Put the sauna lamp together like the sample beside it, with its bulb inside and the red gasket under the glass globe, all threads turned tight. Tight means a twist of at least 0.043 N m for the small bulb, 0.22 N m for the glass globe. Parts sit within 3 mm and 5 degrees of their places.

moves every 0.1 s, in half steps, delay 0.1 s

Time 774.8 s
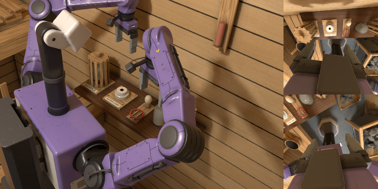C540 R521689466500600500559500419094e534655386 L494697554500600500559500420094e413661554

hold
B500500505
B501500517
B502500534
L497500504 B502500551
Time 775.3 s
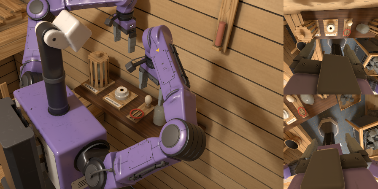C540 R520689470500600500563500422094e537655391 L490696556500600500563500422094e408661553

R498500505 B502500563
L495500503 B503500570
B503500572
B503500570
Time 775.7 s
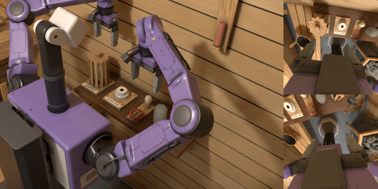C540 R513689487500600500576500436094e545655412 L466697566500600500577500436094e387661546

B503500563
R499500498 B503500552
B502500537
B501500520
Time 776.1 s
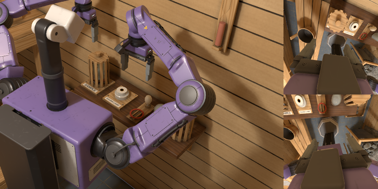C540 R505689499500600500586499448094e549655430 L447697570500600500586500448094e372661538

R503500496 L504498498
L505498497
hold
hold
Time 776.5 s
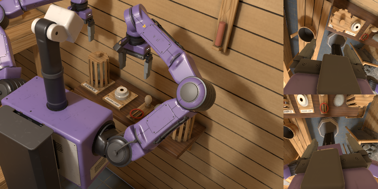C540 R505689500500600500586500449094e549655431 L446696569500600500586500449094e371660537

hold
hold
hold
R503502501500500500497 L497500499
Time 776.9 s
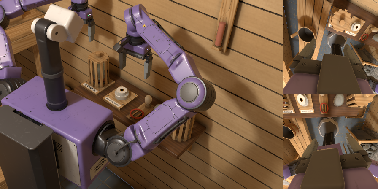C540 R505689500500600500586500449094e549655431 L446696570500600500586500449094e371660537

R507518512500502500500 L483500502
R511538526500504500500 L463500506
R518564547500506500495 L437500513
R525584559500508500489 L415500518
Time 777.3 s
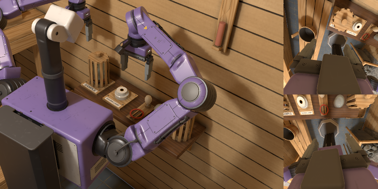C540 R507695504500600500585500447086e550657434 L441696570500600500586500449094e366662536

R530596570500508500500 L404500519e430536487
R531600572500510500494 L403500517e433540488
R534600573503510501500 L419500513
R533602571503510501494 L442500510
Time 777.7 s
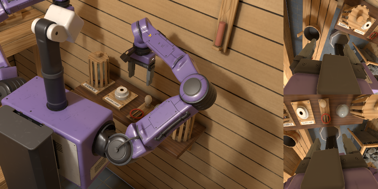C540 R512713517500600499582499442074e553663444 L423696574501600500586500449094e354669534

R533602571502508499500 L469500505
R533600571500510500495
R534600573502510499500
R532596569503510501497
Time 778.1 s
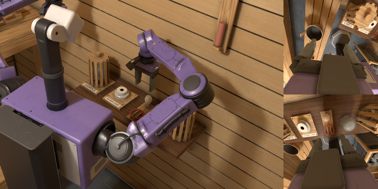C540 R518732530500600499578499438063e554670454 L420696574500600500586500449094e352670533

R527580556
R520558542502506499500
R510532524
R506514511502502499500
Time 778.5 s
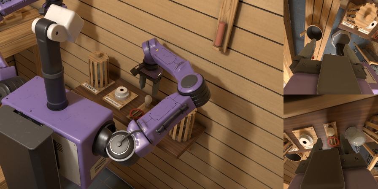C540 R522744538500600500576500435060e553676461 L420696574500600500586500449094e352670533

R501502502
hold
hold
R500514500500500500496
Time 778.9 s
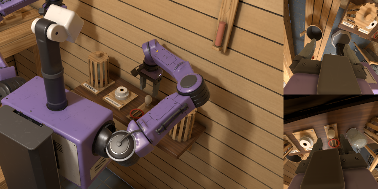C540 R522744538500600500576500435060e553677461 L420696574500600500586500449094e352670533

R500532500500500500490
R501552497
R501560497500500500496
R501556497
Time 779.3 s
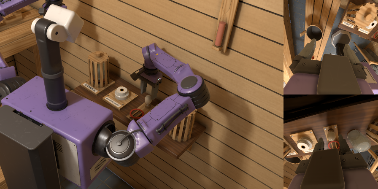C540 R522752538500600500576500435046e554680463 L419696574500600500586500449094e352670533

R502546499501500502500
R499528498
hold
hold
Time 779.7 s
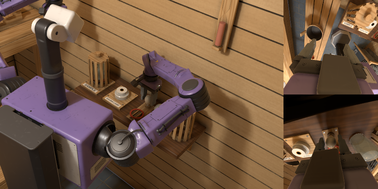C540 R522758538499600500576501435046e555683463 L420696574500600500586500449094e352670533

R500500500500500500482
hold
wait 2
R502498499
R502482499
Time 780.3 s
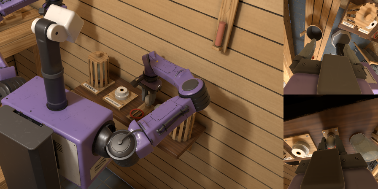C540 R522758538499600500576501435032e555683463 L419696574500600500586500449094e352670533

R500464500
R495440503
R491428505
R486434507
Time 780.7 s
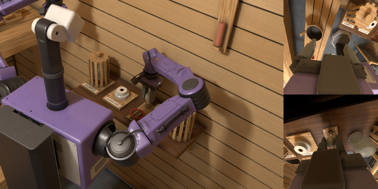C540 R522751538499600500576501435032e554679462 L420696574500600500586500449094e352670533

R482450509
R486474507
hold
hold
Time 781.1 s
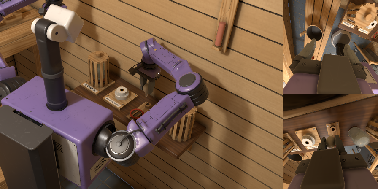C540 R519743540500600500576500435032e552676463 L419696574500600500586500449094e352670533

hold
R485500506500512500500
R467500515500526500500
R443500530500544500500
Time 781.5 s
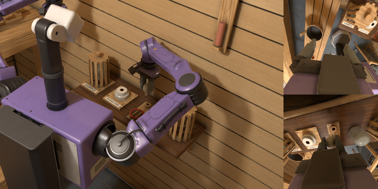C540 R518742540499600500573501432032e551676465 L420696574500600500586500449094e352670533

R424502540500558500500
R412502547500570500500
R407502547500574500500
R416500542500568500500
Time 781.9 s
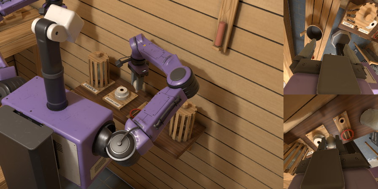C540 R504743548500600500543500410032e541677475 L420696574500600500586500449094e352670533

R428502536500558500500
R450510526501546502500
R472518515501536502500
R490516507503522501500
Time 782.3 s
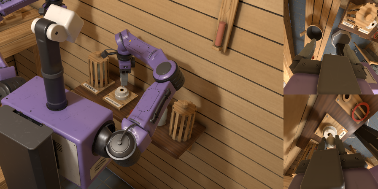C540 R492743553500600499512499401032e534678481 L419696574500600500586500449094e352670533

hold
hold
hold
hold
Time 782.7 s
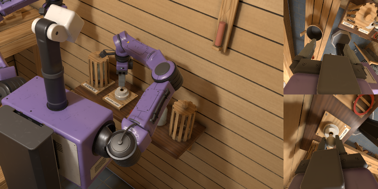C540 R491745554500600501502501400032e533679482 L420696574500600500586500449094e352670533

R499504498499460498500
R501510497499422498500
R499514498499394498500
R500514500500392500500
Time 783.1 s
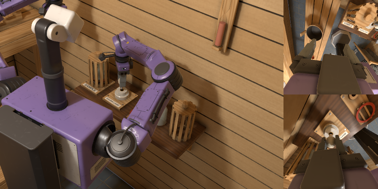C540 R491747554500600500539500408032e533680482 L419696574500600500586500449094e352670533

R500510500500390500500
R502504499500390500500
R501502497500390500500
R501500497500398500500
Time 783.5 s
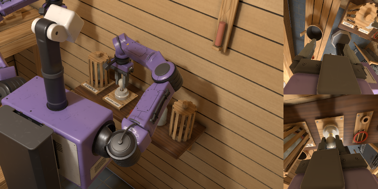C540 R491748554500600500589500455032e534681482 L420696574500600500586500449094e352670533

R499504498500430500500
R500508500500466500500
hold
R500506500500506500500
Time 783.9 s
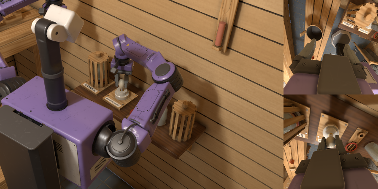C540 R491749554500600500599500484032e534681482 L419696574500600500586500449094e352670533

R499502498500548500500
R498502501500596500500
R498502501498628501500
R498502501498638501500e496496500
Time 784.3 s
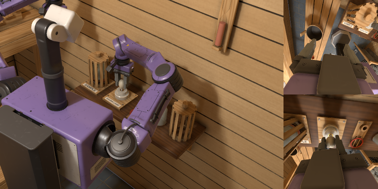C540 R491749554500600500581500441032e534681483 L420696574500600500586500449094e352670533

R498502501500638500500
R498502501500638500500
R498502501500640500500
R500502500498640501500
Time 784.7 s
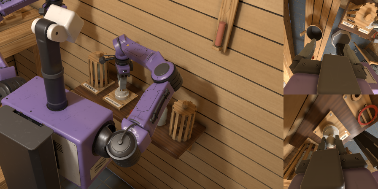C540 R491750554500600500506500400032e533681483 L420696574500600500586500449094e352670533

R501502502498640501500
R501502502498638501500
R501502502500638500500
R501502502500638500500
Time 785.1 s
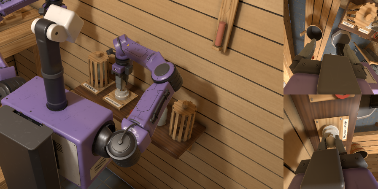C540 R491750554500600500427500432032e533681483 L419696574500600500586500449094e352670533

R501502502500640500500
R501502502499640498500
R502502499497640499500
R502502499498638501500
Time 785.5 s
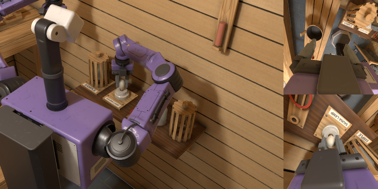C540 R491750554500600500400500502032e534681483 L419696574500600500586500449094e352670533

R502502499500638500500e499494498
R502502499500638500500
R502502499499640498500
R502502499497640499500
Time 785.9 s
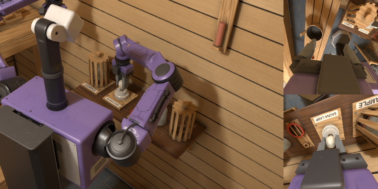C540 R491750554500600501447499585032e534681482 L419696574500600500586500449094e352670533

R502502499498640501500
R499502498498640501500
R499502498500638500500
R499502498497638499500
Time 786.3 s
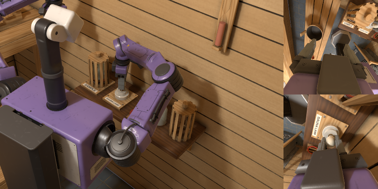C540 R491750554500600501532499595032e534681482 L419696574500600500586500449094e352670533

R499502498498638501500
R499502498498632501500
R499502498500590500500
R499502498500544500500
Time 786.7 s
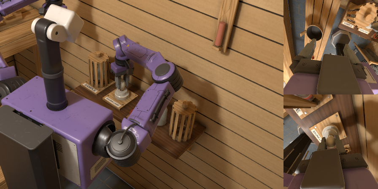C540 R491750554500600500587500549032e534681482 L419696574500600500586500449094e352670533

hold
hold
hold
R499502498498498501511
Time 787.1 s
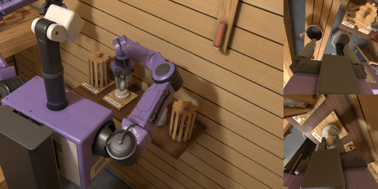C540 R491750554500600501592499539032e534681482 L420696574500600500586500449094e352670533

hold
R500500500
hold
R500498500500474500500
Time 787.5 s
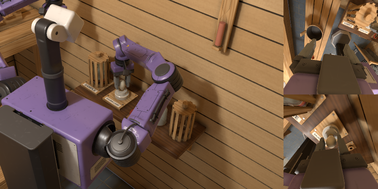C540 R491750554500600500592500540043e534681482 L420696574500600500586500449094e352670533

R500498500502430499500
R500498500502392499500
R500500500500372500500
R500500500500368500500
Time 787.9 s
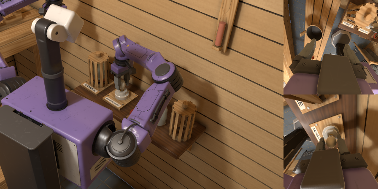C540 R491750554500600500565499576043e534681482 L419696574500600500586500449094e352670533

R500500500501368502500e497494499
R500500500501368502500
R500500500502368499500
R500500500502368499500
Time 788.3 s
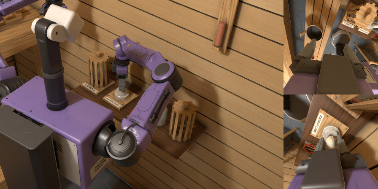C540 R491750554500600500476500597043e533681482 L419696574500600500586500449094e352670533

R500498500502368499500
R502498499500368500500
R502500499500368500500
R500500500500368500500
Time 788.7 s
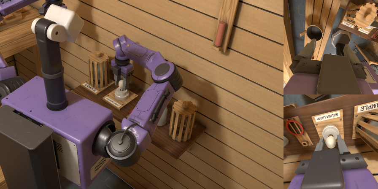C540 R491750554500600500417500556043e533681482 L420696574500600500586500449094e352670533

R500500500501368502500
R500498500501368502500
R500500500503368501500
R500500500502368499500
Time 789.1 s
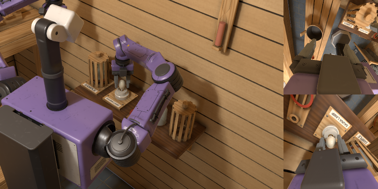C540 R491750554500600500403499476043e534681482 L419696574500600500586500449094e352670533

R500500500502368499500
R500500500500368500500
R500500500500370500500
R500500500500370500500
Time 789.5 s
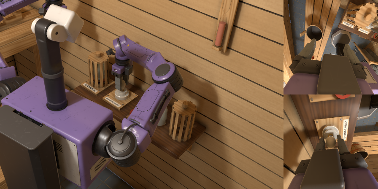C540 R491750554500600500462500408043e534681483 L419696574500600500586500449094e352670533

R500498500500368500500
R500498500500392500500
R500500500500436500500
hold
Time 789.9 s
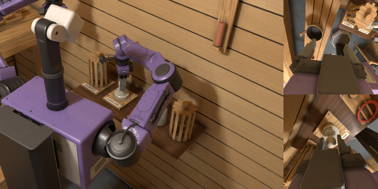C540 R491750554500600500528500404043e534681483 L419696574500600500586500449094e352670533

hold
R500500500500502500486
hold
hold
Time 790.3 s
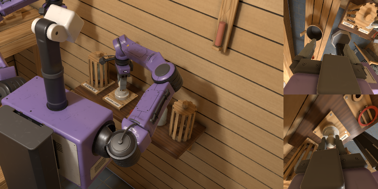C540 R491750554500600500529500404031e534682483 L420696574500600500586500449094e352670533

hold
R500500500500524500500
R500500500500568500500
R500500500500608500500
R500500500500628500500
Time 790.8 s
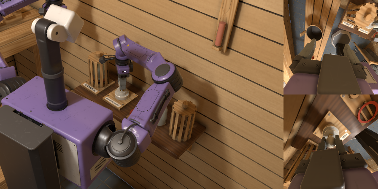C540 R491750554500600500505500400031e534682483 L420696574500600500586500449094e352670533

R500500500500632500500e497494499
R500500500500632500500
R500500500498632501500
R500500500498632501500
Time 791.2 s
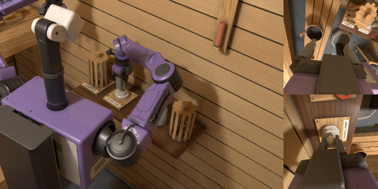C540 R491750554500600500437500422031e534681483 L420696574500600500586500449094e352670533

R500500500498632501500
R500500500500632500500
R500500500500632500500
R500500500500632500500
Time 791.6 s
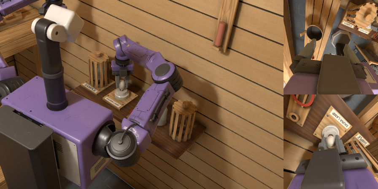C540 R491750554500600500400500494031e534681482 L420696574500600500586500449094e352670533

R500500500498632501500
R500500500498632501500
R500500500498632501500
R500500500500632500500e496494500
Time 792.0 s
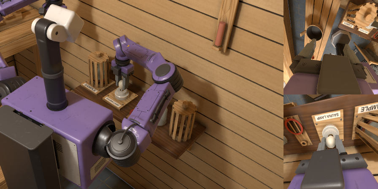C540 R491750554500600500437500577031e534682482 L420696574500600500586500449094e352670533

R500500500499632498500
R500500500497632499500
R500500500498632501500
R500500500500632500500
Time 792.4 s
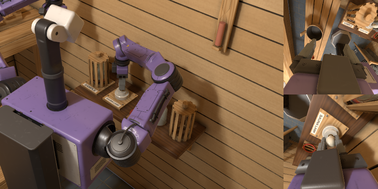C540 R491750554500600500505500600032e533681482 L420696574500600500586500449094e352670533

R500500500500632500500
R500500500498632501500
R500500500498608501500
R500500500500562500500
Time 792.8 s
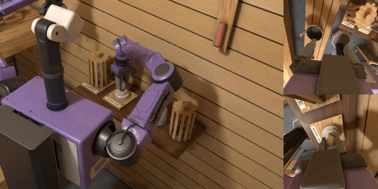C540 R491751554500600500583500556031e533681482 L420696574500600500586500449094e352670533

R500500500500522500500
hold
hold
R500500500500500500511
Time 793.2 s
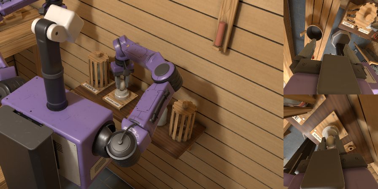C540 R491751554500600500592500540031e533681482 L419696574500600500586500449094e352670533

hold
hold
hold
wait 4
R500500500500476500500
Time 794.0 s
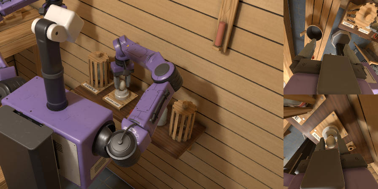C540 R491751554500600500592500540042e533681482 L419696574500600500586500449094e352670533

R500500500500430500500
R500500500500392500500
R500500500500372500500
R500500500502368499500
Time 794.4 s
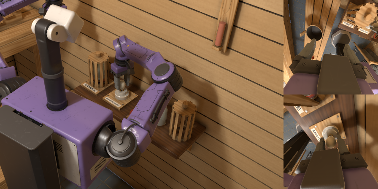C540 R491751554500600500565500576042e533681483 L419696574500600500586500449094e352670533

R500498500502368499500
R499498498501368502500
R499498498500368500500
R500500500500368500500
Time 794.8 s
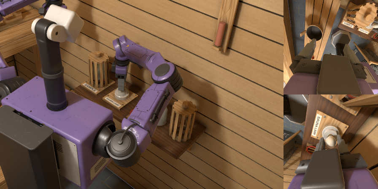C540 R491750554500600500497500600042e534681483 L419696574500600500586500449094e352670533

R500500500502368499500
R500500500500368500500
R500500500500368500500
R500500500500368500500
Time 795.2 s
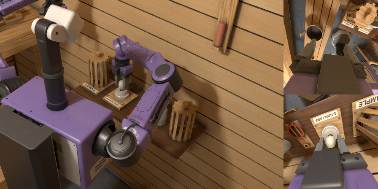C540 R491750554500600500424500565042e534682483 L419696574500600500586500449094e352670533

R500500500501368502500
R499500498501368502500
R502500499501368502500
R502500499502368499500
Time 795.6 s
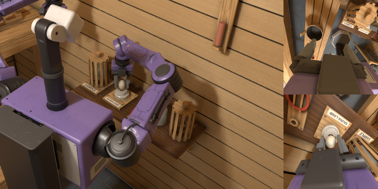C540 R491751554500600500401500487042e534682483 L419696574500600500586500449094e352670533

R502500499502368499500
R500500500502368499500
R500500500500368500500
R500500500500368500500e496494500
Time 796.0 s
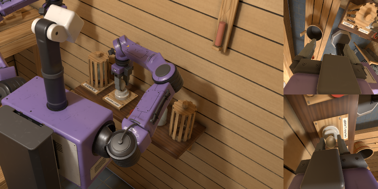C540 R491751554500600500452500412042e534682483 L419696574500600500586500449094e352670533

R500500500500368500500
R500498500500394500500
R500500500500438500500
R500500500
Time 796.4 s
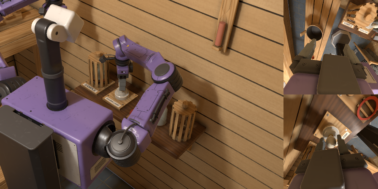C540 R491751554500600500520500402042e533681483 L419696574500600500586500449094e352670533

hold
R499500498500500500486
hold
hold
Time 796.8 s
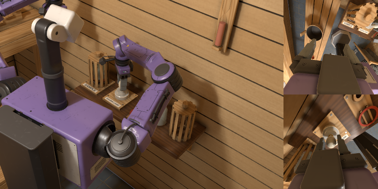C540 R491751554500600500530500405031e533681483 L420696574500600500586500449094e352670533

hold
R500498500500526500500
R500500500500570500500
R500500500500610500500
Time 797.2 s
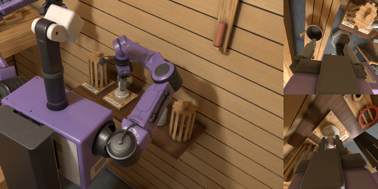C540 R491751554500600500526500403031e533681483 L420696574500600500586500449094e352670533

R500500500500628500500
R500500500500632500500
R500500500500632500500
R500500500500632500500
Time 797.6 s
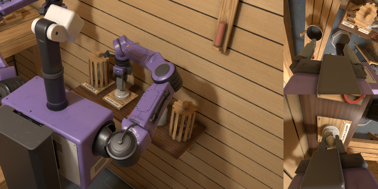C540 R491751554500600500445500416031e534682483 L420696574500600500586500449094e352670533

R500500500498632501500
R500500500498632501500e499496498
R500500500500632500500
R500500500500632500500
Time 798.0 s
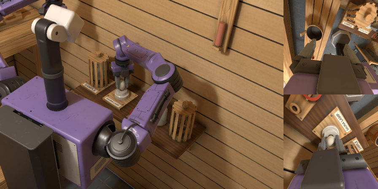C540 R491751554500600500403500474031e534682483 L420696574500600500586500449094e352670533

R500500500500632500500
R500500500500632500500
R500500500500632500500
R500500500498632501500
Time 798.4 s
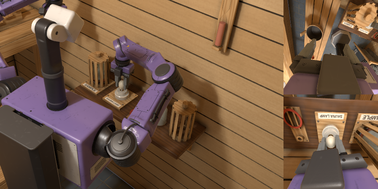C540 R491751554500600500422500563031e534681483 L420696574500600500586500449094e352670533

R500500500498632501500
R500500500498632501500
R500500500500632500500
R500500500500632500500e496494500
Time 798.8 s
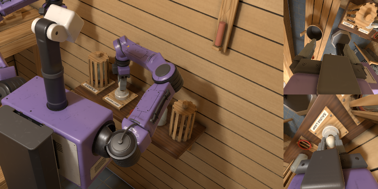C540 R491751554500600500484500599031e534682483 L420696574500600500586500449094e352670533

R500500500498632501500
R500500500498630501500
R500500500497632499500
R500500500497606499500
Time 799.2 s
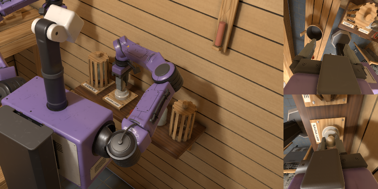C540 R491751554500600501562500578031e534681482 L420696574500600500586500449094e352670533

R500498500500564500500
hold
hold
hold
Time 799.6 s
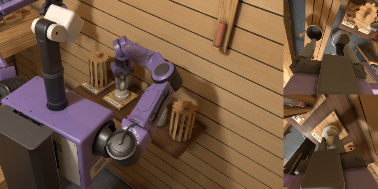C540 R491751554500600500592500540031e533681482 L420696574500600500586500449094e352670533

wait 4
R500496500
hold
hold
R500496500500500500511
hold
hold
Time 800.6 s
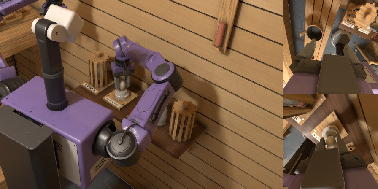C540 R491751554500600500592500540042e533681482 L420696574500600500586500449094e352670533

hold
R500502500500474500500
R500502500500430500500
R500500500500392500500
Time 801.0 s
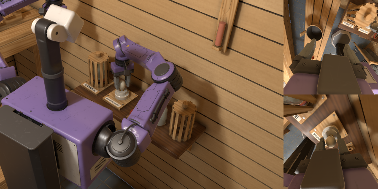C540 R491751554500600500584500554042e533681483 L420696574500600500586500449094e352670533

R500500500500374500500
R500500500500368500500
R500500500500368500500
R500500500500368500500
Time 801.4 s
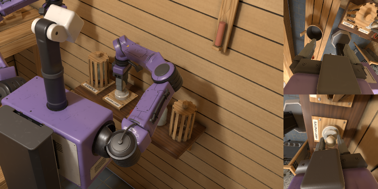C540 R491751554500600500518500598042e533681483 L420696574500600500586500449094e352670533

R500500500503368501500
R499500498503368501500
R499498498501368502500
R500498500500368500500
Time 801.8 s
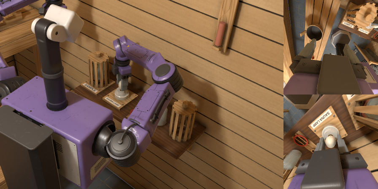C540 R491751554500600500439500579042e534682482 L420696574500600500586500449094e352670533

R500500500500368500500
R500500500502368499500
R500500500502368499500
R500500500502368499500
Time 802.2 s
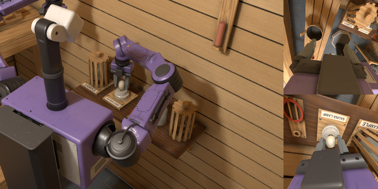C540 R491751554500600500402500518042e534682483 L419696574500600500586500449094e352670533

R500500500500368500500
R500500500500368500500
R502500499500368500500
R502500499501368502500
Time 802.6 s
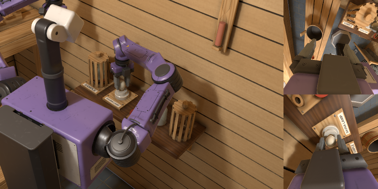C540 R491751554500600500427500431042e534682483 L419696574500600500586500449094e352670533

R502500499501368502500
R500498500500368500500
R500498500502368499500
R500500500502394499500
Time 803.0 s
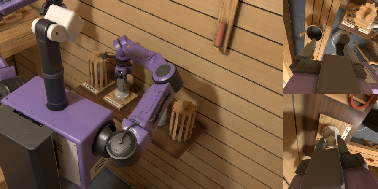C540 R491751554500600500502500400042e534682483 L420696574500600500586500449094e352670533

R500500500500438500500
hold
hold
R499500498500500500485
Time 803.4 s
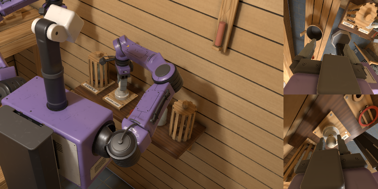C540 R491751554500600500529500404042e534682483 L420696574500600500586500449094e352670533

hold
hold
hold
R500500500500526500500
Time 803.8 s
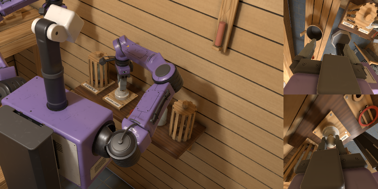C540 R491751554500600500529500404031e534682483 L420696574500600500586500449094e352670533

R500500500500570500500e497494499
R500500500500608500500
R500500500500626500500
R500500500500630500500
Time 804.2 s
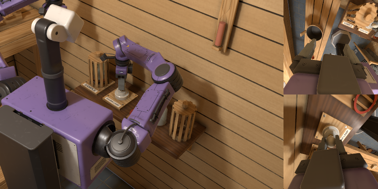C540 R491751554500600500484500401031e534682483 L419696574500600500586500449094e352670533

R500500500498632501500
R500500500498632501500
R500500500498632501500
R500500500500632500500
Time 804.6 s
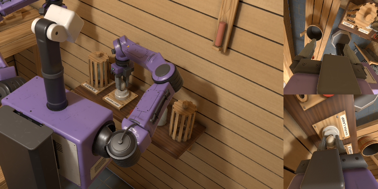C540 R491751554500600500411500454031e534682483 L419696574500600500586500449094e352670533

R500500500500632500500
R500500500500632500500
R500500500498632501500e496494500
R500500500498632501500
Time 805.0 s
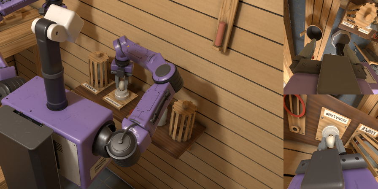C540 R491751554500600500406500535031e534682483 L420696574500600500586500449094e352670533

R500500500498632501500
R500500500500632500500
R500500500500632500500
R500500500498632501500
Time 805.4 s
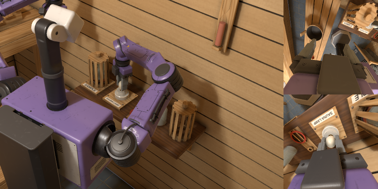C540 R491751554500600501454499589031e534681482 L420696574500600500586500449094e352670533

R500500500498632501500
R500500500498632501500
R500500500497632499500
R500500500497632499500
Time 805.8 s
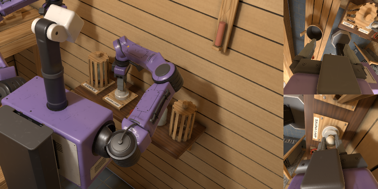C540 R491751554500600501544500590031e534681483 L420696574500600500586500449094e352670533

R500500500498632501500
R500500500500608500500
R500500500500564500500
hold
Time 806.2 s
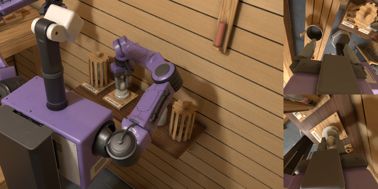C540 R491751554500600500591500542032e534681483 L420696574500600500586500449094e352670533

R500500500500506500500
hold
hold
hold
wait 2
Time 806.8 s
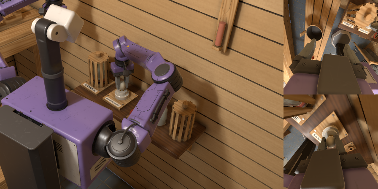C540 R491751554500600500592500540031e534681483 L419696574500600500586500449094e352670533

R502502499
hold
hold
R502502499500500500511
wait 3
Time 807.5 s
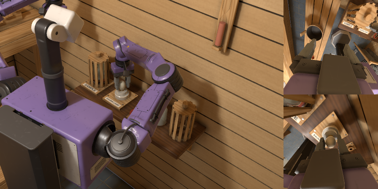C540 R491752554500600500592500540042e534682483 L420696574500600500586500449094e352670533

R497500499500476500500
R499500498500432500500
R500500500500392500500
R500500500500372500500
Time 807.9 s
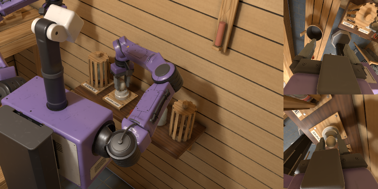C540 R491752554500600500572500569042e534682483 L419696574500600500586500449094e352670533

R500500500500394500500
R500500500500438500500
R500498500
hold
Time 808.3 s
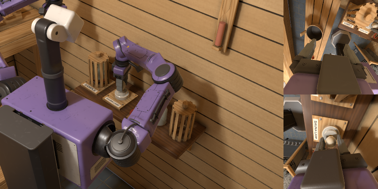C540 R491752554500600500532500595042e534682483 L419696574500600500586500449094e352670533

R500498500500500500485
R500500500
hold
hold
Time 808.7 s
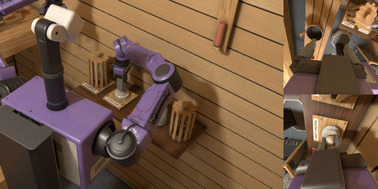C540 R491751554500600500532500595031e534682483 L420696574500600500586500449094e352670533

R500500500500526500500
R500500500500570500500
R500500500500608500500e497494499
R500500500500626500500
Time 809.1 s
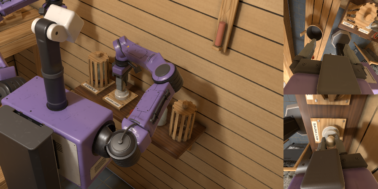C540 R491751554500600500563500578032e534682483 L420696574500600500586500449094e352670533

R500500500500606500500
R500500500500564500500
R500500500500526500505
hold
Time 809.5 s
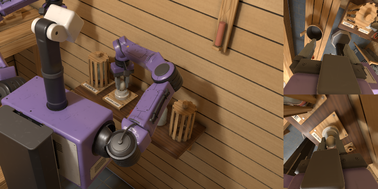C540 R491751554500600500591500541032e533681483 L419696574500600500586500449094e352670533

hold
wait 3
R502500499500500500511
hold
hold
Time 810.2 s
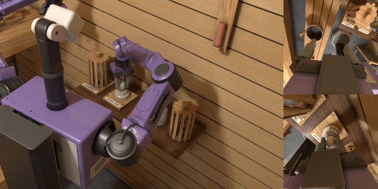C540 R491751554500600500592500540042e534681482 L419696574500600500586500449094e352670533

hold
R500500500500474500500
R500500500500430500500
R500500500500392500500
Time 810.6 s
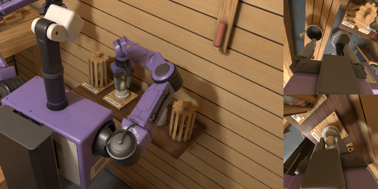C540 R491752554500600500584500554042e534681483 L419696574500600500586500449094e352670533

R500500500500374500500
R499500498500394500500
R499500498500438500500
hold
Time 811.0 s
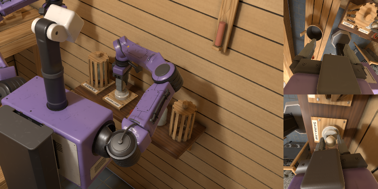C540 R491752554500600500536500593042e534682483 L420696574500600500586500449094e352670533

hold
R500500500500500500481
hold
hold
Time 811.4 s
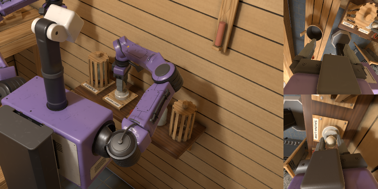C540 R491752554500600500532500595031e534682483 L420696574500600500586500449094e352670533

hold
R500500500500524500500
R500500500500568500500
R500500500500610500500
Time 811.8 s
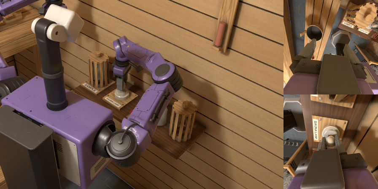C540 R491752554500600500539500592032e534682483 L420696574500600500586500449094e352670533

R500500500500630500500
R500500500500608500500
R500500500500564500500
hold
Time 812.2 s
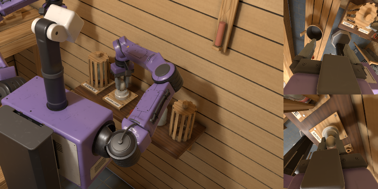C540 R491752554500600500589499545032e534682483 L420696574500600500586500449094e352670533

hold
hold
R500500500500502500519
hold
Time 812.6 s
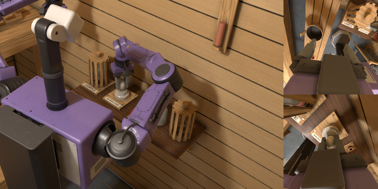C540 R491752554500600500591499541032e534682483 L419696574500600500586500449094e352670533

hold
hold
R500496500500496500500
R500482500500480500500
R500462500500458500500
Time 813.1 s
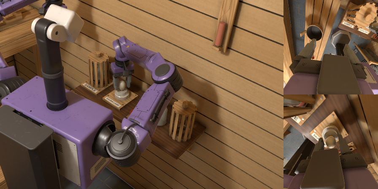C540 R491751554500600500591499541050e534681483 L420696574500600500586500449094e352670533

R502438499500428500500
R503424496500406500504
R507432487500394500500
R514452475500392500508
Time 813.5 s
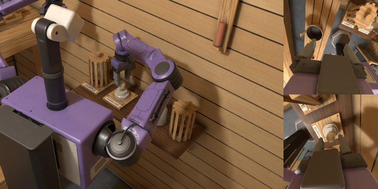C540 R491740554500600500563500578054e533676480 L419696574500600500586500449094e352670533

R526486455500390500500
R537512437500386500509
R544532425500382500500e563496444
R547540421500380500508
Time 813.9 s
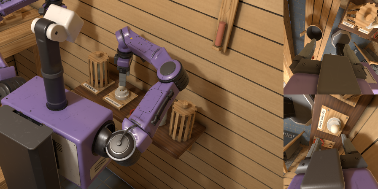C540 R495737547500600500507500600070e539674475 L419697574500600500586500449094e352670533

R546544419500378500500
R546546419500378500506
R542546426500382500500
R536550436500388500500
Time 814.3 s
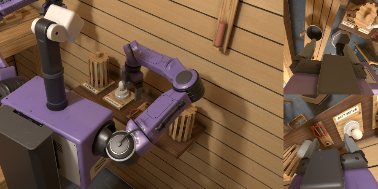C540 R504745532500600501435499576084e551675464 L419696574500600500586500449094e352670533

R523548458500408500500
R511542478499432498500
R503526494499462498500
hold
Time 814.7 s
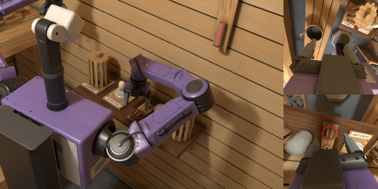C540 R509754523499600500403499525084e557678457 L420696574500600500586500449094e352670533

hold
hold
R500516500500500500496
R502534499500500500493
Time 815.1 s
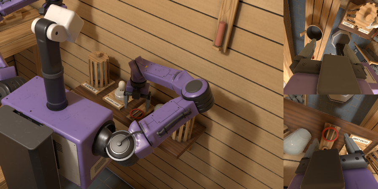C540 R509755523500600500402500518084e557679458 L420696574500600500586500449094e352670533

R502546499
R503544496
R501530497
R501516497
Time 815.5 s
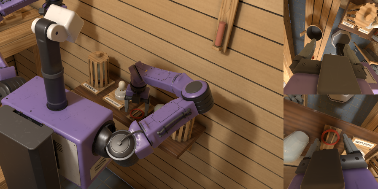C540 R510763523500600500402500518077e558682459 L420696574500600500586500449094e352670533

hold
hold
R500500500500500500480
hold
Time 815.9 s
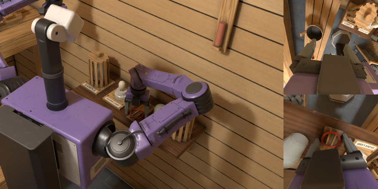C540 R510764523500600500402500518077e558683459 L419696574500600500586500449094e352670533

hold
hold
R500496500
R500480500
R500460500500500500504
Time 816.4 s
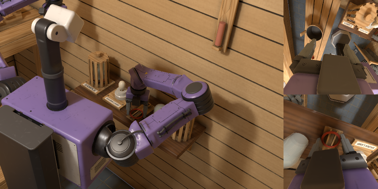C540 R510764523500600500402500518063e558682459 L420696574500600500586500449094e352670533

R497434504
R496420509
R492424515
R489444517
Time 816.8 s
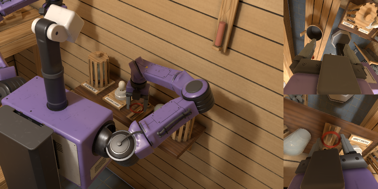C540 R509752524500600500402500518064e556677457 L420696574500600500586500449094e352670533

R491470514
hold
hold
hold
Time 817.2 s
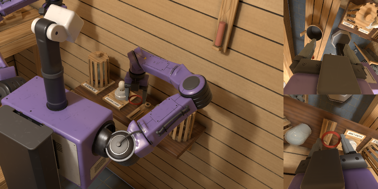C540 R508747526500600500402500518064e555675458 L419697574500600500586500449094e352670533

R491496514500482500500
R481488533500460500500
R467478558500428500500
R458470574503406501500
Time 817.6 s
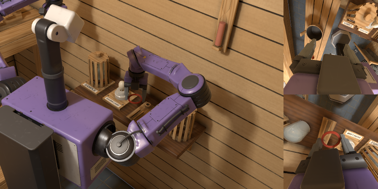C540 R506746528500600500400500508064e553675460 L420696574500600500586500449094e352670533

R450466585503392501500
R449466588503386501500
R453472582503390501500
R460484571501396502500
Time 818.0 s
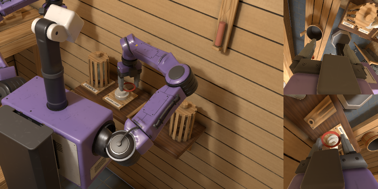C540 R497739545500600500420500440064e539674475 L420696574500600500586500449094e352670533

R471508552502404499500
R482534534502408499500
R492558515502410499500
R498570505501416502500
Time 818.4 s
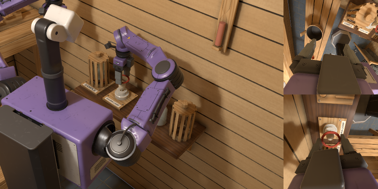C540 R491742554500600500470500405064e533678481 L419696574500600500586500449094e352670533

R500566500501428502500
R500554500500444500500
R500530500500466500500
R499514498500484500500
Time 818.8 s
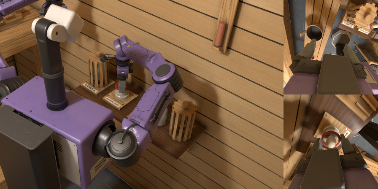C540 R491753554500600499513499401064e534683483 L420696574500600500586500449094e352670533

hold
hold
hold
R503504501499500514500
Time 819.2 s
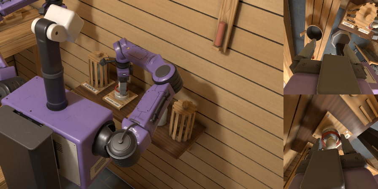C540 R491754554500600500517500401064e534683483 L420696574500600500586500449094e352670533

R505508502497500529500
R507510501495502534500
R504508500496502527500
R497504499
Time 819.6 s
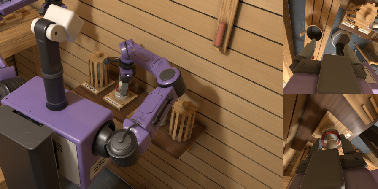C540 R492755554484599497516500401064e540689482 L420696574500600500586500449094e352670533

R493502499
R493500499
R495502498501500497500
R497502499502500490500
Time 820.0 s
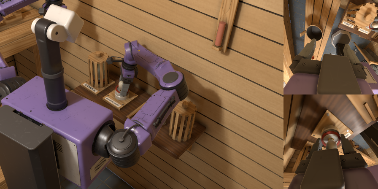C540 R491756554481598497516500401064e540690482 L419696574500600500586500449094e352670533

R497504499501500481500
R497504499503500476500
R500506500504500473500
R500506500503498480500
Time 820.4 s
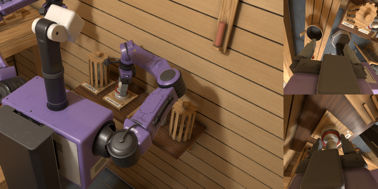C540 R491757554493600498516500401064e536686483 L420696574500600500586500449094e352670533

R503508501
R503512501503500496500
R503516501
hold
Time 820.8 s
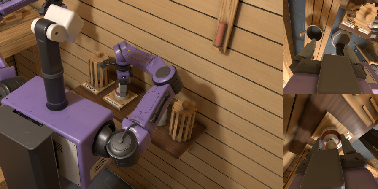C540 R491758554500600500516500401064e535686484 L419696574500600500586500449094e352670533

R499506498
hold
hold
hold
R500502500500500500517
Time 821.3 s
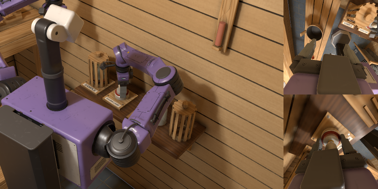C540 R491759554500600500516500401063e535686484 L419696574500600500586500449094e352670533

hold
hold
hold
R500494500
R500476500500506500500
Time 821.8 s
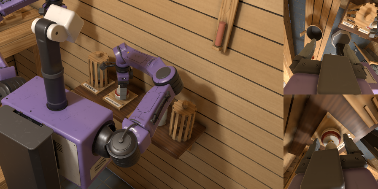C540 R491760554500600500516500401080e535686484 L419696574500600500586500449094e352670533

R502454499500512500500
R504426498500520500500
R508410494500526500500
R525418478500528500500
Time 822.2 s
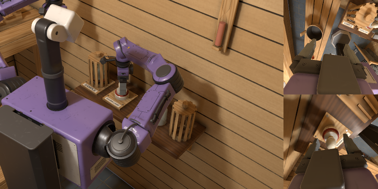C540 R492750554500600500508500400080e535683483 L420696574500600500586500449094e352670533

R544442459498530501500
R567468438498530501500
R581482423498532501497
R591490416499532498500e570480411
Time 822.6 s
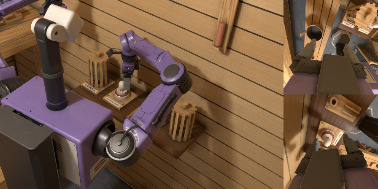C540 R500740546500600500489500401080e540676475 L419697574500600500586500449094e352670533

R592494413499532498500e566484406
R590494414497532499500
R590494414498534501500
R591496416498532501500
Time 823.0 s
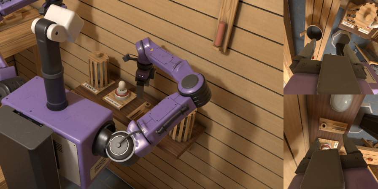C540 R517739531500600500468500405077e553673458 L419696574500600500586500449094e352670533

R589496419499530498500
R573496432497526499500
R553496450497520499500
R529498473
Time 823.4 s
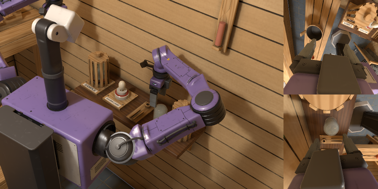C540 R532738517499600501452500413077e562675440 L420696574500600500586500449094e352670533

R514500488
hold
hold
hold
R500520500500500500497
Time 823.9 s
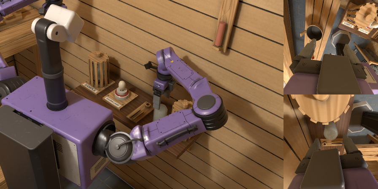C540 R535737515500600500449500414077e563675436 L420696574500600500586500449094e352670533

R500542500500500500494
R501564497
R501570497
R501566497
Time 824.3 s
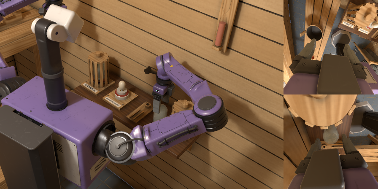C540 R535745514500600499449499414071e564678437 L419696574500600500586500449094e352670533

R501554497
R502534499
R500516500502500499497
R500502500
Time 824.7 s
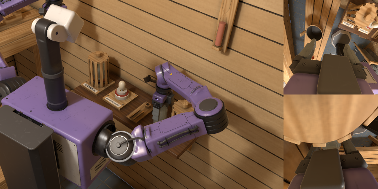C540 R535755514500600499449499414070e566681438 L420696574500600500586500449094e352670533

R500498500500500500484
hold
R500500500
hold
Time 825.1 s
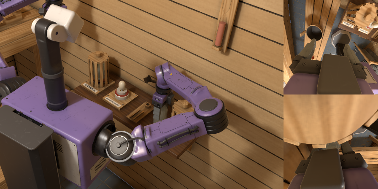C540 R535755514500600500449500414058e566682438 L420696574500600500586500449094e352670533

R500496500
R500480500
R500458500
R497428504
R492410506
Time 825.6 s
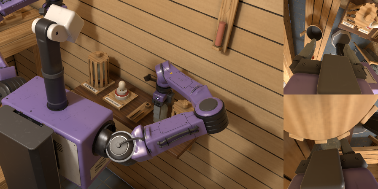C540 R535750514500600500449500414058e565679437 L420696574500600500586500449094e352670533

R488416511
R484440513
R488468511
hold
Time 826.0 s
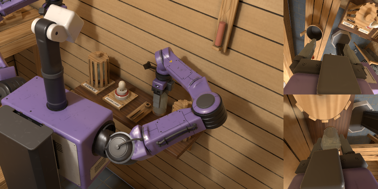C540 R533737516500600500449500414058e563675437 L419696574500600500586500449094e352670533

hold
hold
R484494513500496500500
R465488532500490500500
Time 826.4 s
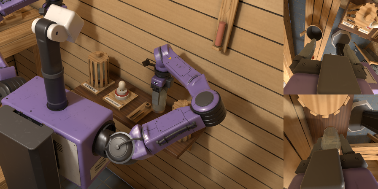C540 R532736517500600500449500414058e562674439 L420696574500600500586500449094e352670533

R440480557502484499500
R421474573502478499500
R410470582502476499500
R406468584500474500500
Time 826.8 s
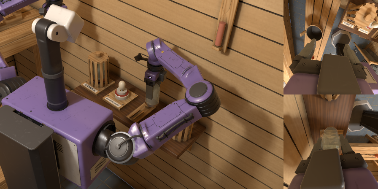C540 R523733525500600500457500410058e557671448 L420696574500600500586500449094e352670533

R407468585501474502500
R409468584501474502500
R411470583503474501500
R415474579503476501500
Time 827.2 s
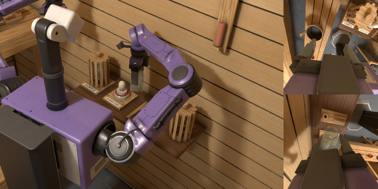C540 R504726542500600499474499403058e540668469 L420696574500600500586500449094e352670533

R430494564503478501500
R449518545501480502500
R475548525500480500500
R492570511500482500500
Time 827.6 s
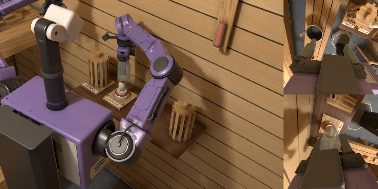C540 R492726552500600500486500401058e531670477 L419697574500600500586500449094e352670533

R499574503502484499500
R500564500503488501500
R500538500
R501516497500496500500
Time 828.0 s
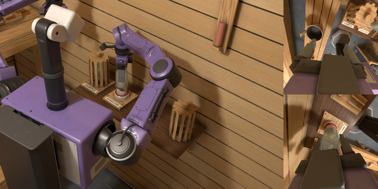C540 R491739554500600500497500400058e532677481 L420696574500600500586500449094e352670533

hold
hold
hold
R498506501500462500500
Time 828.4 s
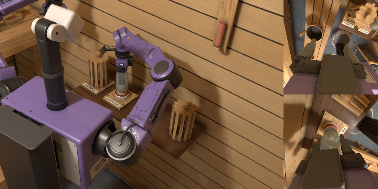C540 R491740554500600500499500400058e532677481 L420696574500600500586500449094e352670533

R498512501500424500500
R500514500500396500500
R499512498500390500500
R501508497500390500500
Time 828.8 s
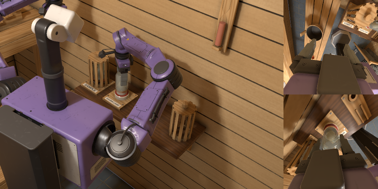C540 R491742554500600500544500410058e533678481 L419696574500600500586500449094e352670533

R499504498500390500500
R502500499500390500500
R500500500500396500500
R500502500500430500500
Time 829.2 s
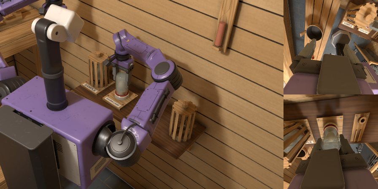C540 R491743554500600500587500451058e533678482 L420696574500600500586500449094e352670533

R500502500500466500500
R500502500
R500502500500506500500
R500502500500548500500
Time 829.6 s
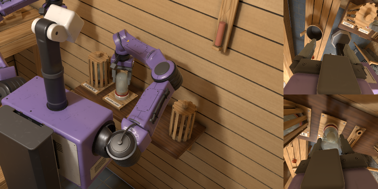C540 R491744554500600500598500481058e533679482 L420696574500600500586500449094e352670533

R500502500500596500500
R500502500500628500500
R500502500500638500500
R500502500500638500500e497496499
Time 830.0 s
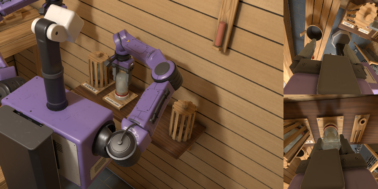C540 R491744554500600500578500438058e533679482 L420696574500600500586500449094e352670533

R500502500500640500500
R500502500500638500500
R500502500498640501500
R500502500498638501500
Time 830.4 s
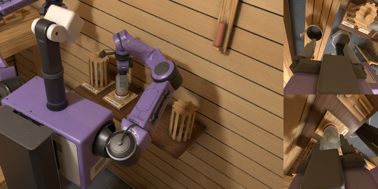C540 R491744554500600500491500400058e533678481 L420696574500600500586500449094e352670533

R500502500498640501500
R501502502498638501500
R501502502498640501500
R501502502498638501500
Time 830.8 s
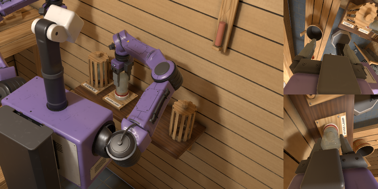C540 R491744554500600501424501435058e533679481 L419696574500600500586500449094e352670533

R501502502498640501500e496496500
R501502502498638501500
R501502502498640501500
R502502499498640501500
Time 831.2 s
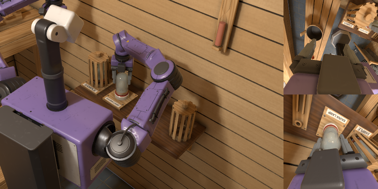C540 R491744554500600501401500517058e533678481 L419696574500600500586500449094e352670533

R502502499498640501500
R502502499498638501500
R502502499498638501500
R502502499498638501500
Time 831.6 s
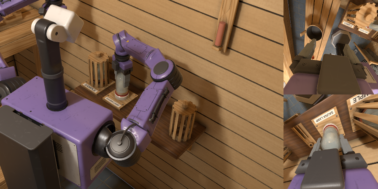C540 R491745554500600500460500592058e533678481 L419696574500600500586500449094e352670533

R502502499498640501500
R502502499500640500500e497494499
R502502499500640500500
R500502500498638501500
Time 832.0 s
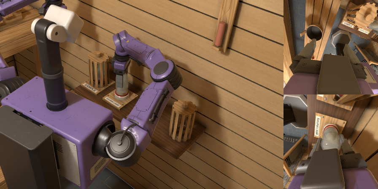C540 R491745554500600500545500589058e532677481 L419696574500600500586500449094e352670533

R500502500498630501500
R499502498498590501500
R499502498498544501500
hold
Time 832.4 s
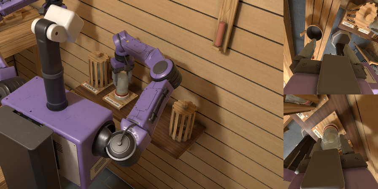C540 R491745554500600500592499538058e532677481 L420696574500600500586500449094e352670533

hold
hold
R501502497498498501511
hold
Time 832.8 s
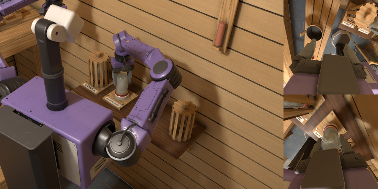C540 R491745554500600500593500536064e532677481 L420696574500600500586500449094e352670533

hold
hold
R500500500500476500500
R498500501501432502500
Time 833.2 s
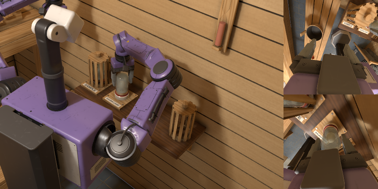C540 R491745554500600500592500540069e532677481 L420696574500600500586500449094e352670533

R498500501501392502500
R500498500503372501500
R502498499502368499500
R500498500502368499500
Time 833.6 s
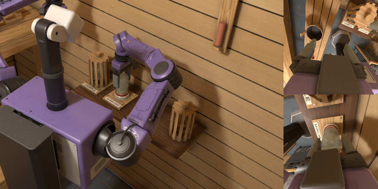C540 R491745554500600500541500591069e533678481 L420696574500600500586500449094e352670533

R500500500500368500500
R500500500500368500500
R500500500502368499500
R500500500502368499500
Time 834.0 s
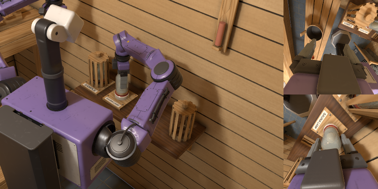C540 R491745554500600500460500592069e533678482 L419696574500600500586500449094e352670533

R500500500502368499500
R500498500500368500500
R500498500500368500500
R500500500500368500500
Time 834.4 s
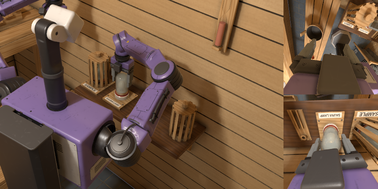C540 R491745554500600500405500532069e533679482 L419696574500600500586500449094e352670533

R500500500501368502500
R500500500501368502500
R500500500501368502500
R500500500502368499500e497494499
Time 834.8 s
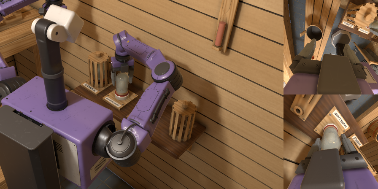C540 R491745554500600500408500460069e533679482 L420696574500600500586500449094e352670533

R500500500502394499500
R500498500500438500500
hold
R502500499500496500500
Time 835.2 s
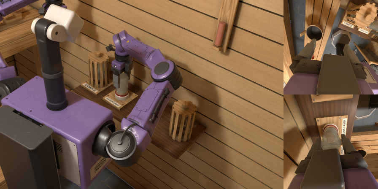C540 R491745554500600500445500416069e533678482 L419696574500600500586500449094e352670533

R502500499500500500484
hold
hold
hold
R500498500500526500500
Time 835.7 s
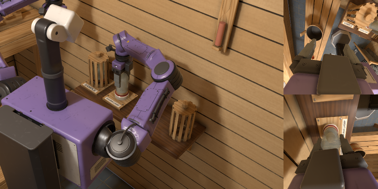C540 R491745554500600500446500416058e533679482 L419696574500600500586500449094e352670533

R500500500500570500500
R500500500500610500500
R500500500500628500500
R500500500500630500500
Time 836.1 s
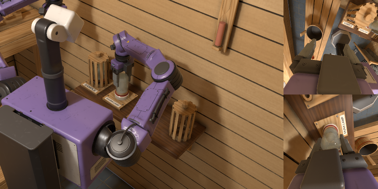C540 R491745554500600500414500449058e533679482 L420696574500600500586500449094e352670533

R500500500500630500500
R500500500498632501500
R500500500498632501500
R500500500498632501500
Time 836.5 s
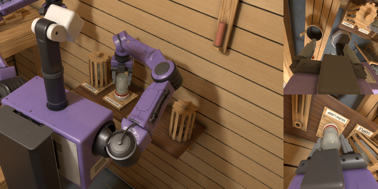C540 R491745554500600500404500529058e533679482 L419696574500600500586500449094e352670533

R500500500498632501500e496494500
R500500500498632501500
R500500500500632500500
R500500500500632500500
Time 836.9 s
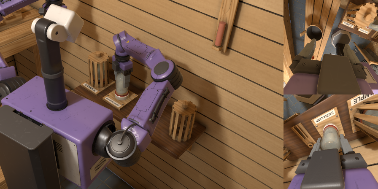C540 R491745554500600500448500586058e533678482 L419696574500600500586500449094e352670533

R502500499498632501500
R502500499498632501500
R502500499498632501500
R502500499498632501500
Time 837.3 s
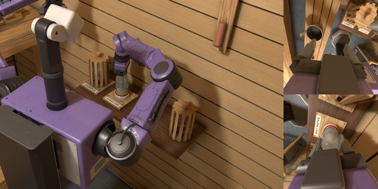C540 R491745554500600501539499592058e533678481 L419696574500600500586500449094e352670533

R502500499498632501500
R500500500498608501500
R500500500498564501500
hold
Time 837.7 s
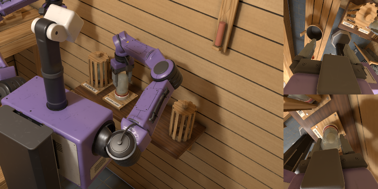C540 R491745554501600501591499541058e532678482 L419696574500600500586500449094e352670533

hold
hold
R500498500498500501510
hold
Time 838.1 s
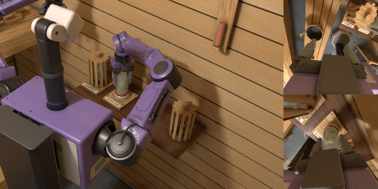C540 R491745554501600501593499536060e532678482 L419696574500600500586500449094e352670533

hold
hold
R499500498500492500500
R501500497500452500500
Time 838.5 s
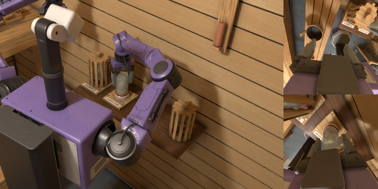C540 R491745554500600500593500536068e532678482 L420696574500600500586500449094e352670533

R502500499501408502500
R500500500501378502500
R500500500500370500500
R500500500502368499500
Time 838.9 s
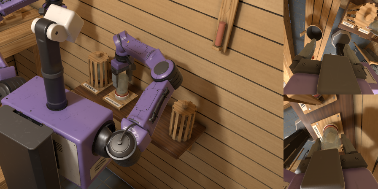C540 R491745554500600500567500574068e533678482 L419696574500600500586500449094e352670533

R500500500502368499500
R500500500500368500500
R500500500500368500500e496496500
R500500500500368500500
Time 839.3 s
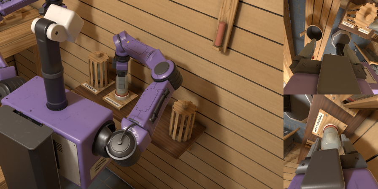C540 R491745554500600500490500600068e533679482 L419696574500600500586500449094e352670533

R500500500503368501500
R500500500503368501500
R500500500500368500500
R500498500500368500500
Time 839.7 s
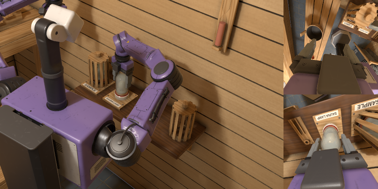C540 R491745554500600500420500559068e533678482 L419696574500600500586500449094e352670533

R499498498500368500500
R499500498501370502500
R499500498502370499500
R500500500502368499500
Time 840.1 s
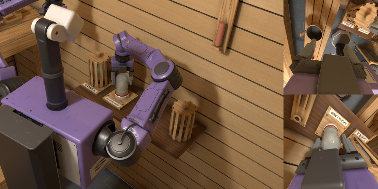C540 R491745554500600500404500470068e533679482 L419696574500600500586500449094e352670533

R500500500502376499500
R500500500500414500500
hold
hold
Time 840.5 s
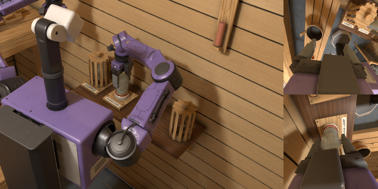C540 R491745554500600500444500417068e533679482 L419696574500600500586500449094e352670533

R502500499500500500480
R502500499500500500500
hold
hold
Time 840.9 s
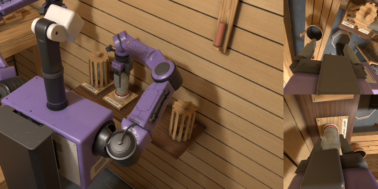C540 R491745554500600500446500416057e533679482 L419696574500600500586500449094e352670533

R500500500500508500500
R500500500500546500500
R500500500500590500500
R500500500498622501500
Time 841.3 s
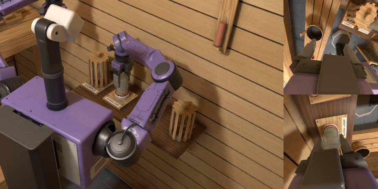C540 R491745554500600500426500432057e533679482 L420696574500600500586500449094e352670533

R500500500498630501500e497496499
R500500500498632501500
R500500500498632501500
R500500500498632501500
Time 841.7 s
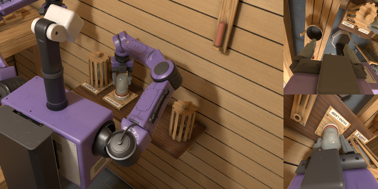C540 R491746554501600500400501498057e533679482 L419696574500600500586500449094e352670533

R500500500498632501500
R500500500498632501500
R500500500498632501500
R500500500498632501500
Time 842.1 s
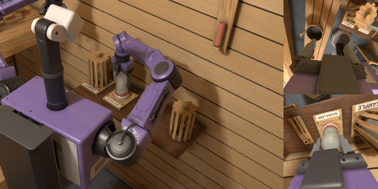C540 R491746554501600500440500580058e533679482 L419696574500600500586500449094e352670533

R500500500498632501500
R500500500498632501500e496494497
R500500500498632501500
R500500500498632501500
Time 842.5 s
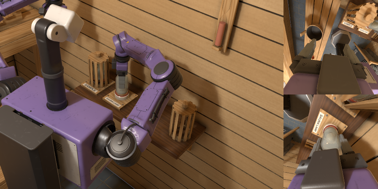C540 R491746554500600500519500598058e532678482 L420696574500600500586500449094e352670533

R500500500498632501500
R500500500498632501500
R500500500498626501500
R500500500500590500500
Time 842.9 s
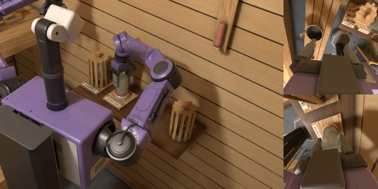C540 R491746554500600500583500556059e532678482 L420696574500600500586500449094e352670533

R500500500500550500500
hold
hold
hold
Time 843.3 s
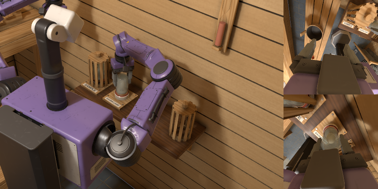C540 R491746554500600500592500538058e532678481 L420696574500600500586500449094e352670533

R500500500500504500516
hold
hold
hold
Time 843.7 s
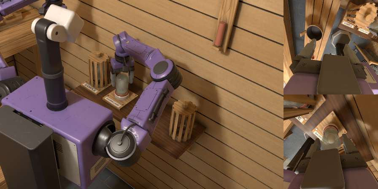C540 R491746554500600500593500537074e532678481 L419696574500600500586500449094e352670533

R500488500
R500468500
R504444495500498500500
R514428488500496500500
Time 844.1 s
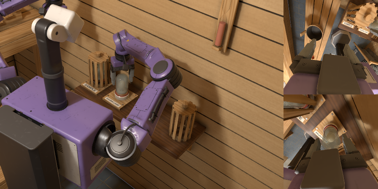C540 R491741554500600500593500537074e532676481 L420697574500600500586500449094e352670533

R532430472500496500497
R555446450500496500500
R575464433500494500500
R586474423
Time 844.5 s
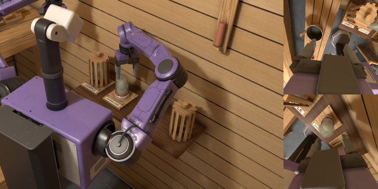C540 R500730546500600501592500540071e539670471 L419697574500600500586500449094e352670533

R591480420497494499496
R592480417497496499500
R592482417497496499500
R592482417500496500500
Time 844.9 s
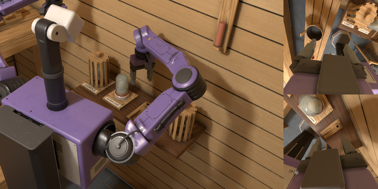C540 R517726532500600501591500542067e551668455 L419696574500600500586500449094e352670533

R592482417499494498496
R592482417
R592480417497494499500
R593482419
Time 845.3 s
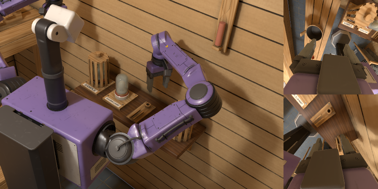C540 R533723517500600501589500545063e559669437 L420696574500600500586500449094e352670533

R591482420497494499496
R589482421
R580484428499496498500
R563488444
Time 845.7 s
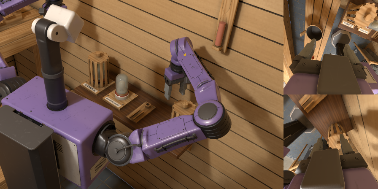C540 R549720503500600501588500548059e563673420 L420696574500600500586500449094e352670533

R542492464497498499500
R520496483
hold
hold
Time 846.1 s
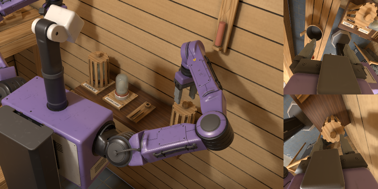C540 R555719498500600500587500549059e563675415 L420696574500600500586500449094e352670533

R500500500500500500500
hold
R505506502
R510516506
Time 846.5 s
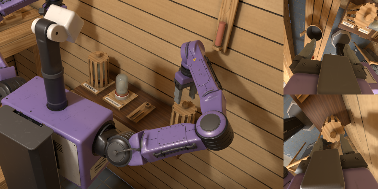C540 R555719498500600500587500549059e563675416 L420696574500600500586500449094e352670533

R513530507500500500489
R510544506
R504548503500500500490
R501542502
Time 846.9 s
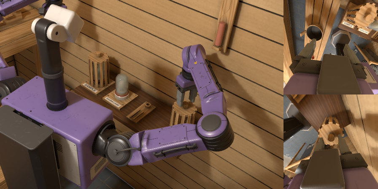C540 R557726500500600500587500549042e565677416 L420696574500600500586500449094e352670533

R500528500
hold
hold
R500500500
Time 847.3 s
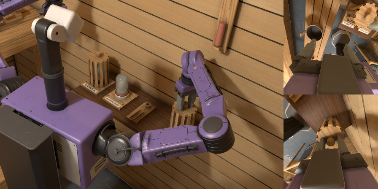C540 R557729500500600500587500549042e565679416 L420696574500600500586500449094e352670533

R500500500500500500472
hold
hold
hold
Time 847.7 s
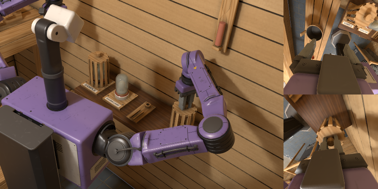C540 R557729500500600500587500549023e565679416 L420696574500600500586500449094e352670533

R499492498
R499478498
R495456496
R490434494
R486420496
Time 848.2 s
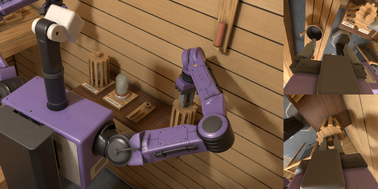C540 R556723499500600500587500549023e564676416 L420696574500600500586500449094e352670533

R483414502
R484424508
R487442509
R490464507
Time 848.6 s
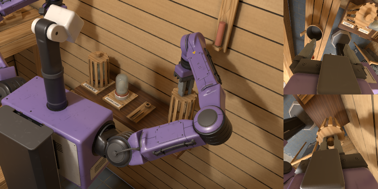C540 R553709500500600500587500549023e561670418 L419696574500600500586500449094e352670533

hold
hold
hold
R483496511
R462490527
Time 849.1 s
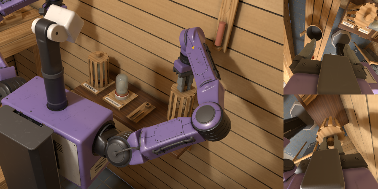C540 R553707500500600500587500549023e560669419 L420696574500600500586500449094e352670533

R434480546
R412474560
R400472568
R397472570
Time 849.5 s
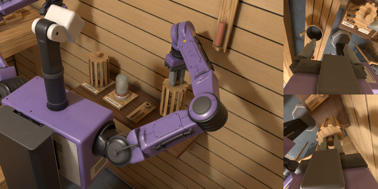C540 R540703509500600499587500549023e556663430 L420696574500600500586500449094e352670533

R401472573
R402470576
R405472582
R406472584
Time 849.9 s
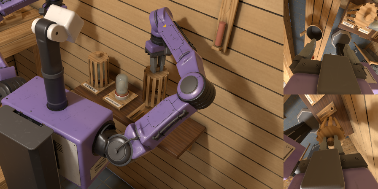C540 R522698522500600499587500549023e546657446 L420696574500600500586500449094e352670533

R411472588502502499500
R413470589
R415470592
R420472592
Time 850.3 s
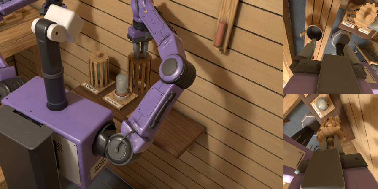C540 R506693538500600499588500548023e531655463 L420696574500600500586500449094e352670533

R429480583
R443492568
R463510545
R481526524
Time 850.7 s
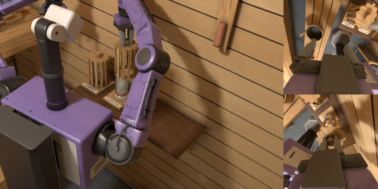C540 R493690552501600500588500548023e515659475 L419697574500600500586500449094e352670533

R496524509
R501512502
hold
hold
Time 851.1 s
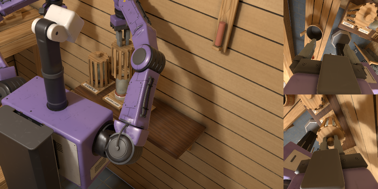C540 R491694554500600500588500548023e515660476 L420696574500600500586500449094e352670533

hold
hold
R500522500
R499548498
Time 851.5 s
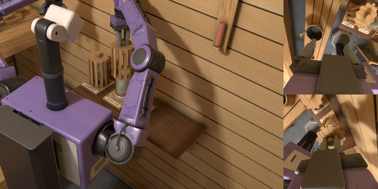C540 R491694554501600500588499548023e516660476 L419696574500600500586500449094e352670533

R499578498
R502592499
R502602499
R500598500
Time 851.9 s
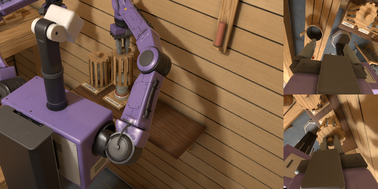C540 R491708554501600500588499548023e524664477 L419696574500600500586500449094e352670533

R499582498
R499560498e516516505
R499544498e511512503
R499534498e508510502
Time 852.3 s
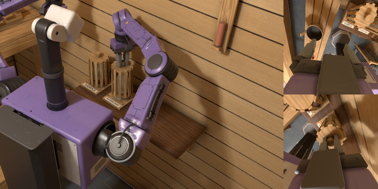C540 R491723554501600500588500548023e528668478 L420696574500600500586500449094e352670533

R500522500e505508502
hold
hold
hold
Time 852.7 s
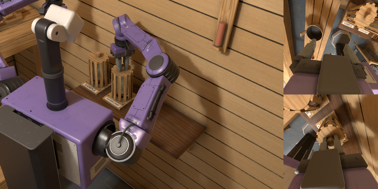C540 R491726554500600500588500548023e528669478 L420696574500600500586500449094e352670533

R499500498500500500527
hold
hold
hold
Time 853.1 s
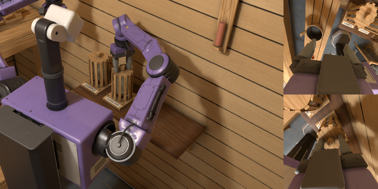C540 R491727554500600500588500548050e528669478 L420696574500600500586500449094e352670533

R500488500500500500506
R500470500
R496446497500500500513
R490424489
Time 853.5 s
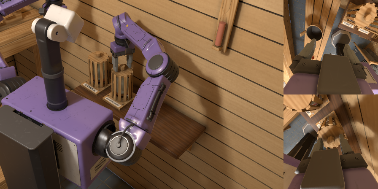C540 R491723554500600500588500548068e528669478 L420696574500600500586500449094e352670533

R477416474500500500517
R460424454
R452442444500500500508
R458460450
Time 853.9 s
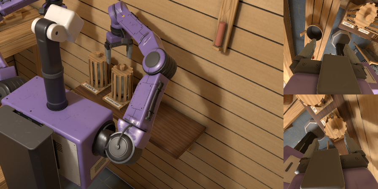C540 R485708547500600501588499548094e525661473 L419696574500600500586500449094e352670533

R473476467
R487490484
hold
hold
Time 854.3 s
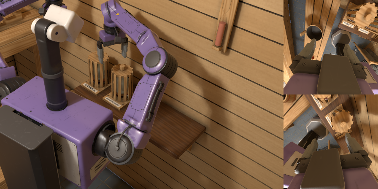C540 R481705543500600500588499548094e525659471 L419696574500600500586500449094e352670533

hold
R499500498
hold
hold
hold
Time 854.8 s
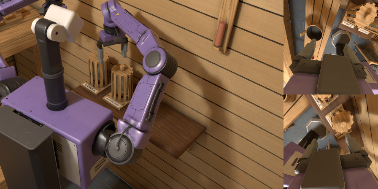C540 R481705542500600500588500548094e525659471 L419696574500600500586500449094e352670533

hold
hold
hold
hold
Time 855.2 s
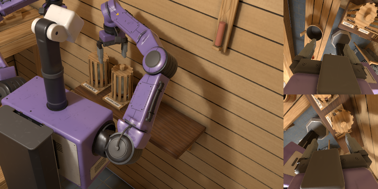C540 R481705542500600500588500548094e525659471 L419696574500600500586500449094e352670533

hold
hold
hold
hold
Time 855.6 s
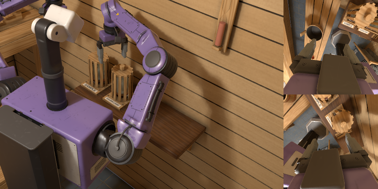C540 R481705542500600500588500548094e525659471 L419696574500600500586500449094e352670533

done
